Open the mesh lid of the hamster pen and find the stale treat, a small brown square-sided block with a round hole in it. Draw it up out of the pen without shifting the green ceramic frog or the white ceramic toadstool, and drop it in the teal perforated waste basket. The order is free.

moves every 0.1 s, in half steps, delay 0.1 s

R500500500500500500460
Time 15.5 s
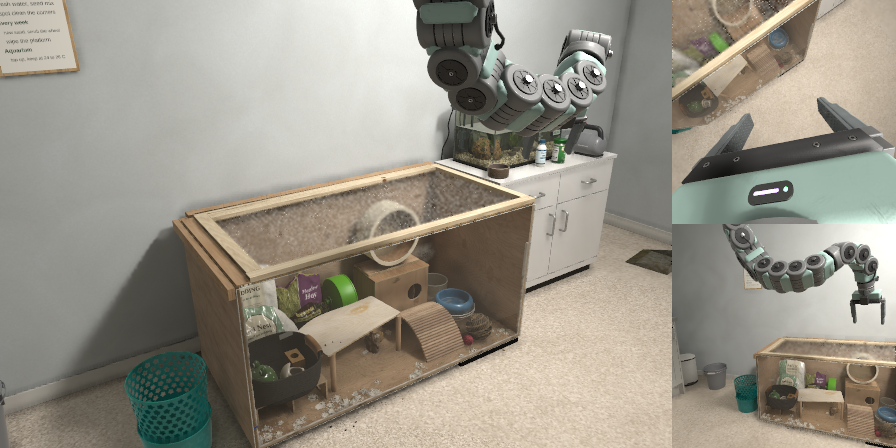C522 R640597590497592539599497515110e620543513

R497512497502498498460
R494528493507494492460
R489548486509488486500
R484562483515484483460
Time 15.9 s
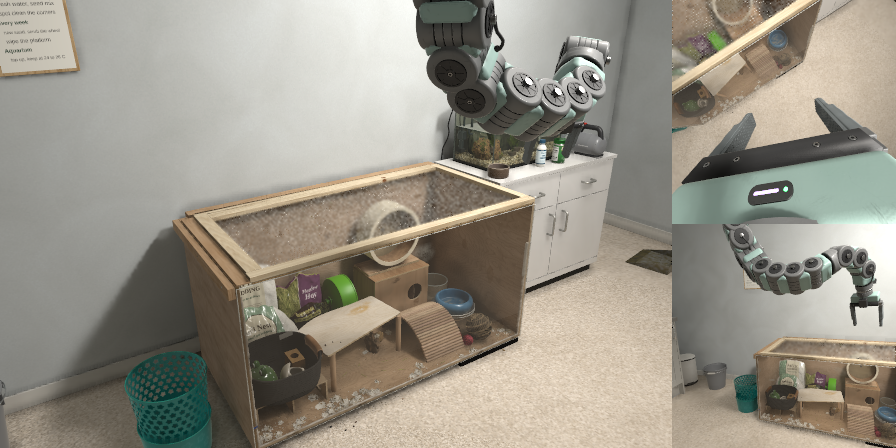C522 R639601589499591541598493518098e619545511

R475570481518482480460
R468576476520480477460
R464578473519480475460e455556411
R464578467521480475460
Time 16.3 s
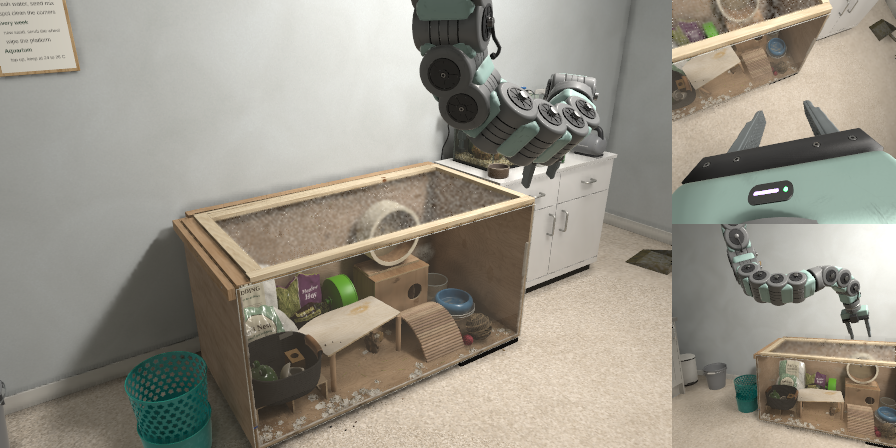C522 R634616585507585552592475529062e611557497

R460572464521482473460
R455570460521482473460
R450564457520482471461
R447558454520484471500
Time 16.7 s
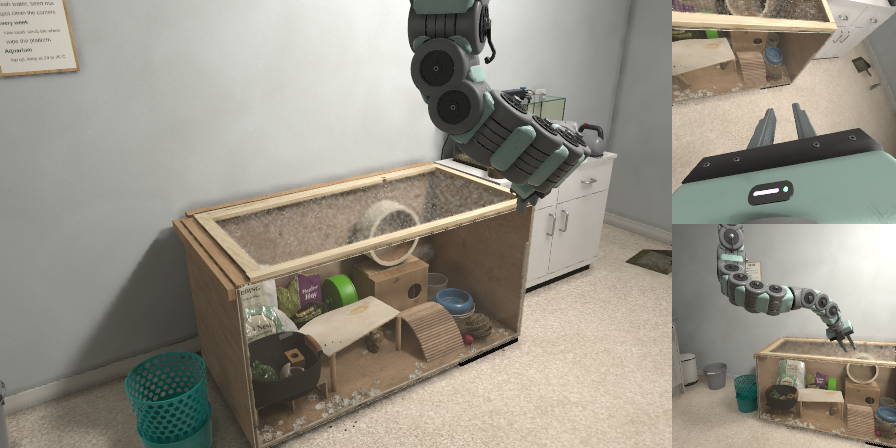C522 R625631577515575564581453536026e601568478

R442552447521484473500
R441548441521482473500
R439544435519482474500
R439540435519482474500
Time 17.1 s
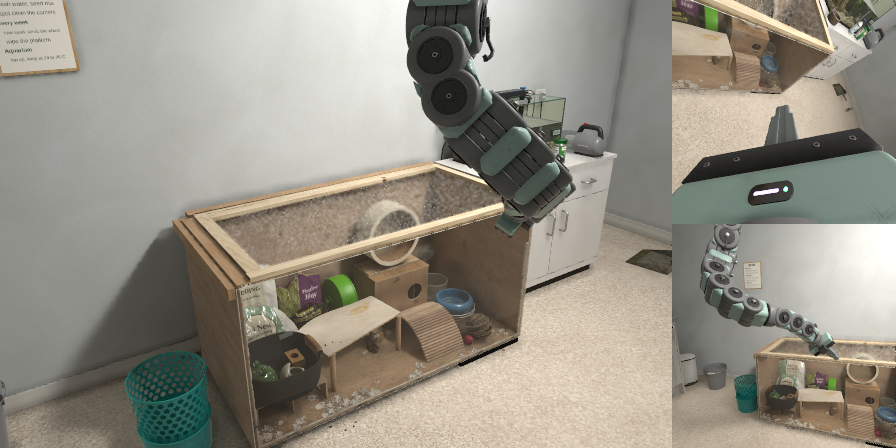C522 R613642565520562576564433537000e588578460

R438536431521480473500
R437532425519480474500
R436528421517482476500
R433524424519480475500
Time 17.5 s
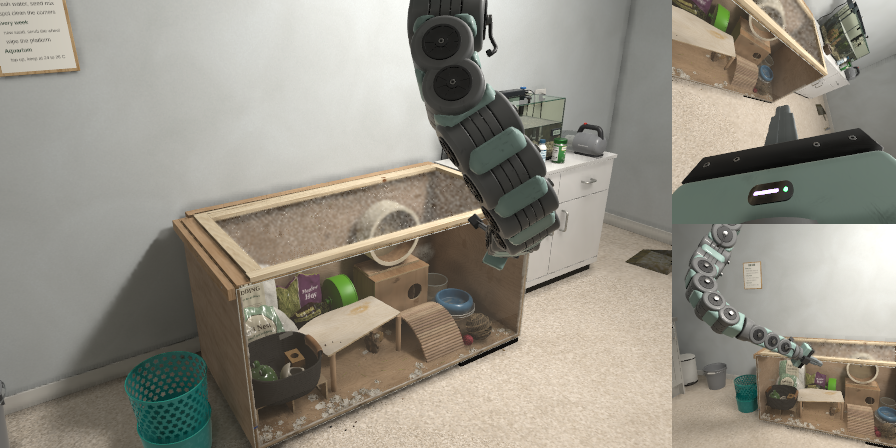C522 R599649550520547586545418535000e575585443

R434522422517480476500
R434520420517480476500e463516442
R432520420517480476500
R430518421515480476500
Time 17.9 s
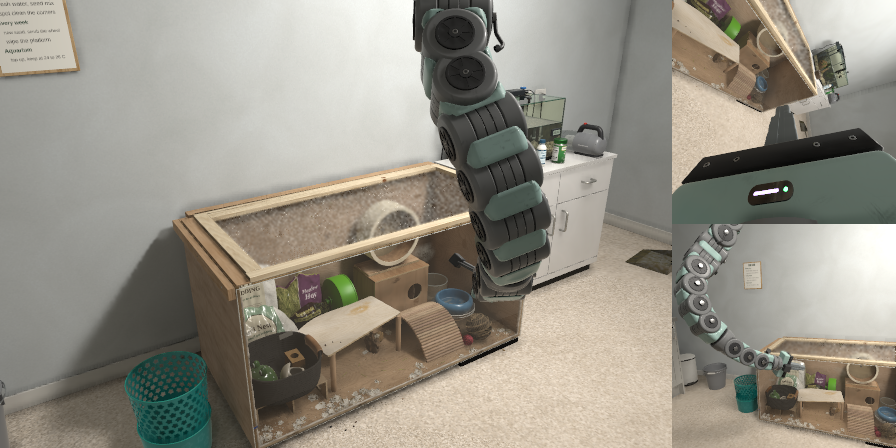C522 R585653533515533593524407529000e566588429

R437516425514482479500
R443512434512482481500
R453506453511486483500
R466504466508490490500
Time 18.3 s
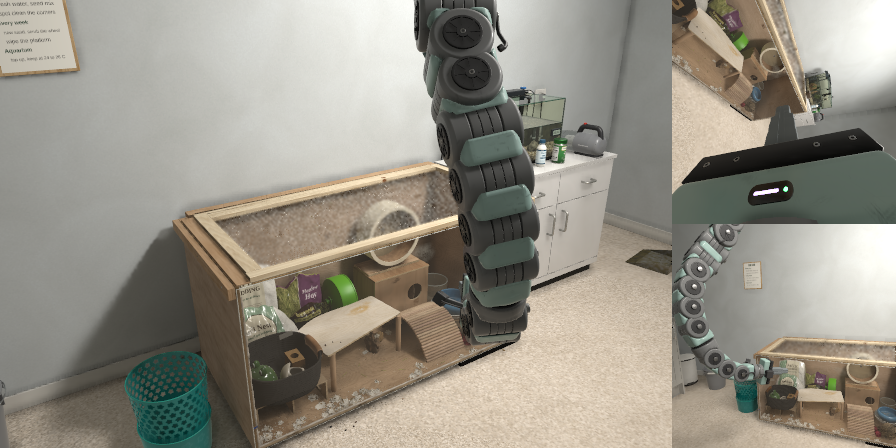C522 R571656518507523597506403522000e560590421

R478502482505494495500
hold
hold
hold
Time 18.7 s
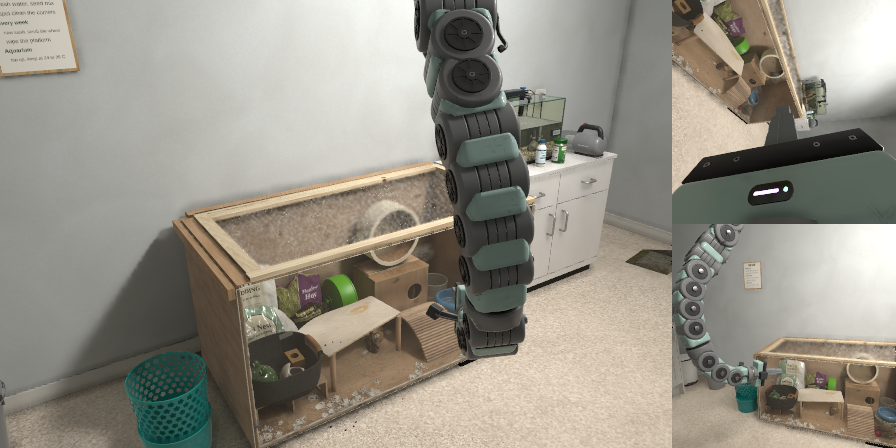C522 R567656514504520598501402520000e558591419

hold
hold
B501501501
B504505504
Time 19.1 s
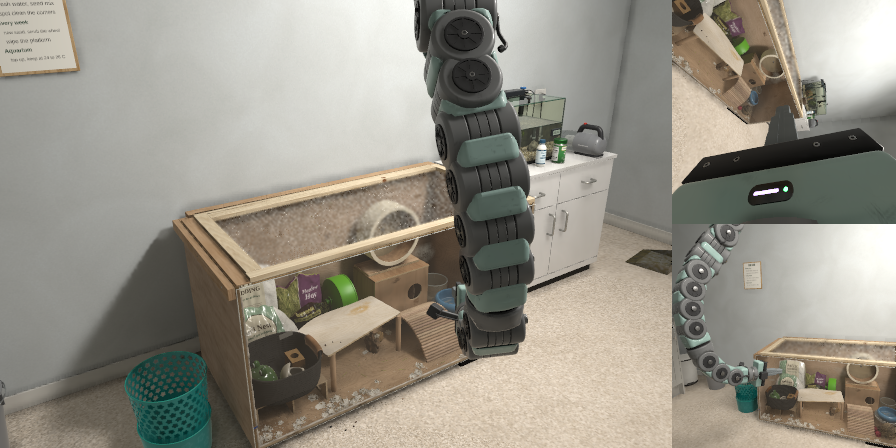C522 R567656515504520598501402520000e558591420

B509513510
B515523517
B520532524
B525540530
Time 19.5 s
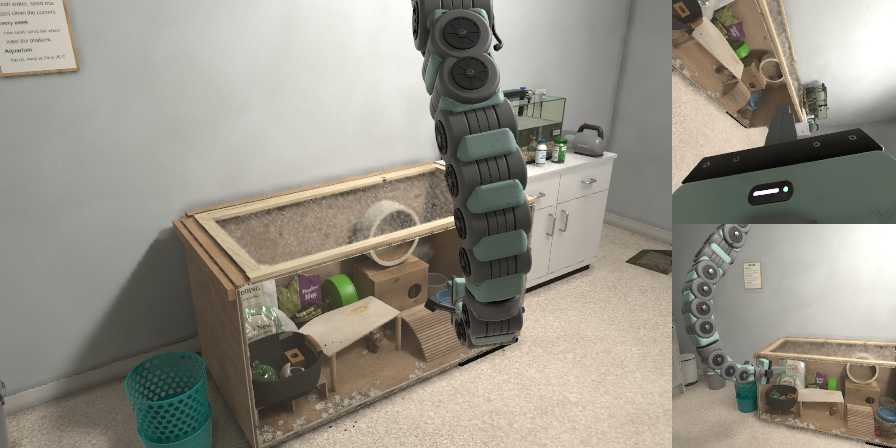C522 R565656525500520598501402520000e559591427

B529546535
B532550538
B534553540
B534555541
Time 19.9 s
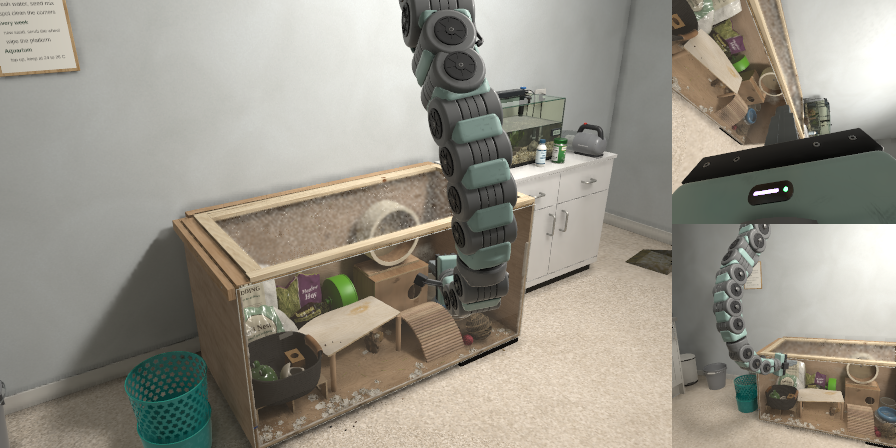C522 R558656554489520597498402520000e563592454

B534556542
B533554541
B532550538
B529545534
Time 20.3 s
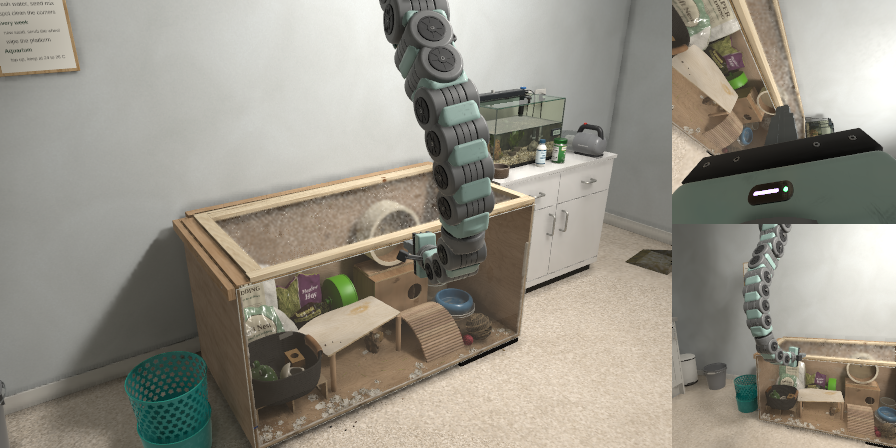C522 R545656586477520595496402519000e562592488

B525539529
B520531524
B515523518
B509515511
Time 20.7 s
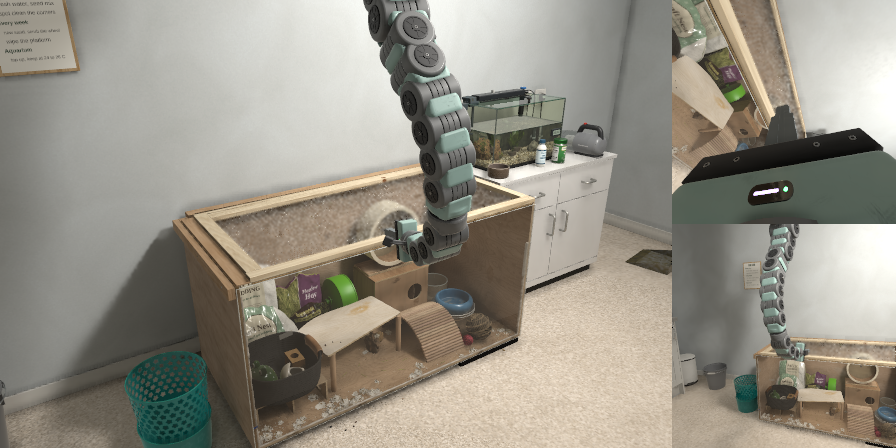C522 R534656607469520593494402519000e560592513

B504506505
hold
hold
hold
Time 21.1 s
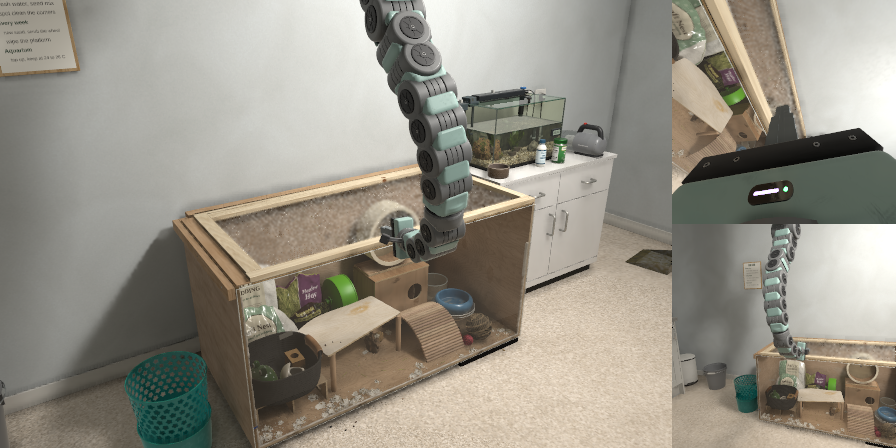C522 R533656610468520593494402519000e559591518

hold
hold
R500504500
R500516500e500516500
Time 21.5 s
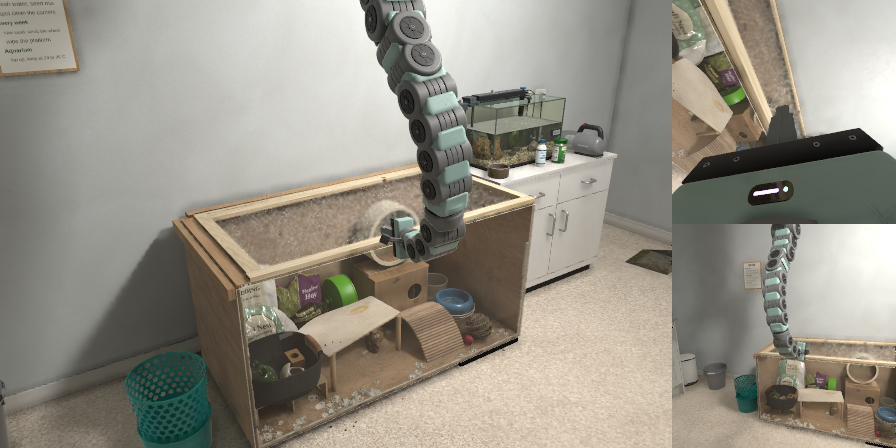C522 R533656610468520593494402519000e559591518

R500532500e502532498
R500546500e500544500
R500554500e497550507
R500550500e497548505
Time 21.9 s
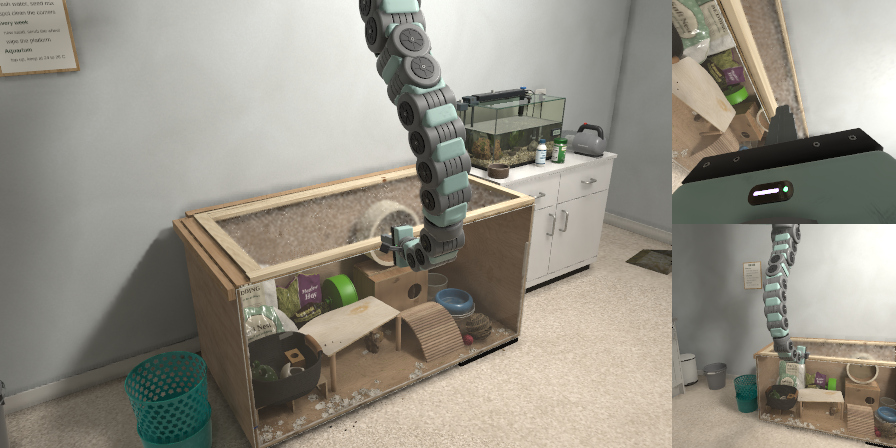C522 R533664610468520593494402519000e559598518

R500546500e498544500
R502546498e500544500
R500544500e500542500
R500540500e502540498
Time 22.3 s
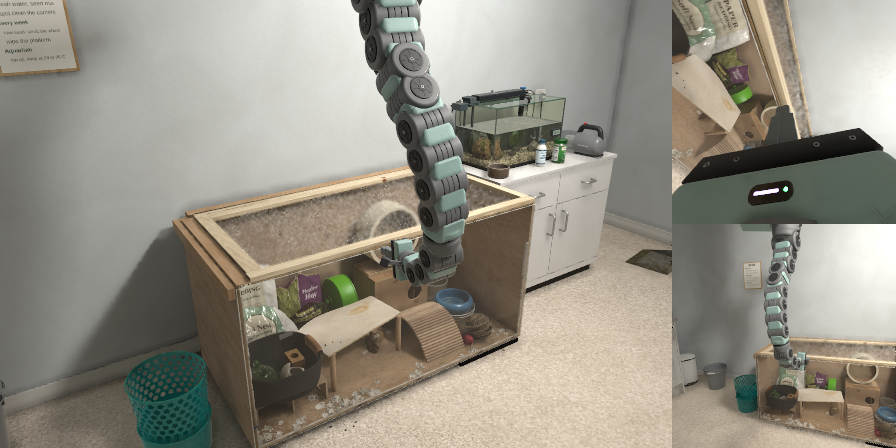C522 R533674610468519593494402518000e558608519

R500532500e504534491
Re504520491
hold
R500498500
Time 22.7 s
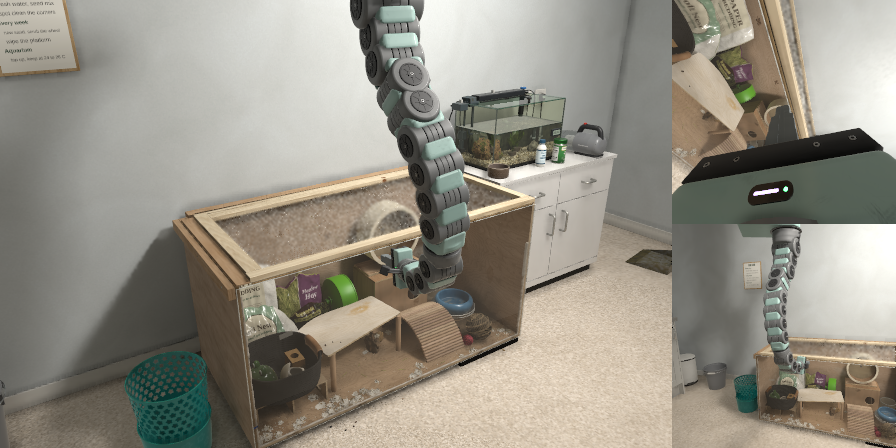C522 R533679610468520593494402519000e559615518

hold
hold
R484506512502498500500
R466512524504496499500
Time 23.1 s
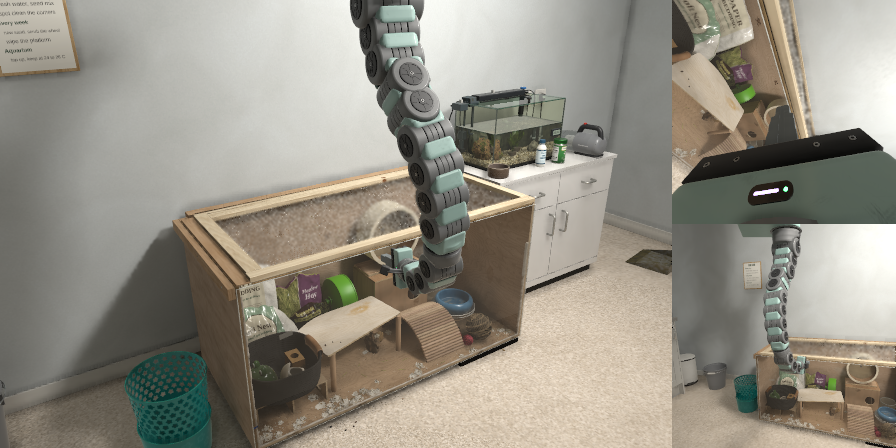C522 R532680610468520593494402519000e559615518

R447518538506496501500
R441522541506496501500
R445520540506496499500
R458514531504496499500
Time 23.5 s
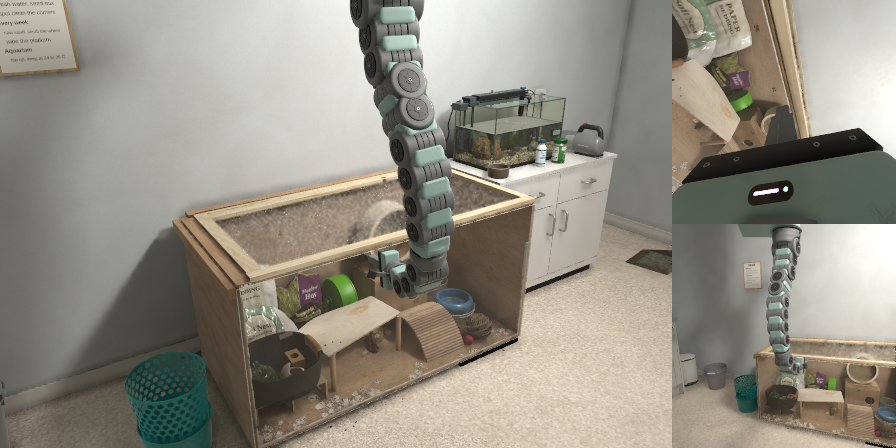C522 R522683618465515592494401514000e552620526

R471510527
R481504525
R487500523
R485498526500498500500
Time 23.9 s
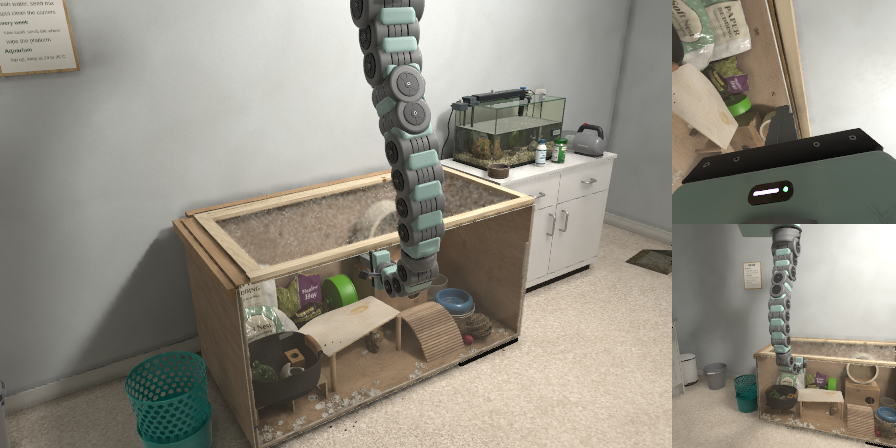C522 R517685622464514592493401512000e548624533

R485498526
hold
hold
R486498521
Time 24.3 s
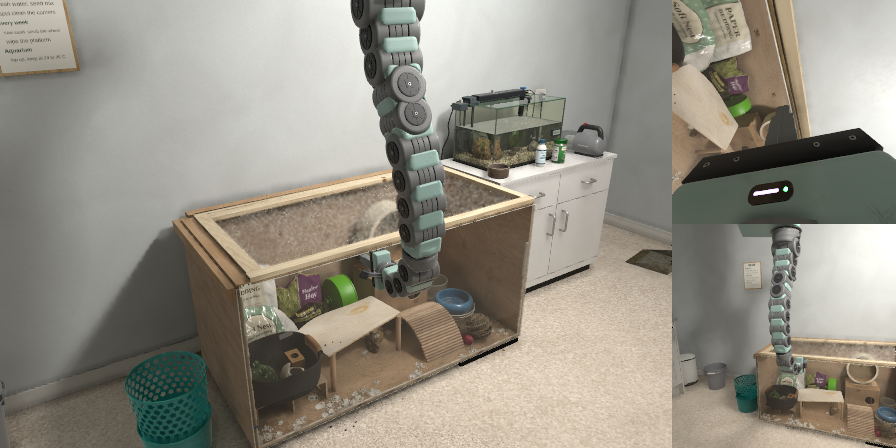C522 R517685622463514592493401512000e548624534

R490498519
R490492519
R490482519502502500500
R490468519504502501500
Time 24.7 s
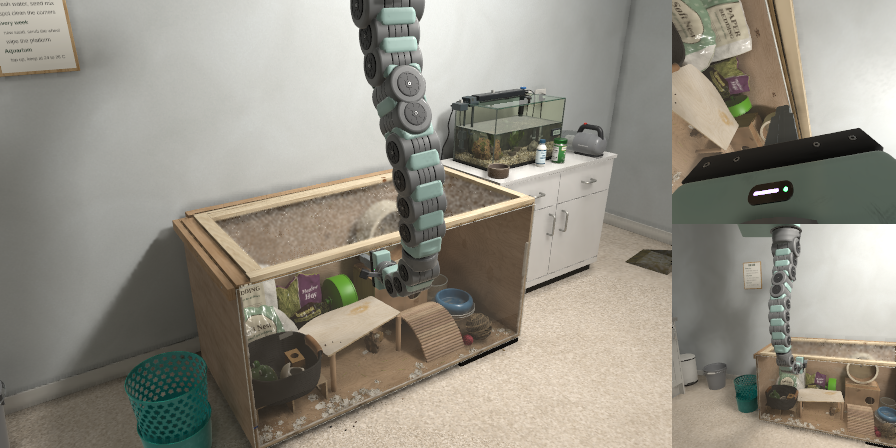C522 R517685622463515592493401513000e548623533

R490454519507502505500
R491446516510504508500
R491434516514504509500
R491424516519504512500
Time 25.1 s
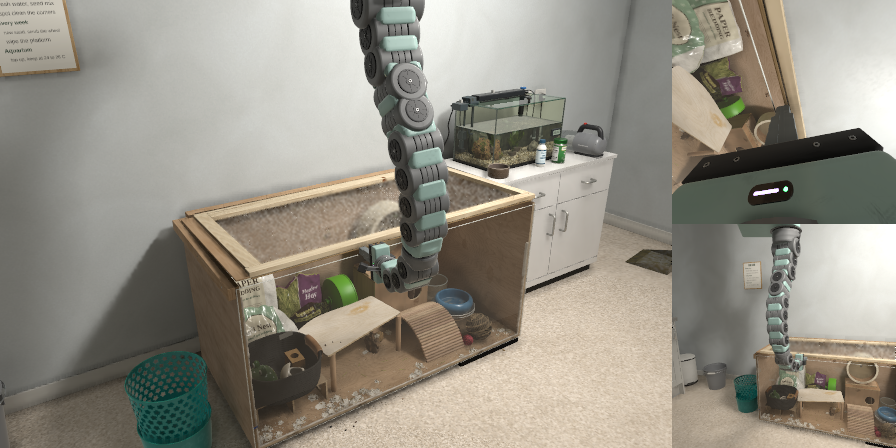C522 R516677622465509593496400508000e549621529

R491414516523506513500
R492402518528508515500
R490388521532508516500
R487382525532508514500
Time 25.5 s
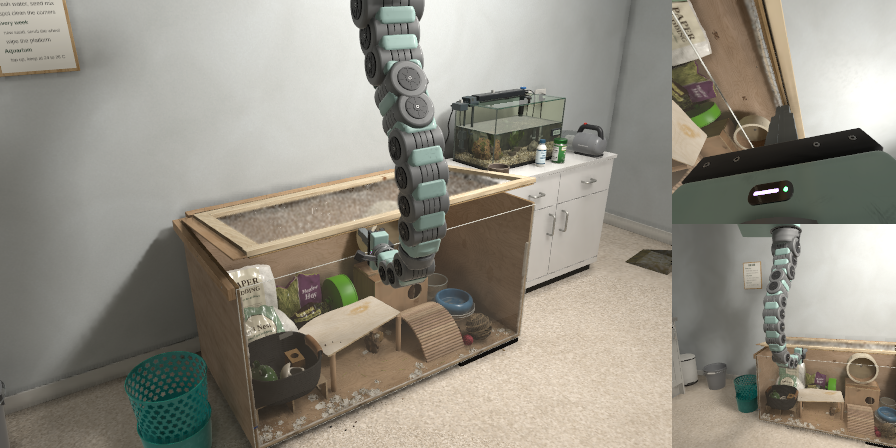C522 R516660623469492595504400493000e547619525

R484376530529508512500
R481372535527508513500
R480374539526508509500
R477376544524506505500
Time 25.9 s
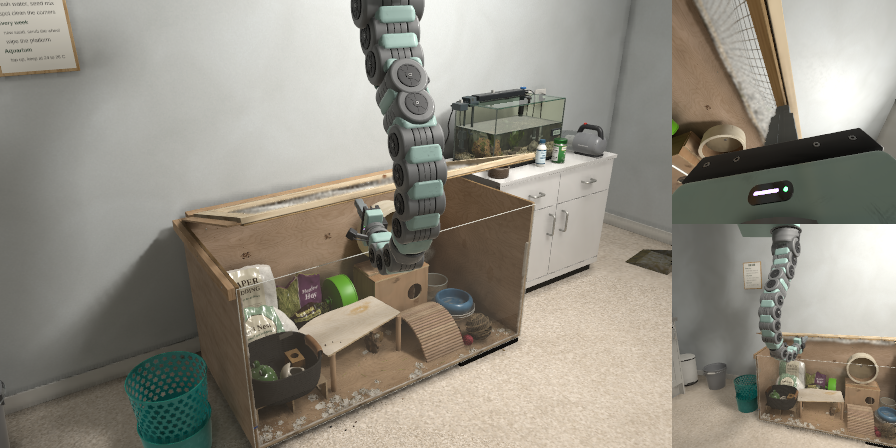C522 R513636627476473593511404475000e543617522

R475382546521506504500
R472384551519506502500
R468384554518508500500
R467390558516508497500
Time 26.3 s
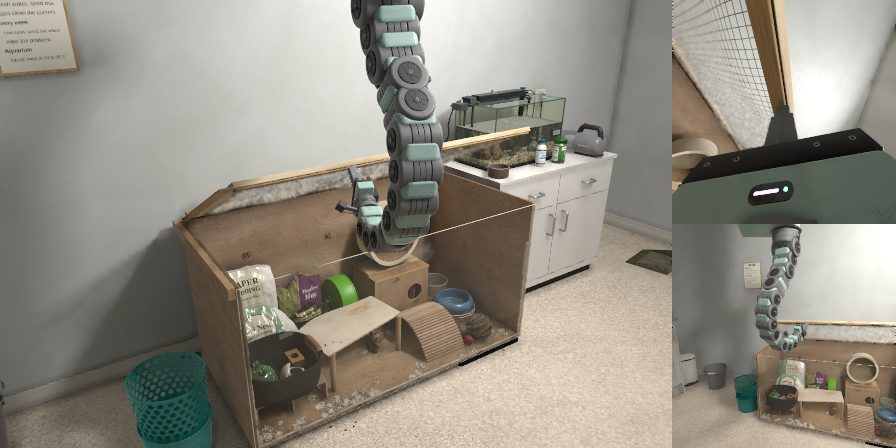C522 R509612635481461590511408462000e537614523

R466392560516506497500
R462396563513506495500
R461398568511506496500
R460404570509508494500
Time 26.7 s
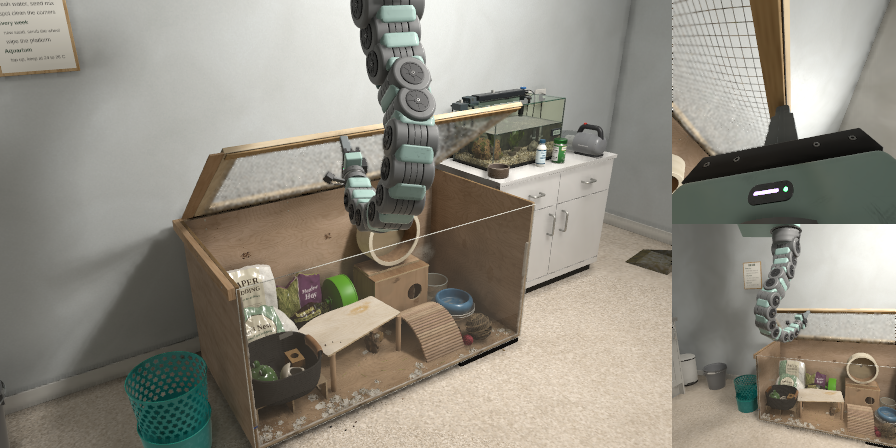C522 R503590645485453587506412453000e529611529

R458410570509508492500
R457412575506506491500
R455416577504506491500
R455420577504506491500
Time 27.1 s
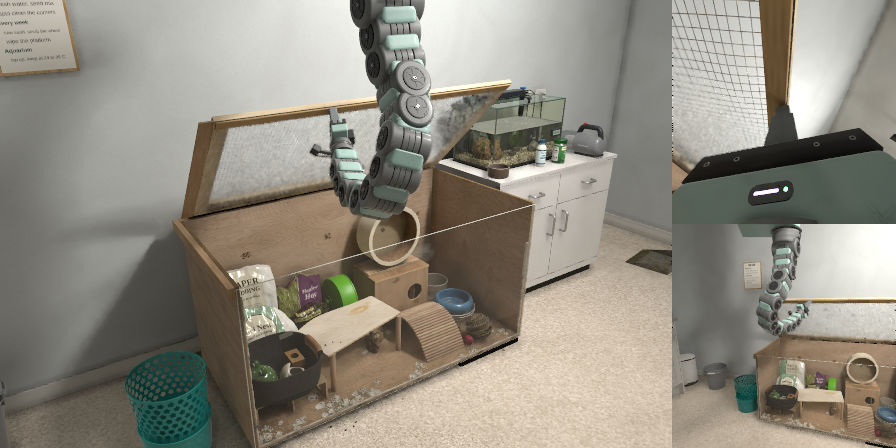C522 R495571659487449585500414448000e520609541

R453424577502506491500
R451428580500506490500
R450430582498506490500
R450432584498506490500
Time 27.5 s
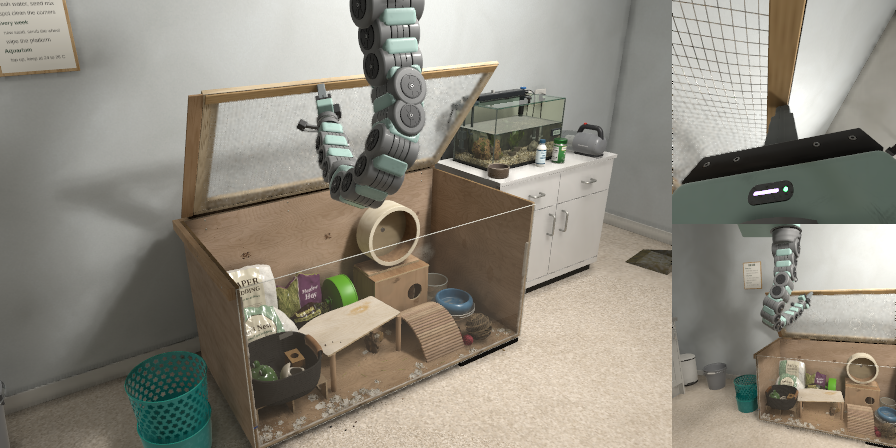C522 R486555675488448585492415447000e508606557

R450436584496504491500
R448440585494504489500
R449444586493504487500
R447446587493502487500
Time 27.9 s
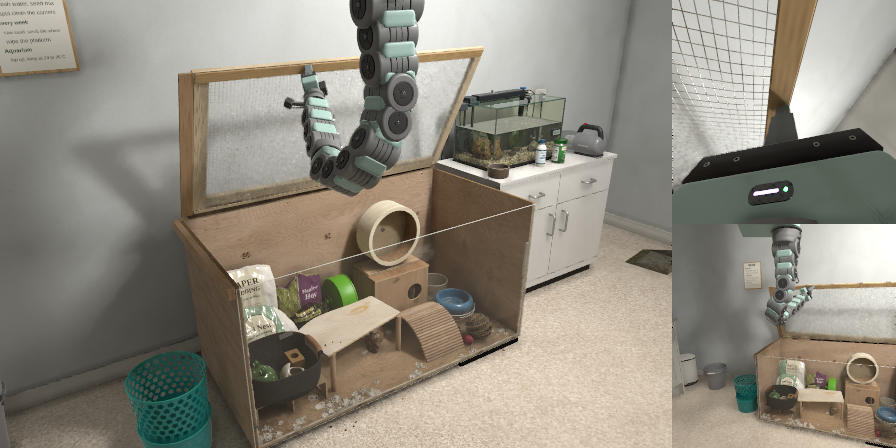C522 R476542693488453587484414451000e495600576

R447450589491502488500
R446456591489502486500
R444460594487500486500
R446466593485498485500
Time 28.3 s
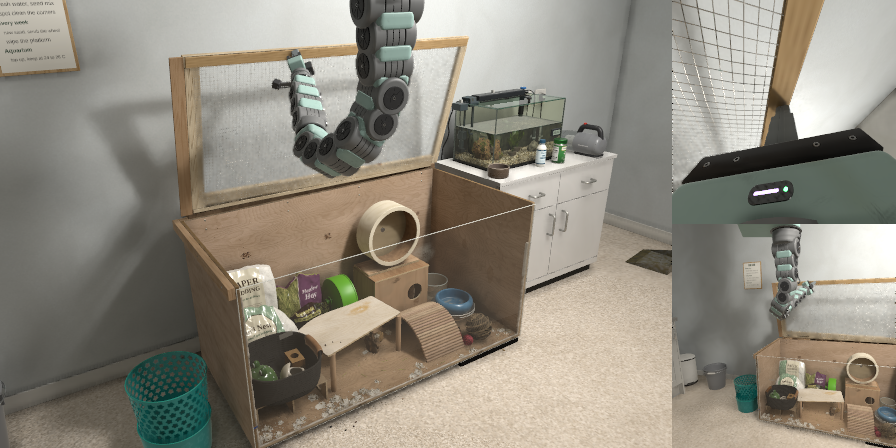C522 R465532712485460590474413458000e483590595

R446470593486496483500e477446593
R446476591484494483500e490452598
R449480588482492483500e496446595
R452486584480494482500e496442589
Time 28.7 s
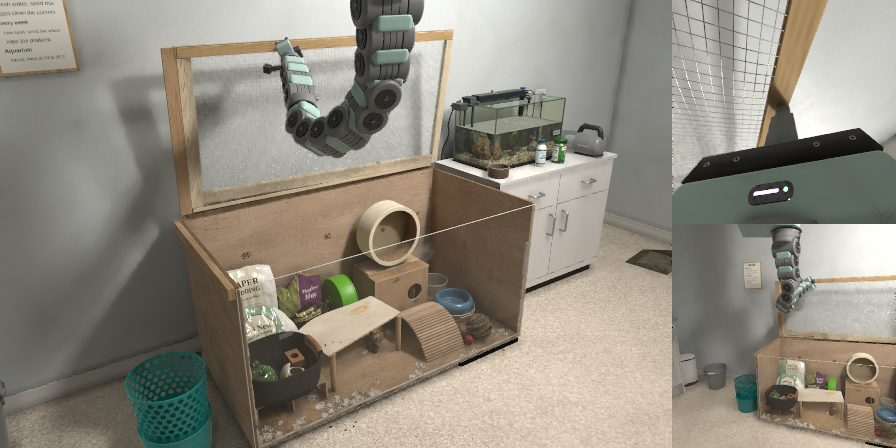C522 R453526732479472594465413466000e477578614

R455492579479494480500e497442584
R458494572482492481500e503442581
R464496563482490483500e509446574
R468502552482492483500
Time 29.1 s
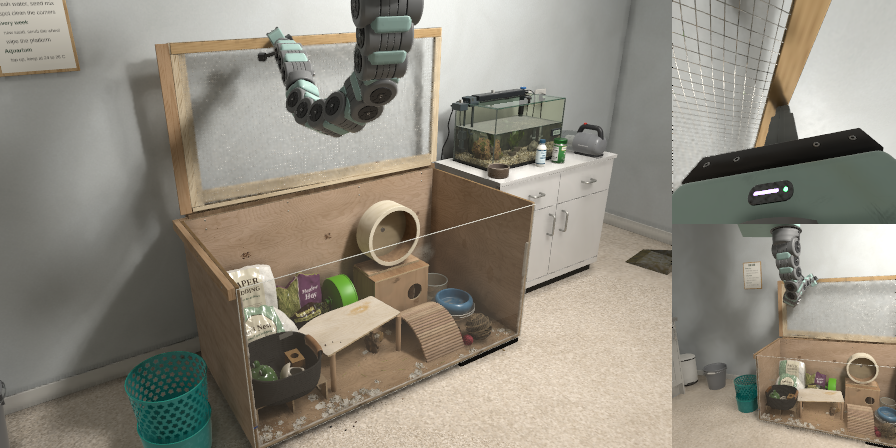C522 R444523748472488595455414475000e477565632

R473498545487492486500
R477504538487494486500
R482502532487496488500
R483502526490496492500
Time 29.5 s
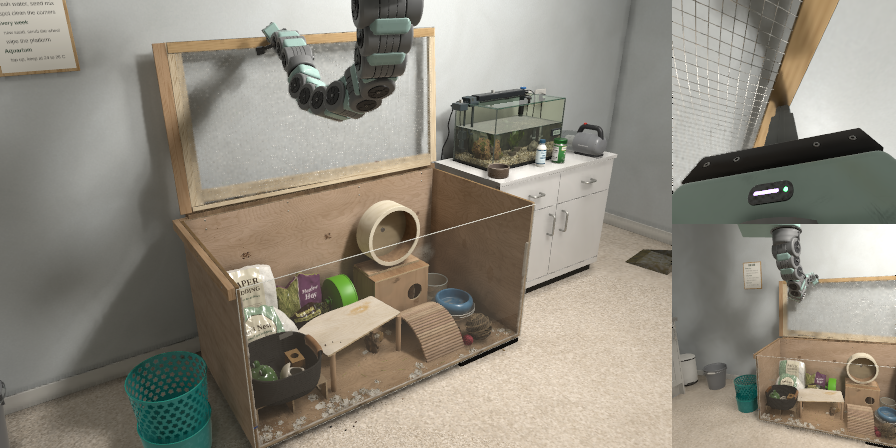C522 R439523757467500595447417482000e479555643

R485504524492498493500
R491504514
hold
hold
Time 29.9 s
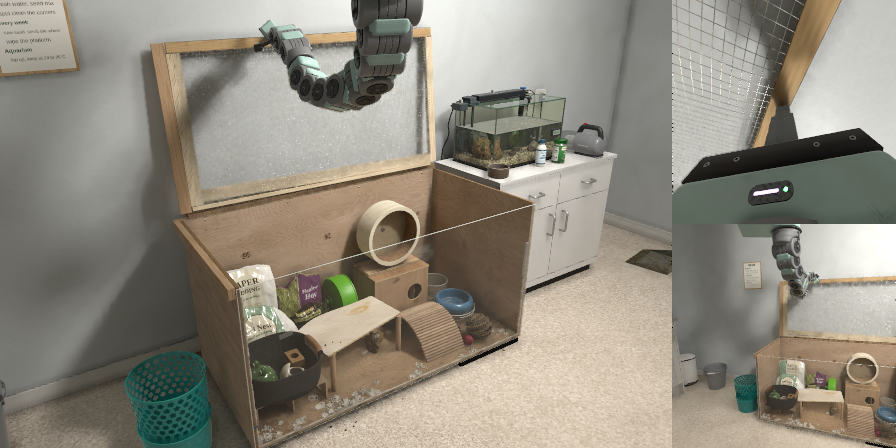C522 R436523761467505594444418485000e479549649

hold
R500500500
R499510496496498499500
R496526489487498497500
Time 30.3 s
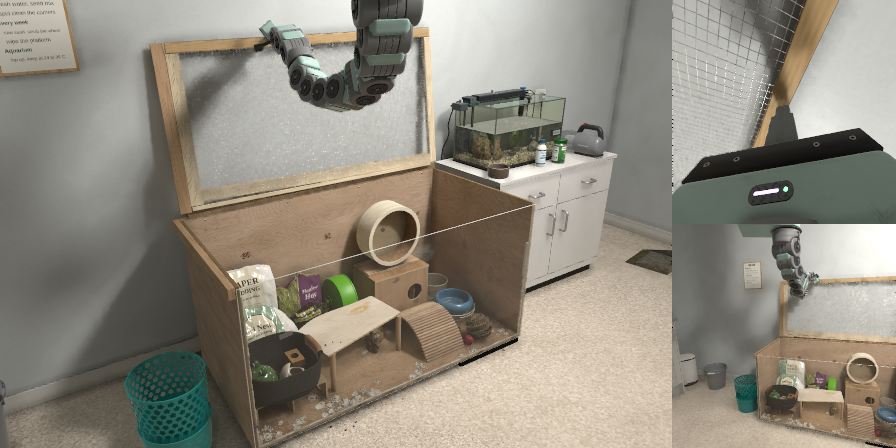C522 R436523761466506594444418485000e479549649

R492544479481496496540
R490560471474494495540
R491576465468494493540
R487584458465492489540
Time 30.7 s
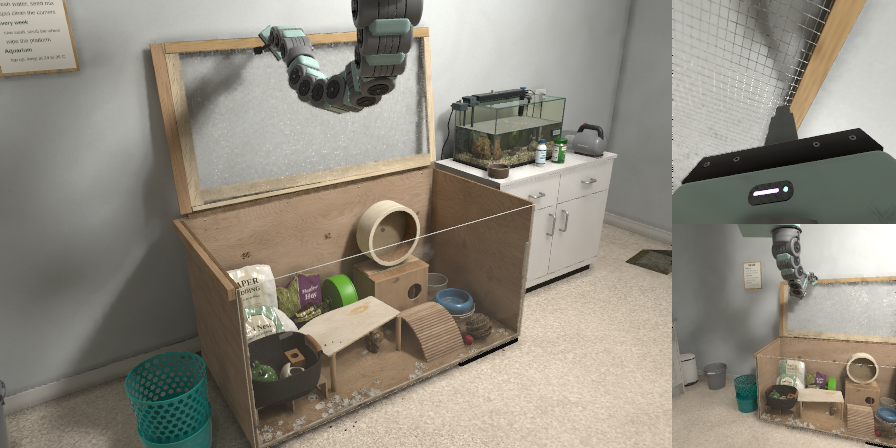C522 R435534756464521591442419495000e478549647

R484588452463490489540
R486590452463488489540
R489590455465488489540
R489592455465486487540
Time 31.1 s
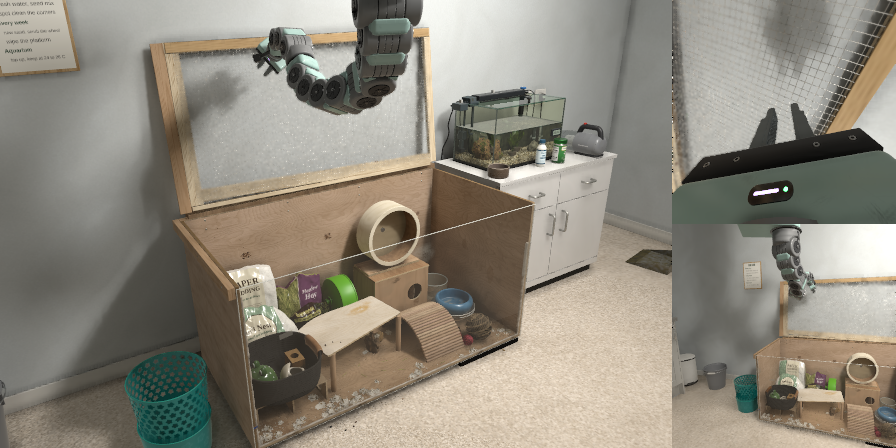C522 R432553747460546579436424511030e478548644

R487592456465486487533
R487592458466486485500
R485598456466484483500
R485598458468484482500
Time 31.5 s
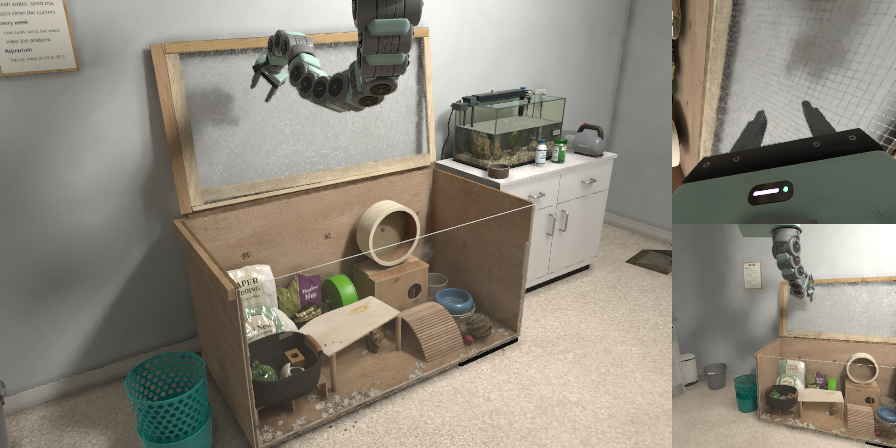C522 R428573737458567561427435522066e479548646

R487600456470484482500
R488600451471482480500
R489602449473480479500
R493602446477480476500
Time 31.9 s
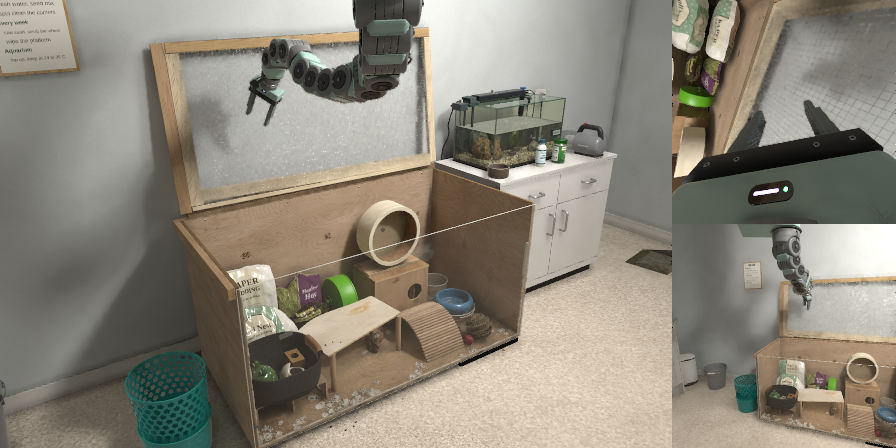C522 R425594728463584540416451524067e481546652

R498598441481480476500
R501596436485480477500
R507594435487480478500
R510592430487478478500
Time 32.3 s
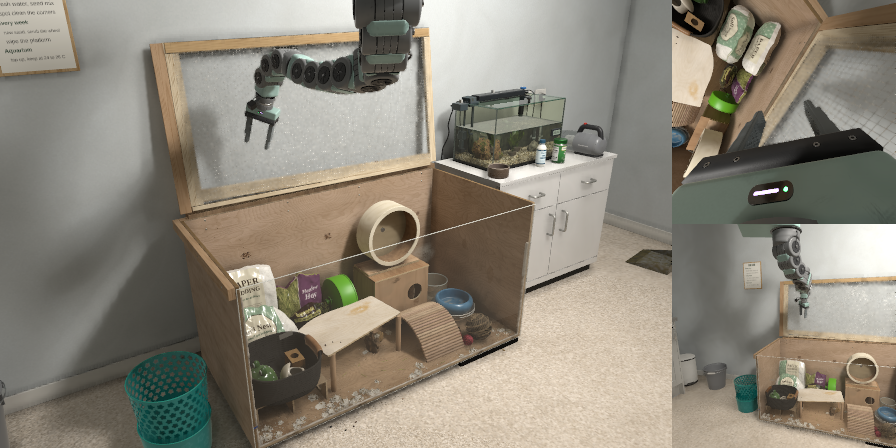C522 R425616715474594523406469517067e480545655

R512586432490476480500
R516586429492476479500
R520586428492476481500
R521586426490476484500
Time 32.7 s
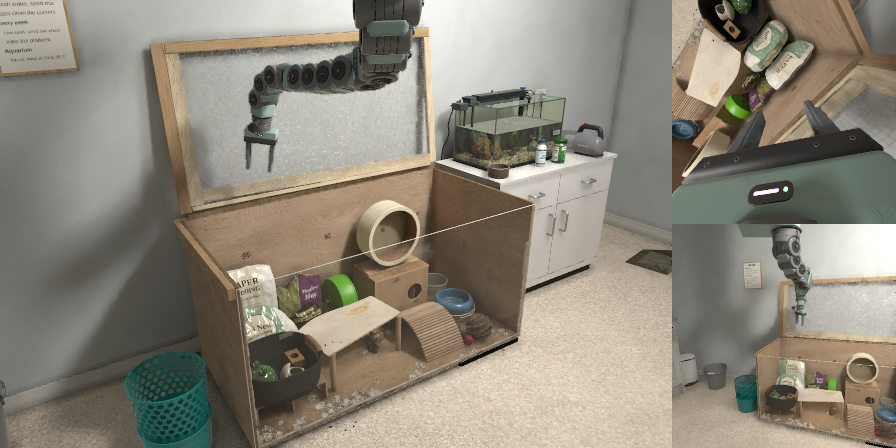C522 R428635700485598513401485502067e477549653

R525582427491476486500
R530580428491476486500
R534578427491476488500
R536578427492476490500
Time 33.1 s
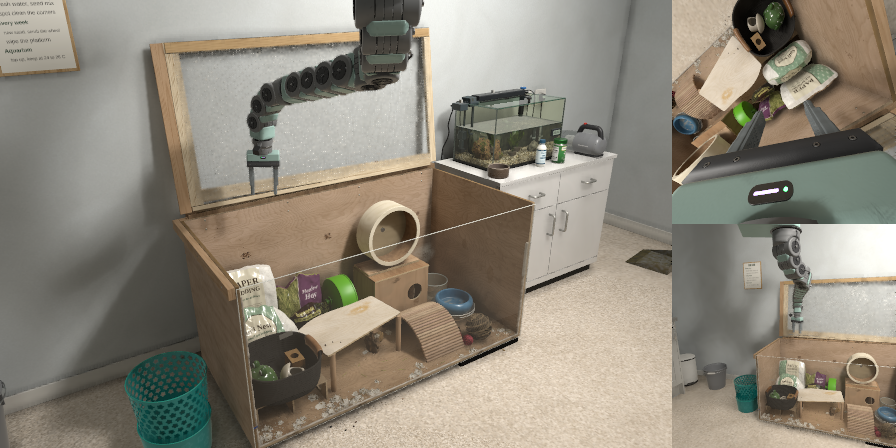C522 R433653685495600504401495485067e475554650

R537574425494476491500
R539572422494476493500
R541568422495478495500
R542564420495478497500
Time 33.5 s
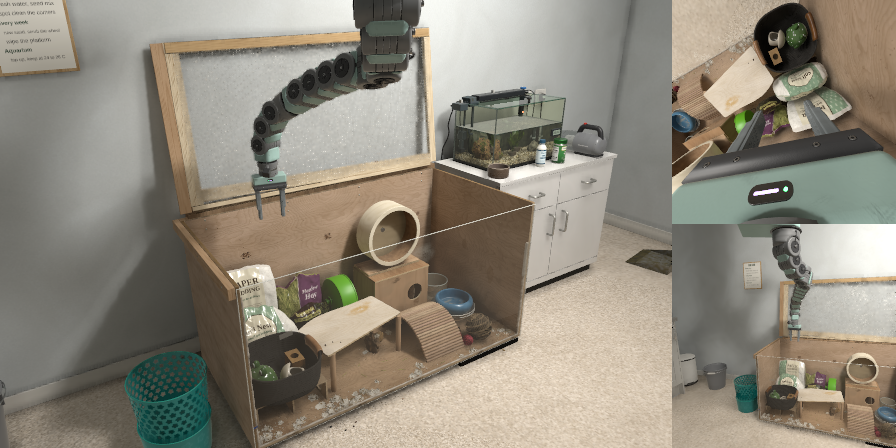C522 R441669669500600499405500468067e476559646

R541558422496480499500
R540550430496484499500
R535536442496488499500
R526524460498490498500
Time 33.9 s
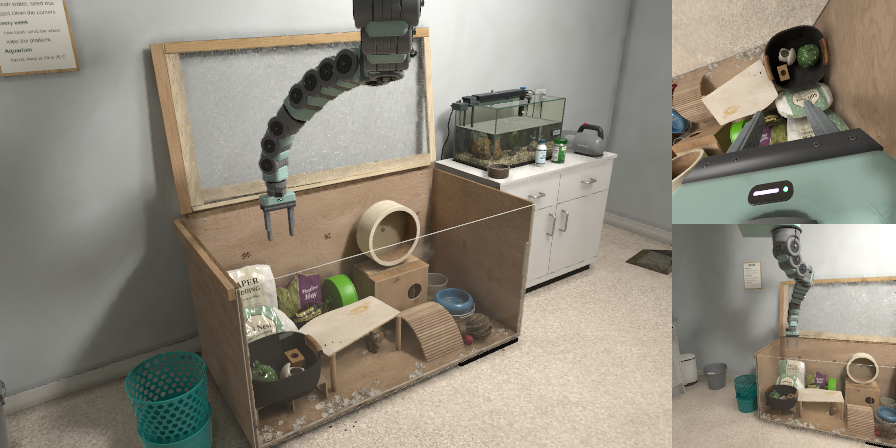C522 R449680653502600497411500455067e478561643

R518514478
R507504492500498500500
hold
R500500500
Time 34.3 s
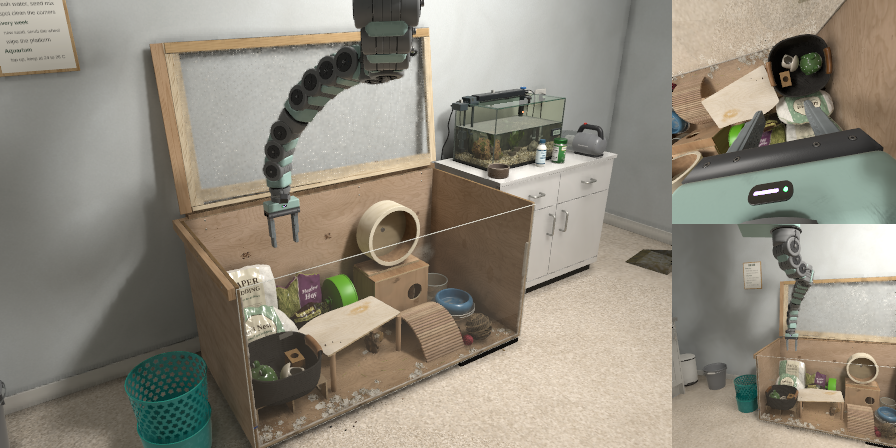C522 R452683648502600496412500452067e478562641

hold
hold
hold
R500504500
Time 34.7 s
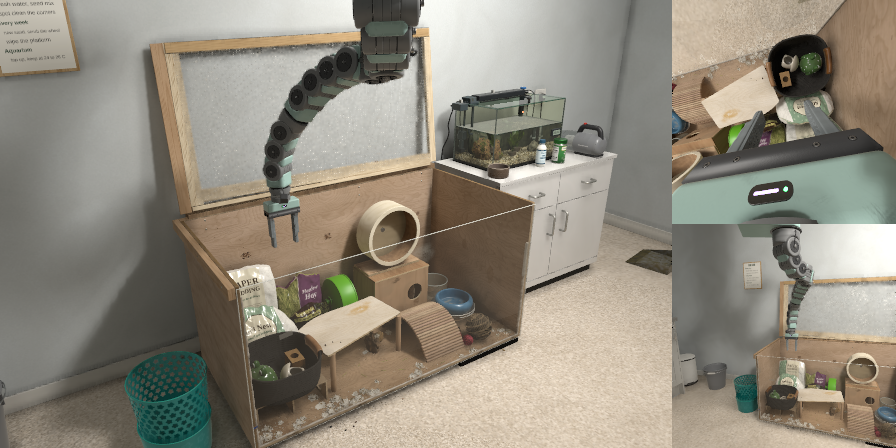C522 R452683648502600496412500452067e478562641

R500510500e496508501
R502516500e498516502
R500524500e500522502
R500532500e500532500
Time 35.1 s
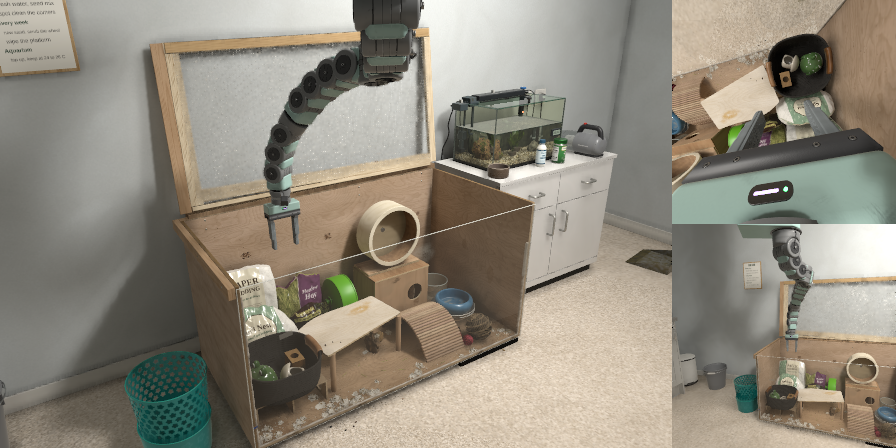C522 R452686648502600496412500452067e478564641

R500536500e498538502
R500542500e500542500
R500550500e500550500
R500556500e500556500
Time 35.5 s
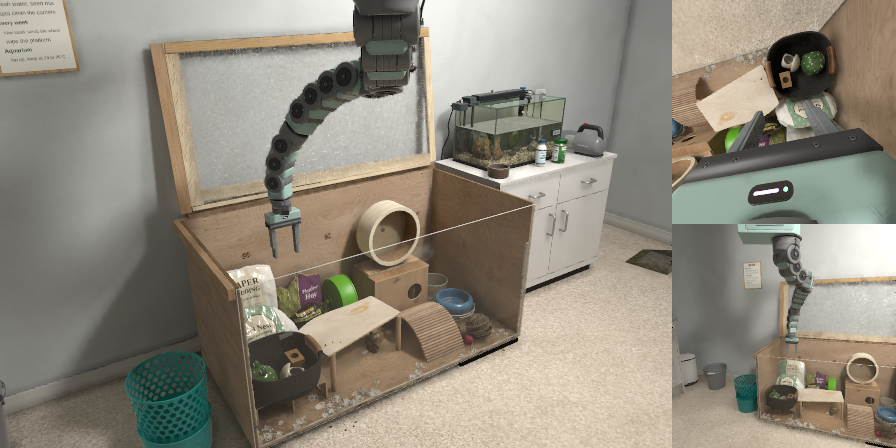C522 R452694648502600496412500452067e478572641

R500554500e500554500
R500550498e500550500
R498544500e498544500
R498546500e498546500
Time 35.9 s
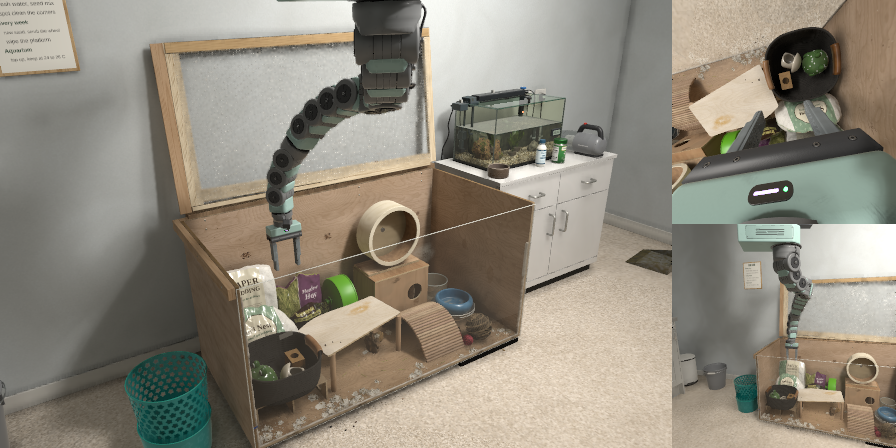C522 R453706648503600496412500452067e478583641

R500546500e500546500
R502546498e500546500
R500540500e500540500
R498542500e500542500
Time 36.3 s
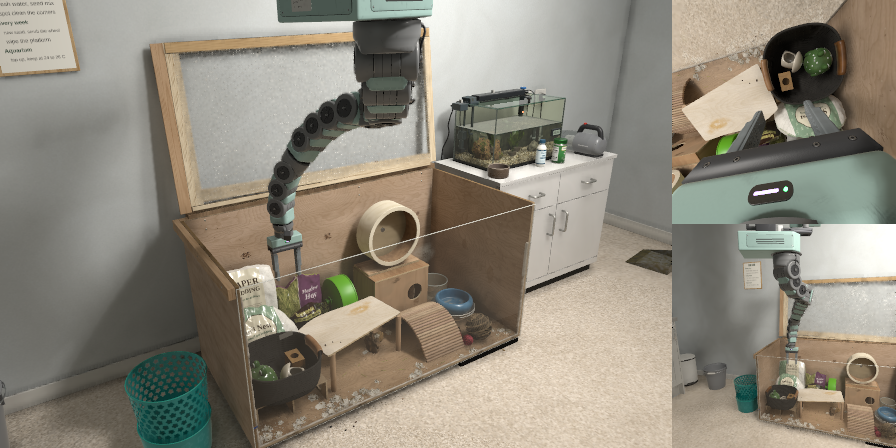C522 R453715648503600496412500452067e478593641

R500546500e500546500
R500548500e500548500
R500546500e500546500
R500544500e500544500
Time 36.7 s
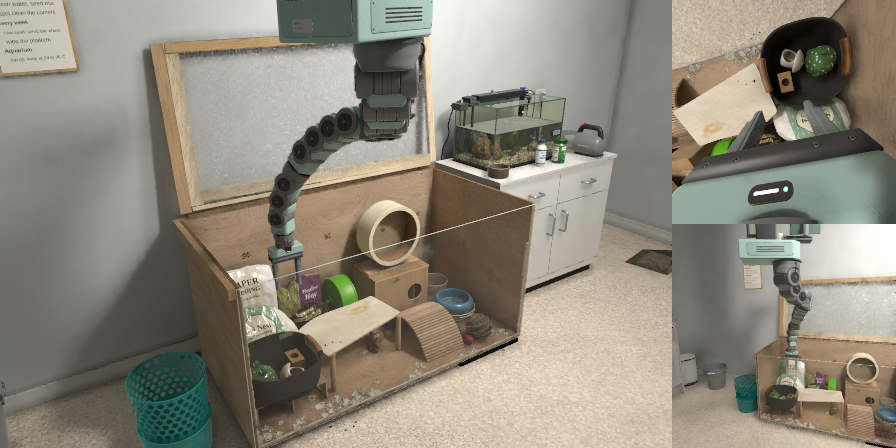C522 R452725648502600496412500452067e478603641

R500540500e500540500
R500540500e500540500
R500542500e500544500
R500536500e500536500
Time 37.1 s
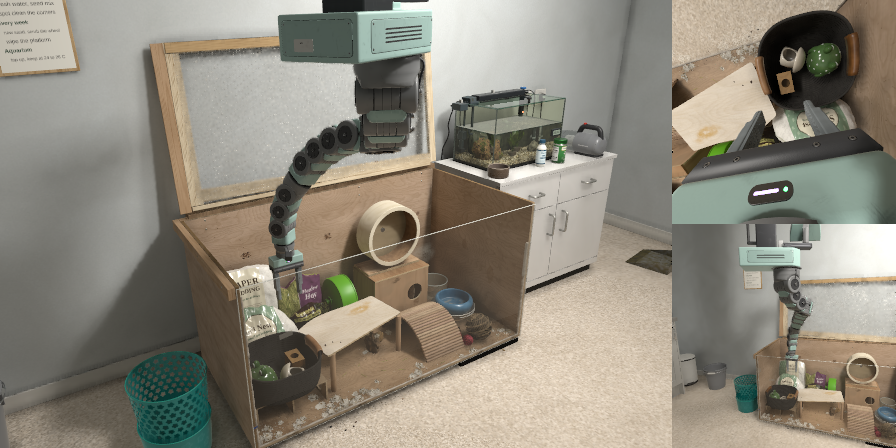C522 R452734648502600496412500452067e478612641

R500534500e498532502
R500540502e500540502
R500546500e500546500
R500546498e500546500
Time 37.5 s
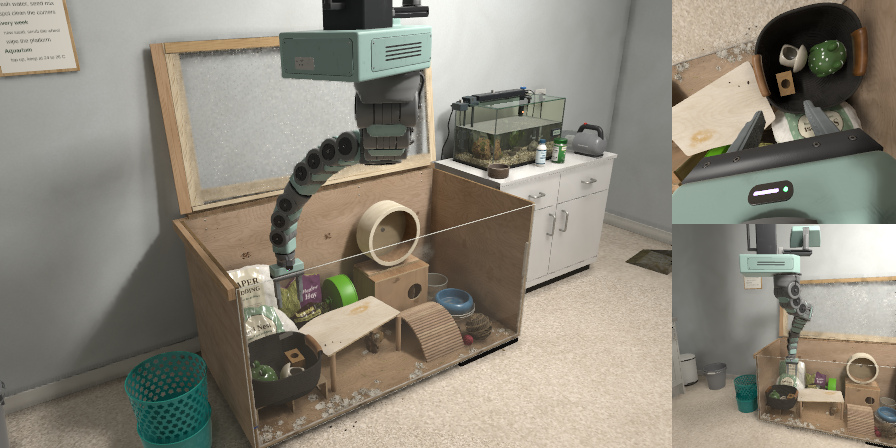C522 R452742648502600496412500452067e478620641

R500546500e500546500
R500544500e500544500
R500542500e500542500
R500544500e500544500
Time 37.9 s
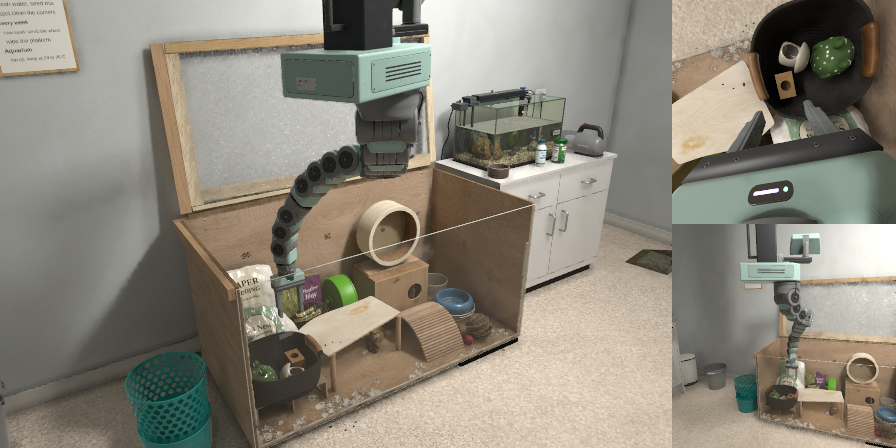C522 R452752648502600496412500452067e478630641

R500544500e500544500
R500546500e500546500
R500544500e500544500
R500542500e500542500
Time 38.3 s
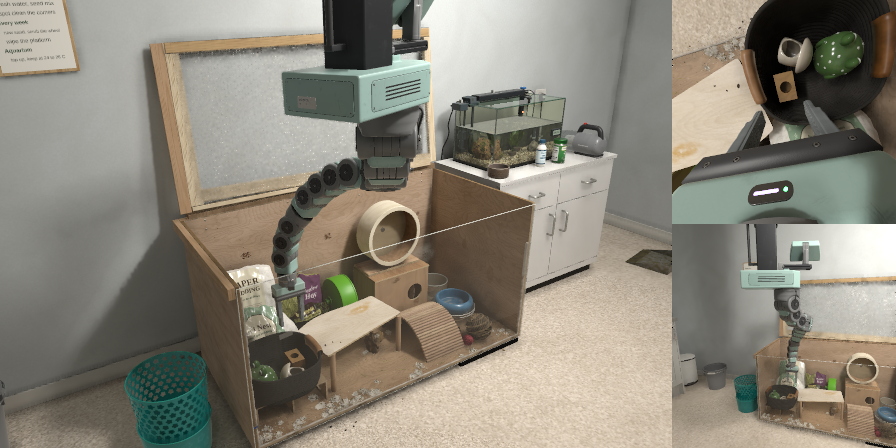C522 R452762648502600496412500452067e478639641

R500542500e500542500
R500540500e500540500
R500536500e498534500
R500528500e498528502
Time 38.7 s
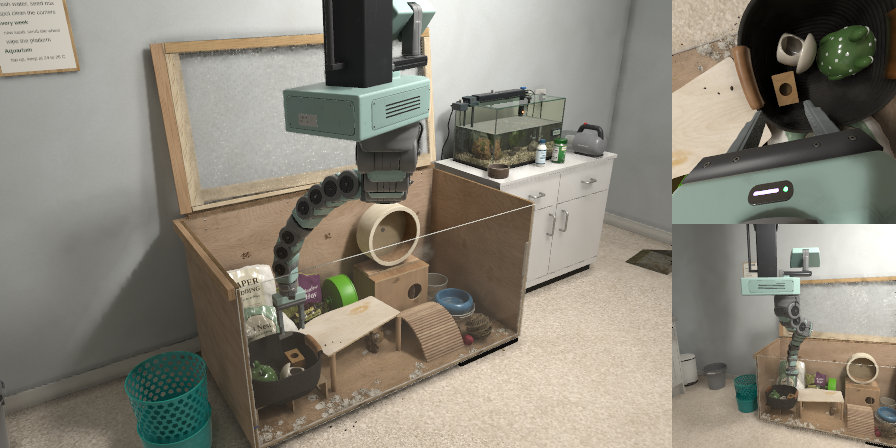C522 R452770648502600496412500452067e478648641

R500522500e498524502
R500514502
R500508502e500510502
hold
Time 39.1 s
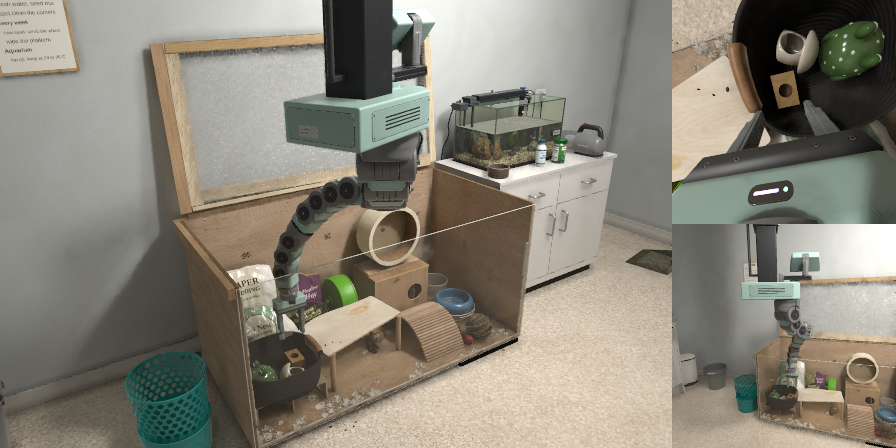C522 R452774648502600496412500452067e478653641

hold
hold
hold
R505528485509502504500e505518483
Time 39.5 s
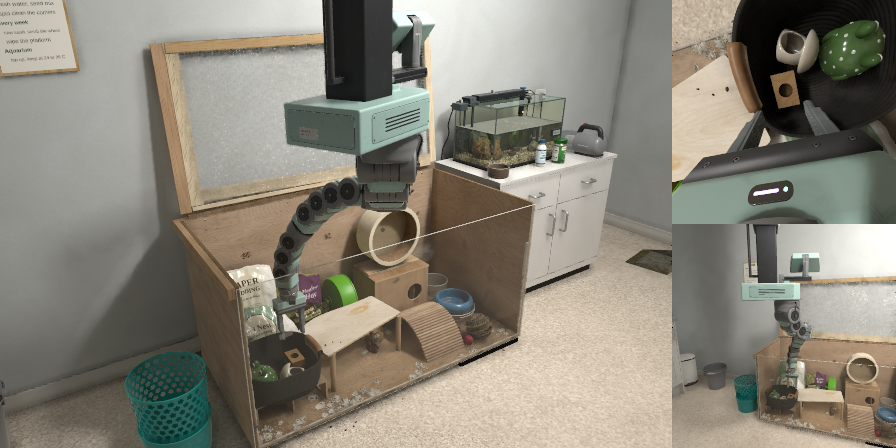C522 R452774648502600496412500452067e478653641

R510554471521502510500e501530465
R506568462517502513500e505548466
R497502507500500502500
R497500507
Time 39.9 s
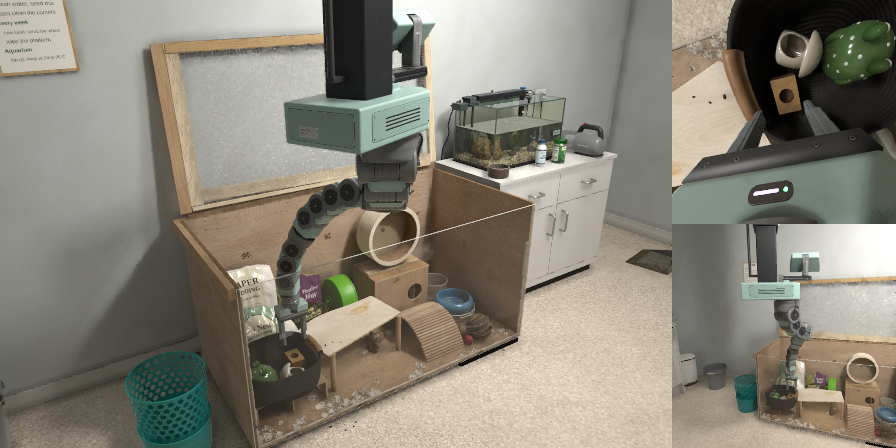C522 R453778646501600501412502453067e478655638

hold
hold
hold
hold
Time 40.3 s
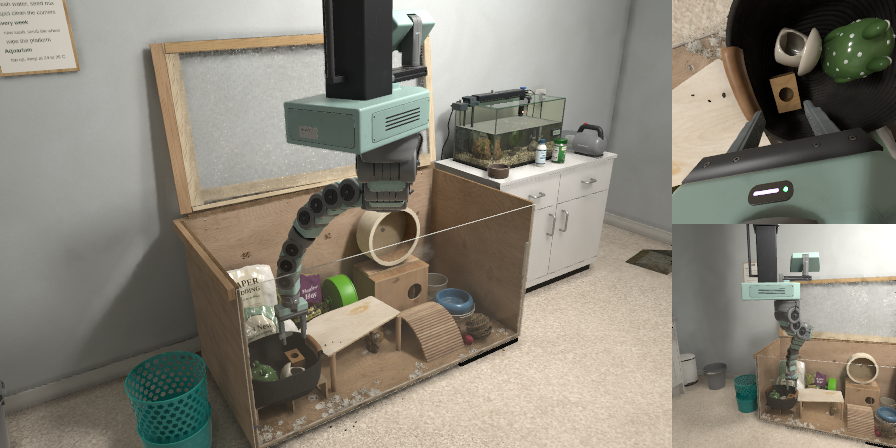C522 R453778646501600501412501453067e478656639

hold
hold
hold
hold
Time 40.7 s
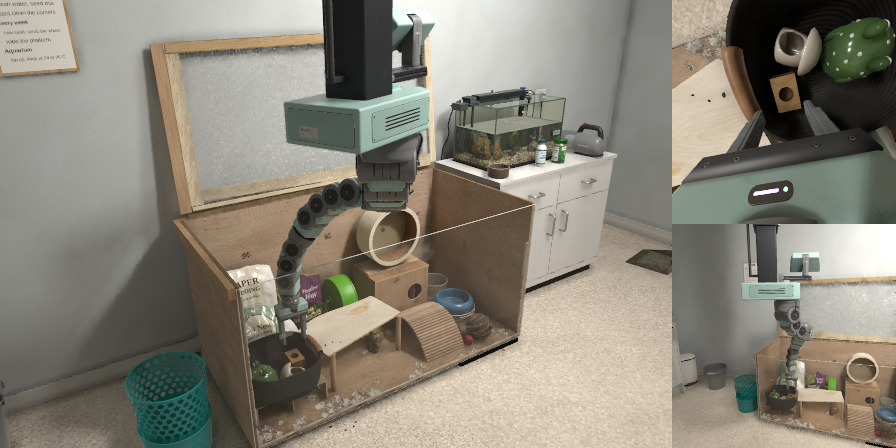C522 R453778646501600501412501453067e478656639

hold
R501498485500500500495
R500498471
R499508476502500502500
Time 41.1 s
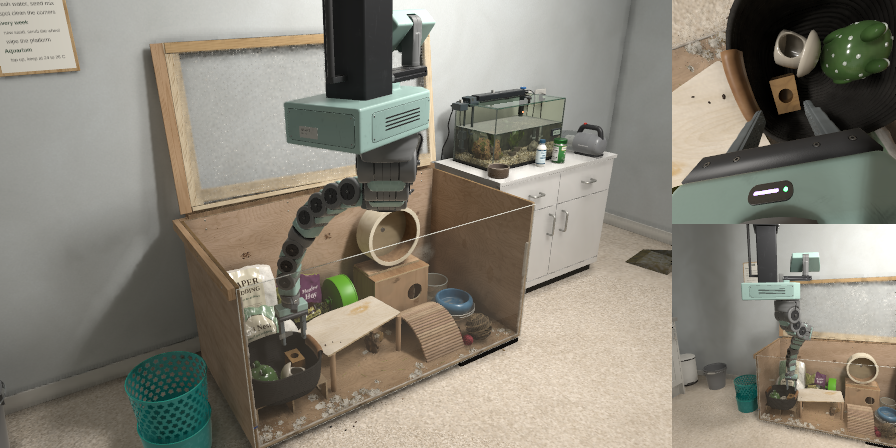C522 R453778645500600501412501453067e478655638

R500524490e506524491
R500540500502500502500e521544492
R503552503503500503500e519558494
R500562500503500503500e512566489
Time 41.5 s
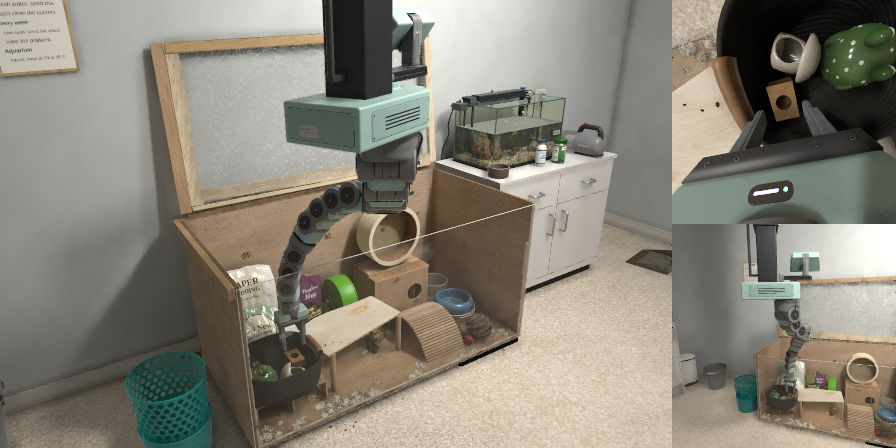C522 R453784643499600503412501453062e479659636

R497560505505500503500e512564481
R500552500e510558479
R500540500
R500528500
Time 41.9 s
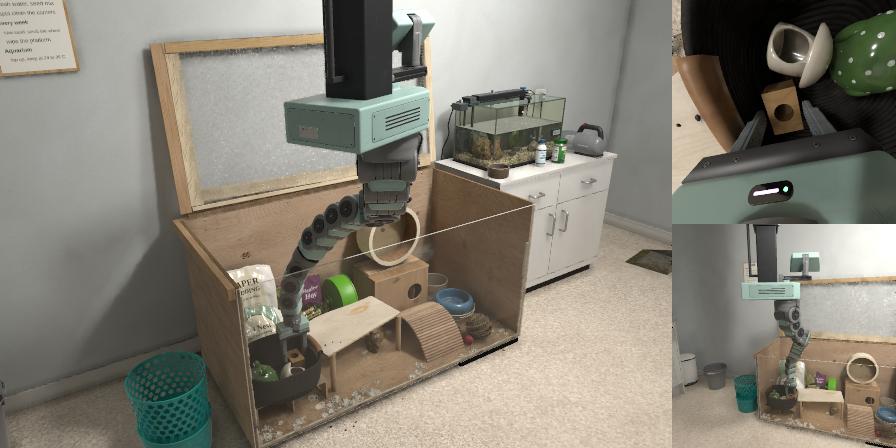C522 R453796643498600504412500453062e481673633

R498516502
hold
hold
hold
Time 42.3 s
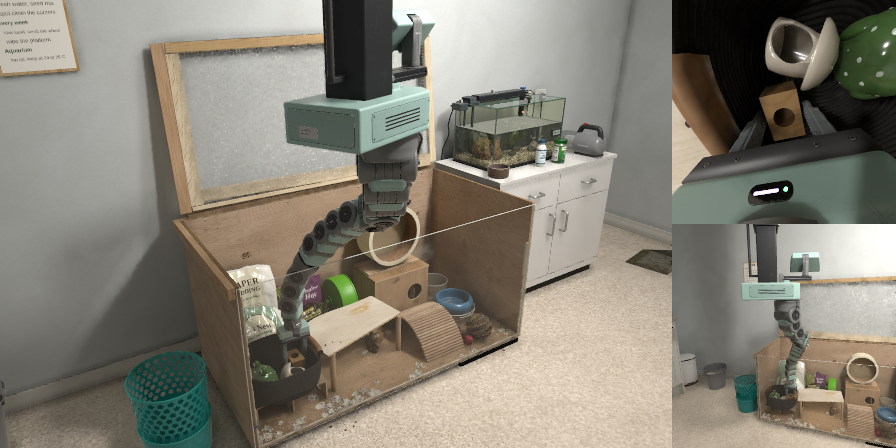C522 R453799643498600505412500453062e482677631

R500500500500500500484
hold
hold
hold
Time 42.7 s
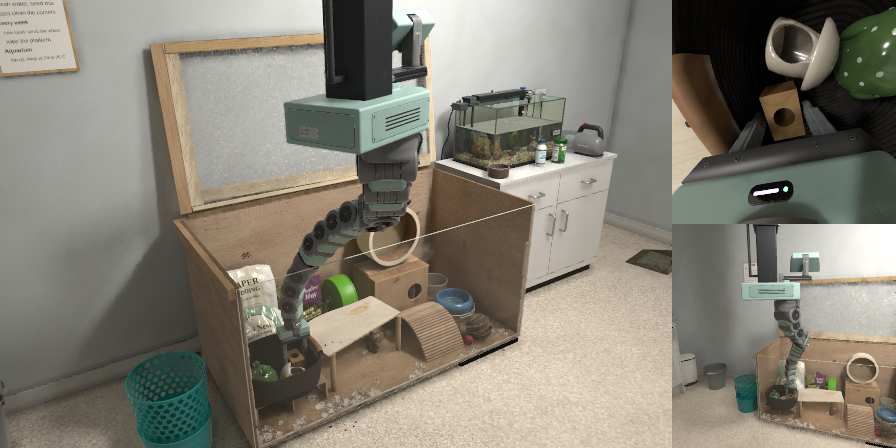C522 R453799643498600505412500453060e482677631

hold
hold
hold
hold
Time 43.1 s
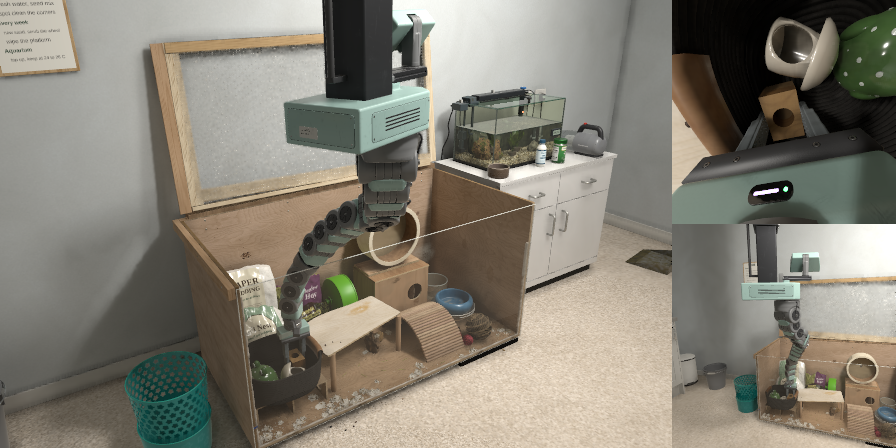C522 R453799643498600505412500453050e482677631

R499494504
R497486507
R495470507
R497454507
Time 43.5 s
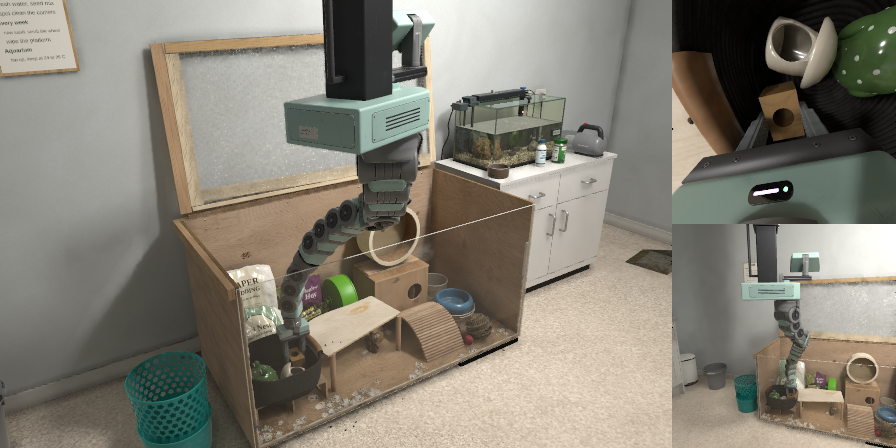C522 R453797644498600505412500453050e482676631

R497438505
R500428502
R502420502496500499500
R504420499493500497500
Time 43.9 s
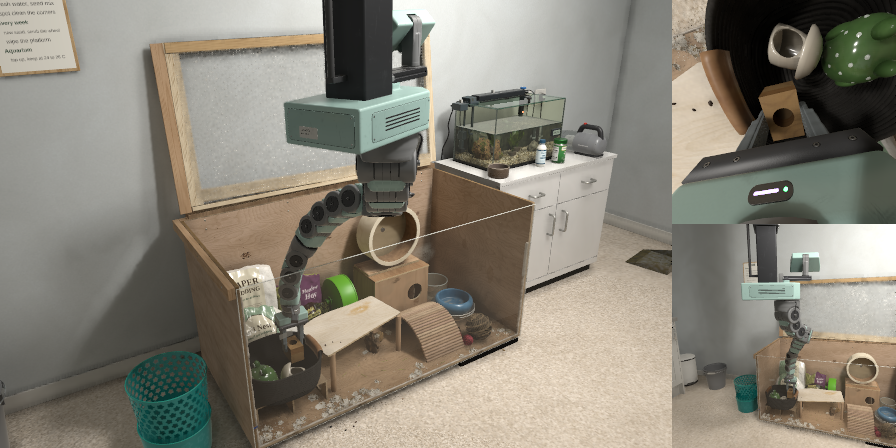C522 R452783644497600505412500453050e480663636

R502428502493500495500e499434506
R498438502491500494500e491444508
R493454504491500496500e492462510
R491468504493498497500e495478507
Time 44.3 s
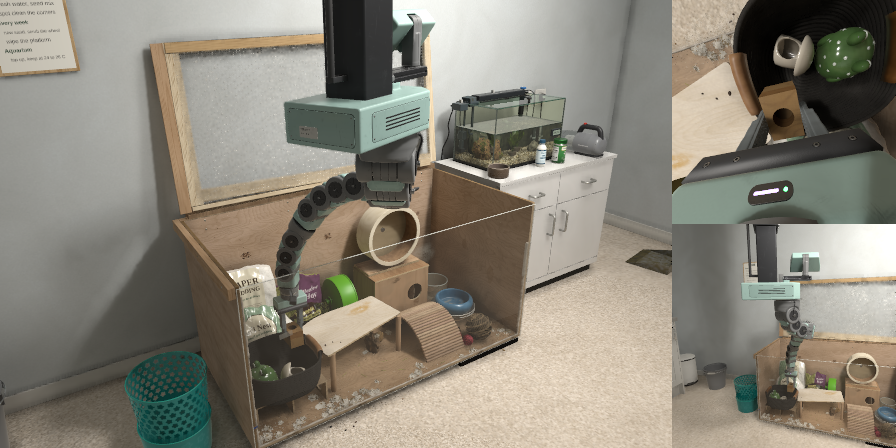C522 R452769645500600500412500453050e479648637

R497484503495500497500
hold
hold
hold
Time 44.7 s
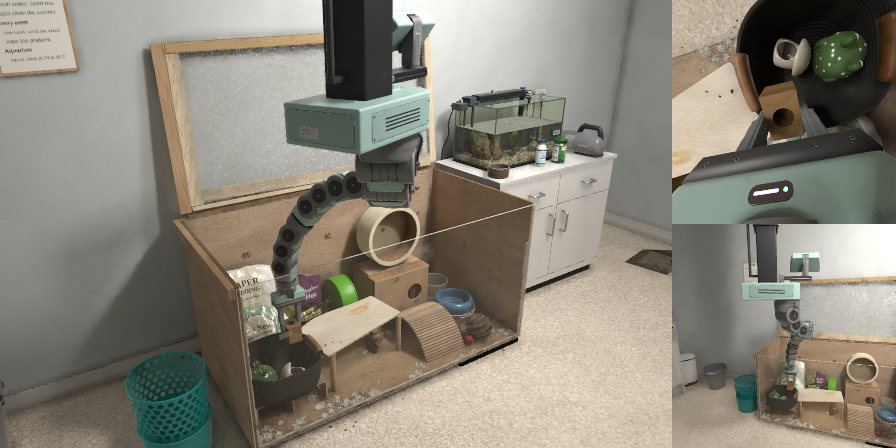C522 R452766646501600498412500453050e479645639

hold
hold
R487482507500500498500e484482501
R472462512501500496500e467470499
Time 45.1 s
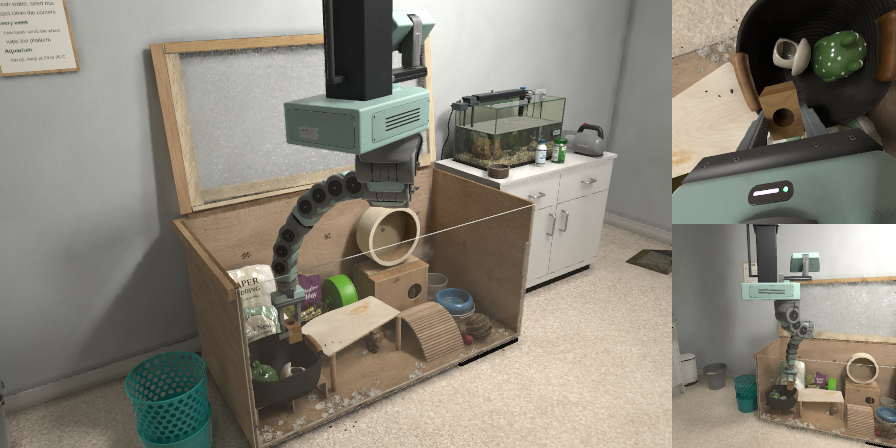C522 R451766646502600498412500453050e479645639

R455444520501498494500e451452498
R448434517499498494500e438440499
R439422523499498494500e433436502
R432418529e446446505
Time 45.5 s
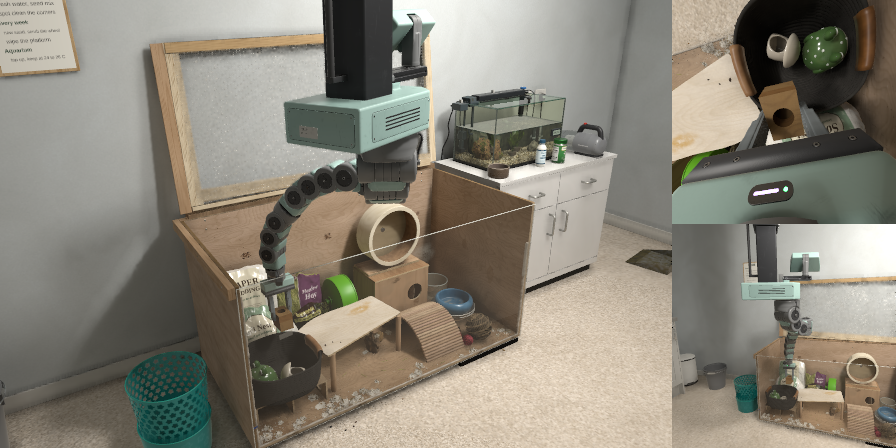C522 R442753649505600498412503452050e469636639

R430420535502498498500
R435428540504498499500
R434430547506498501500
R435430552506498501500
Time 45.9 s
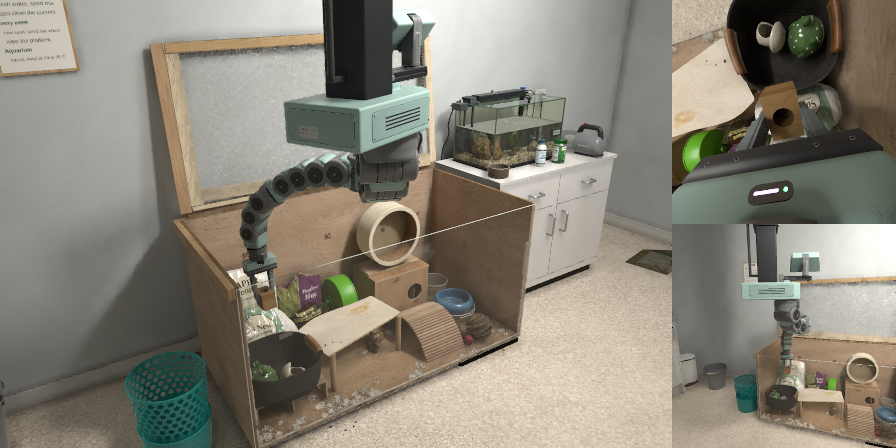C522 R428736658506600500413505451050e460625640

R436426554509498504500
R440422554511500506500
R445418548512500508500
R442412545513498512500
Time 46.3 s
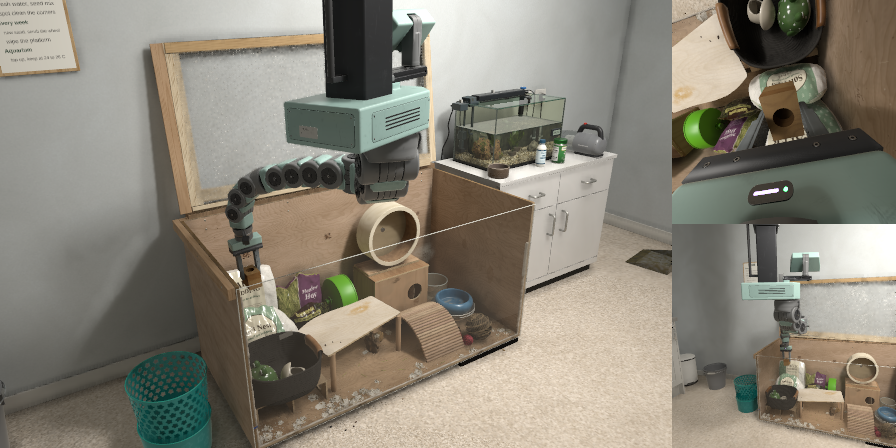C522 R414720669503600506413506451050e455620641

R447410538513498512500e500466498
R448408534513498514500
R445406532514498516500
R447404530514498516500
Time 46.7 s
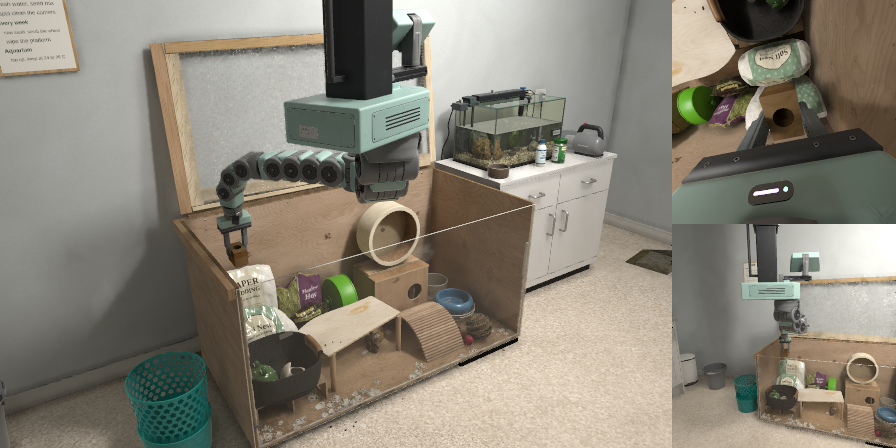C522 R403701677494599516414503450050e454612641

R444402526514498516500
R447402519512500516500
R447404509510500516500
R443404500510500518500
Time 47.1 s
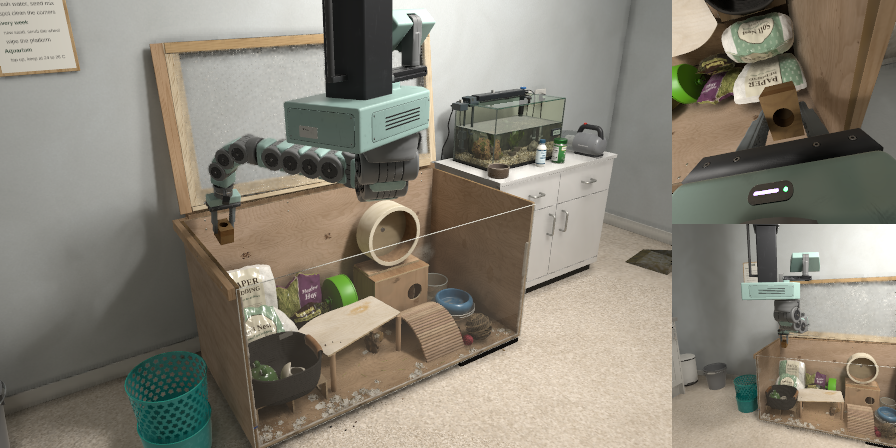C522 R392680682483595525414498449050e454603640

R434410485510500518500
R428420470508502519500
R423436453506502519500
R420456439504502518500
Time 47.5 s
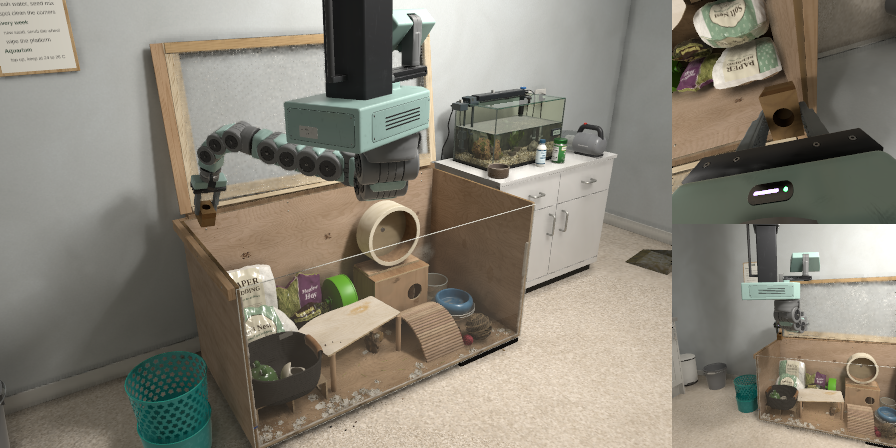C522 R377661678471590531414489449050e451597635

R421480427501504516500
R424498420499504515500
R433518416498504511500
R439536417498506509500
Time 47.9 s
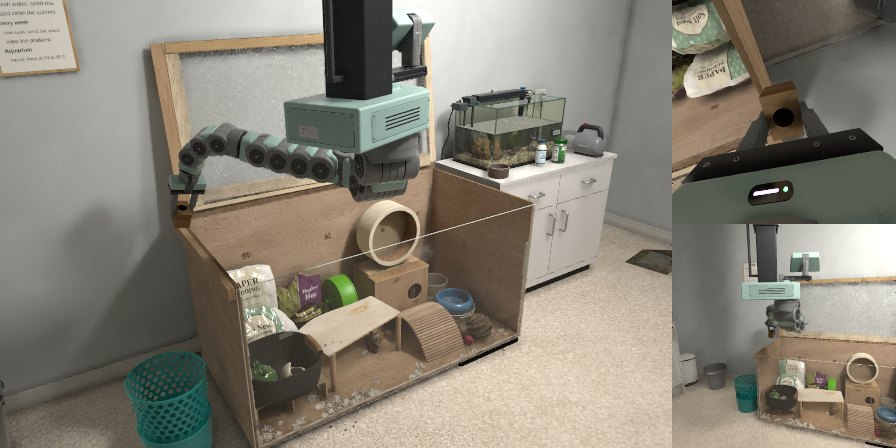C522 R361658662462587532415480452050e444596626

R449554421497506507500e462562445
R458568425497504505500e468566447
R468580427497504503500
R474580434497504503500
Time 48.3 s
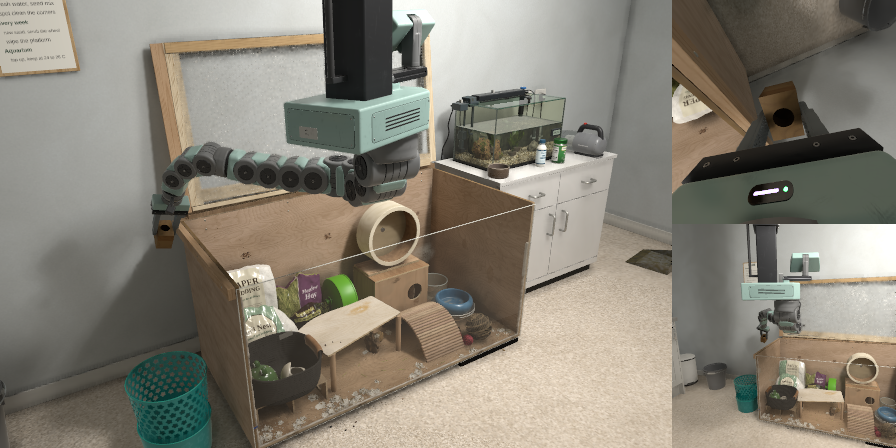C522 R350671646460586532414476456050e435606614

R478584433497504503500
R482584432498504502500
R486586432500506500500
R490586433
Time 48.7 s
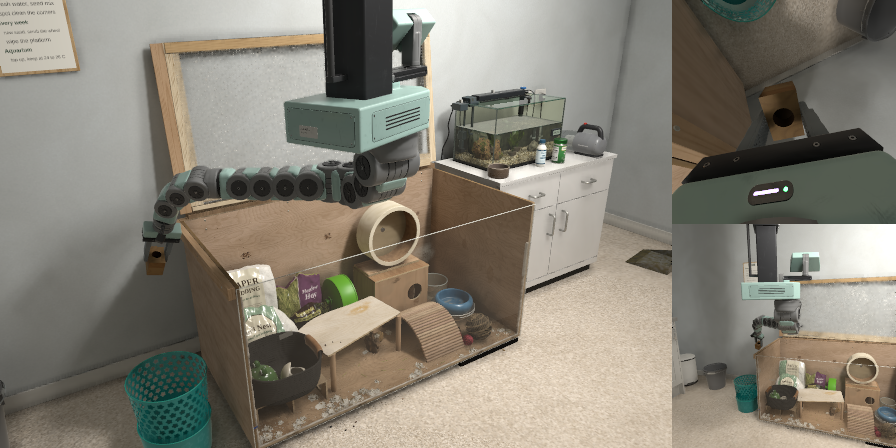C522 R346688631460586532413474459050e430615604

R496586431500504502500
R502588434500504502500
R507588435502504500500
R509588435502504500500
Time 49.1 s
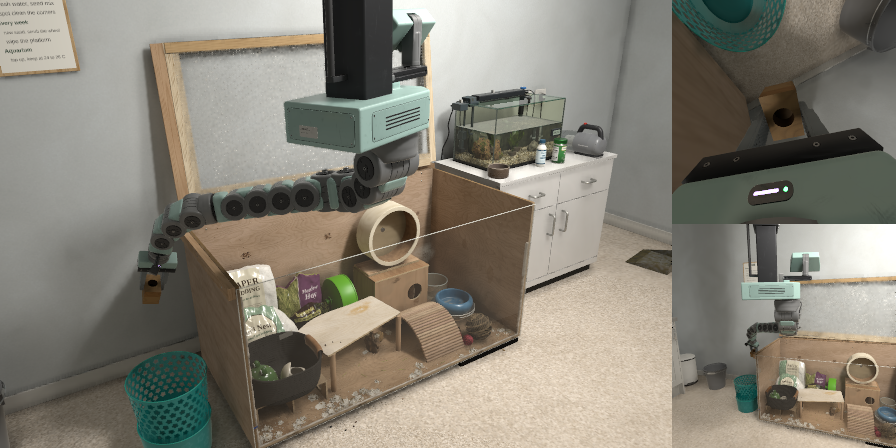C522 R345707617461586533411474462050e427626593

R512584432502504502500
R517584433503504503500e512572442
R518582431505504505500e517576435
R520578430505504505500
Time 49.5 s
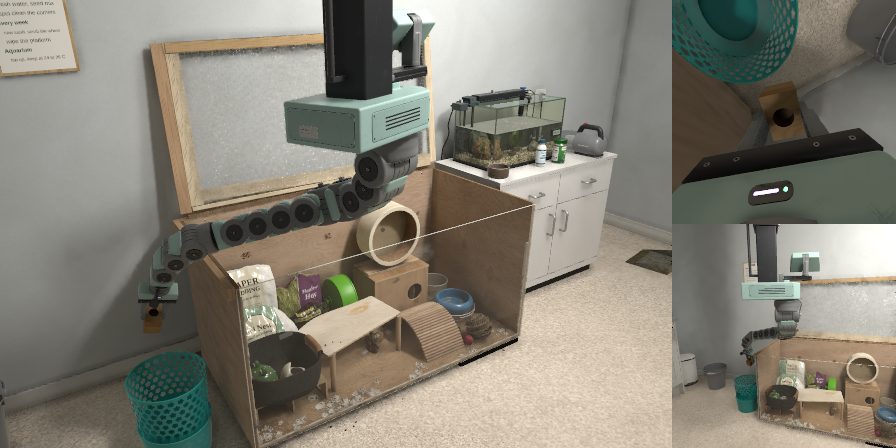C522 R347725603461585536410474464050e428641581

R528578429505504505500
R535578433505502505500
R537570443505502505500
R536560456505502505500
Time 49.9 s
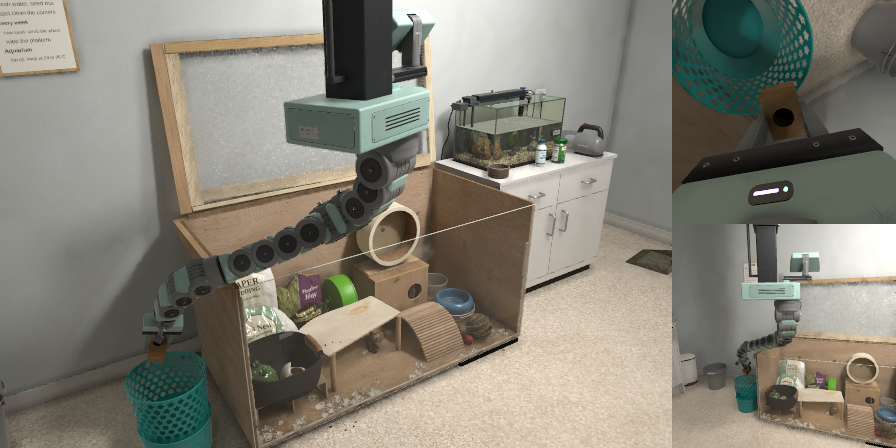C522 R353742588459582540410472465050e434659566

R530546469505502503500
R520530479505500503500
R510514490
R503504497
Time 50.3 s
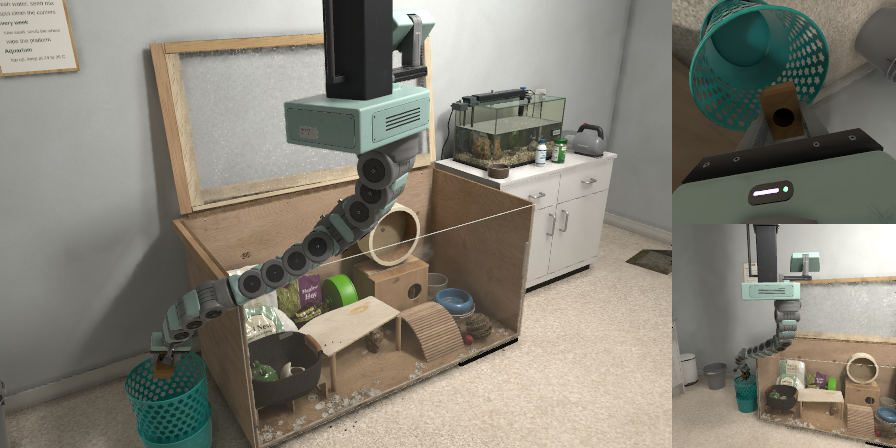C522 R359751582457580542411471465050e441670556

hold
hold
R500500500500500500524
hold
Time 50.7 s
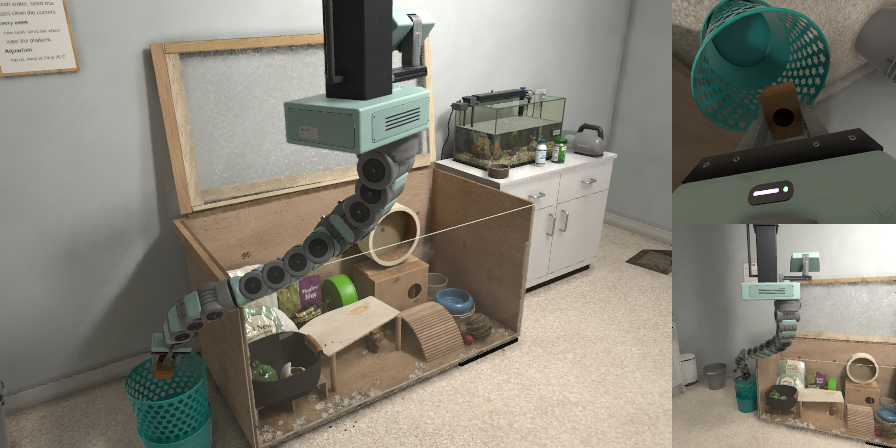C522 R359751582457580543411471465050e442671556

R500500500
hold
hold
hold
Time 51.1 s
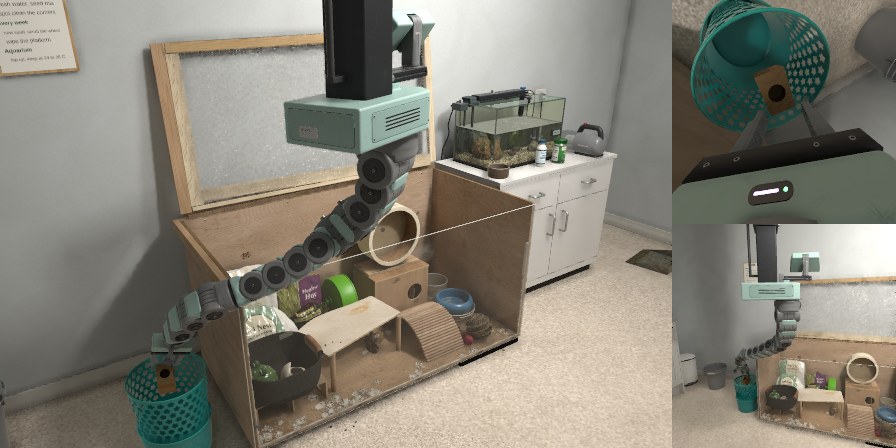C522 R359751582457580543411471465064e442671555

hold
hold
R498498502
R490488508
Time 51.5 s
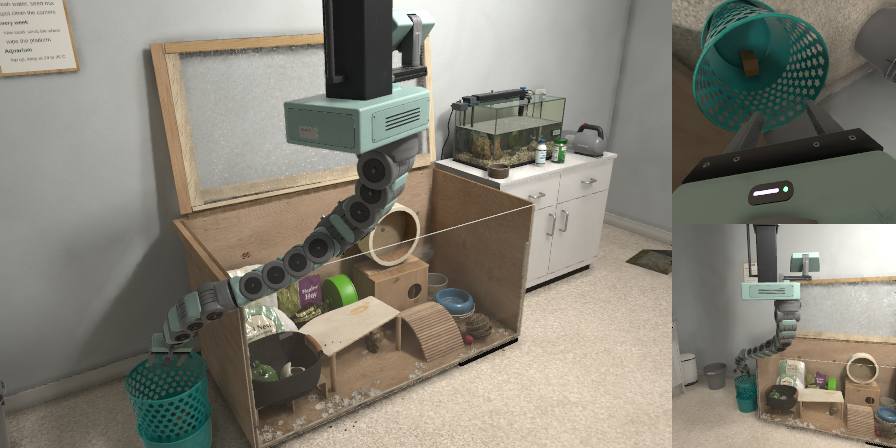C522 R359751582457580543411471465074e442671555

R479474519498500498500
R470454533495500497500
R464442544493498495500
R466436550493498495500e457422566
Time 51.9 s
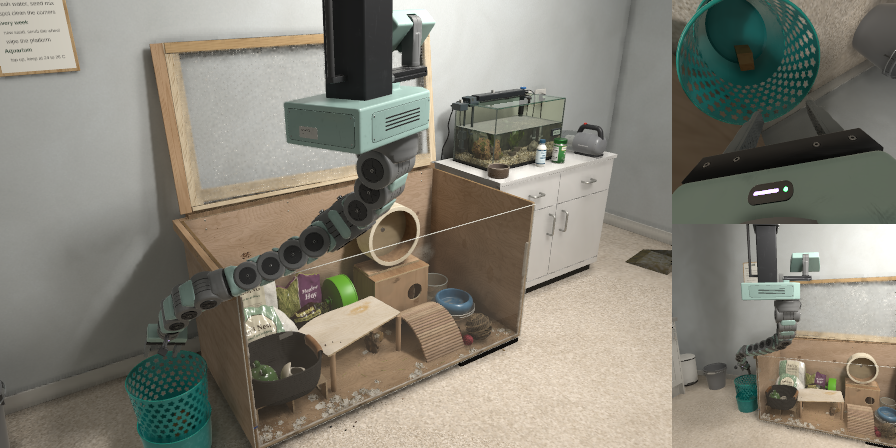C522 R354744587458581541411472466074e438666560

R468436554495498495500e459418566
R480450543
R488464529497498497500
R497482513
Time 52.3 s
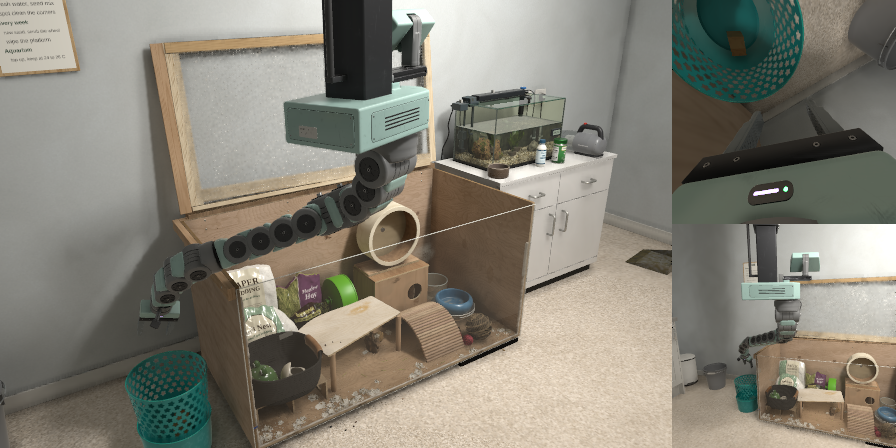C522 R349732597460583538410473465074e430651572

hold
hold
hold
hold
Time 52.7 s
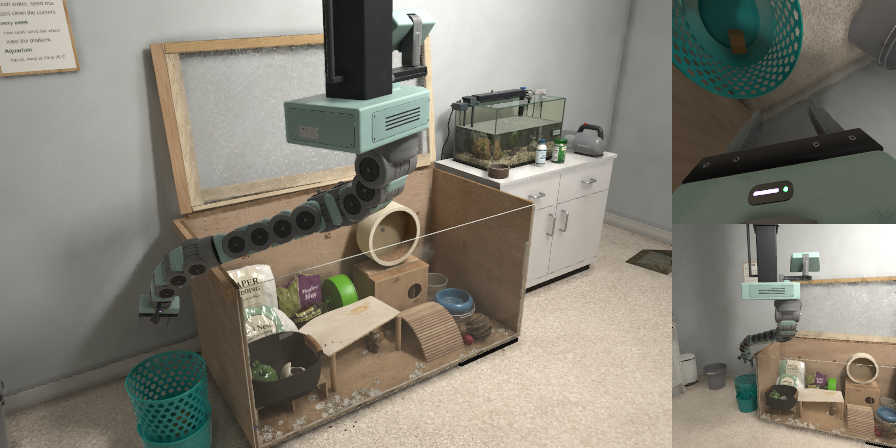C522 R349731598461584537410473465074e429648575

hold
hold
hold
hold
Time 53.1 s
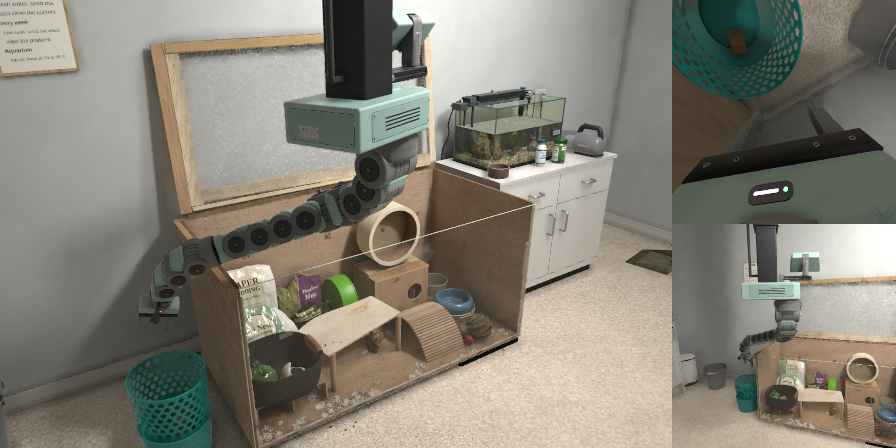C522 R349731598461584537410473465074e429648575

hold
hold
hold
hold
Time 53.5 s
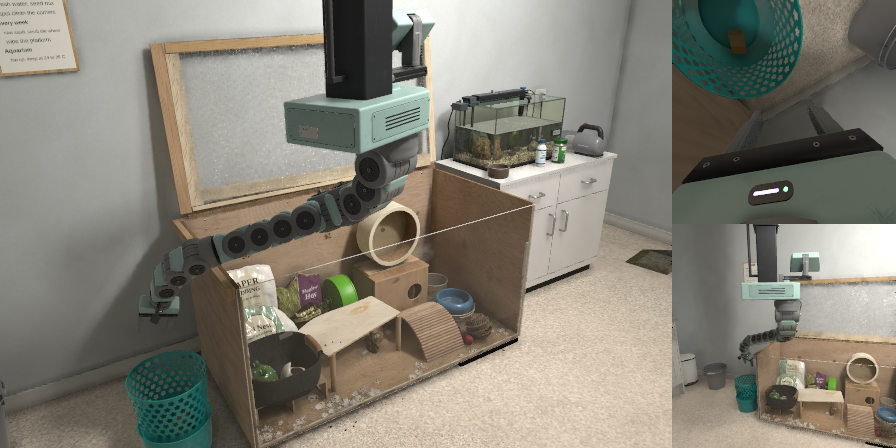C522 R349731598460584537410473465074e429648575

hold
hold
hold
hold
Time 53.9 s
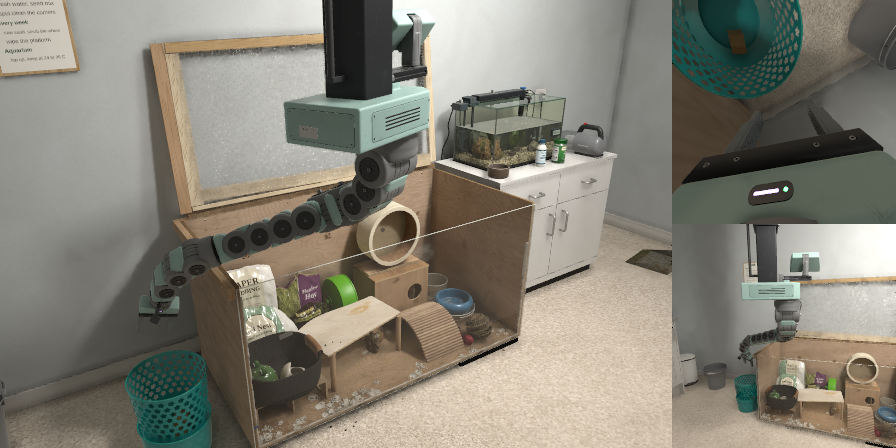C522 R348731598460584537410473465074e429648575

done
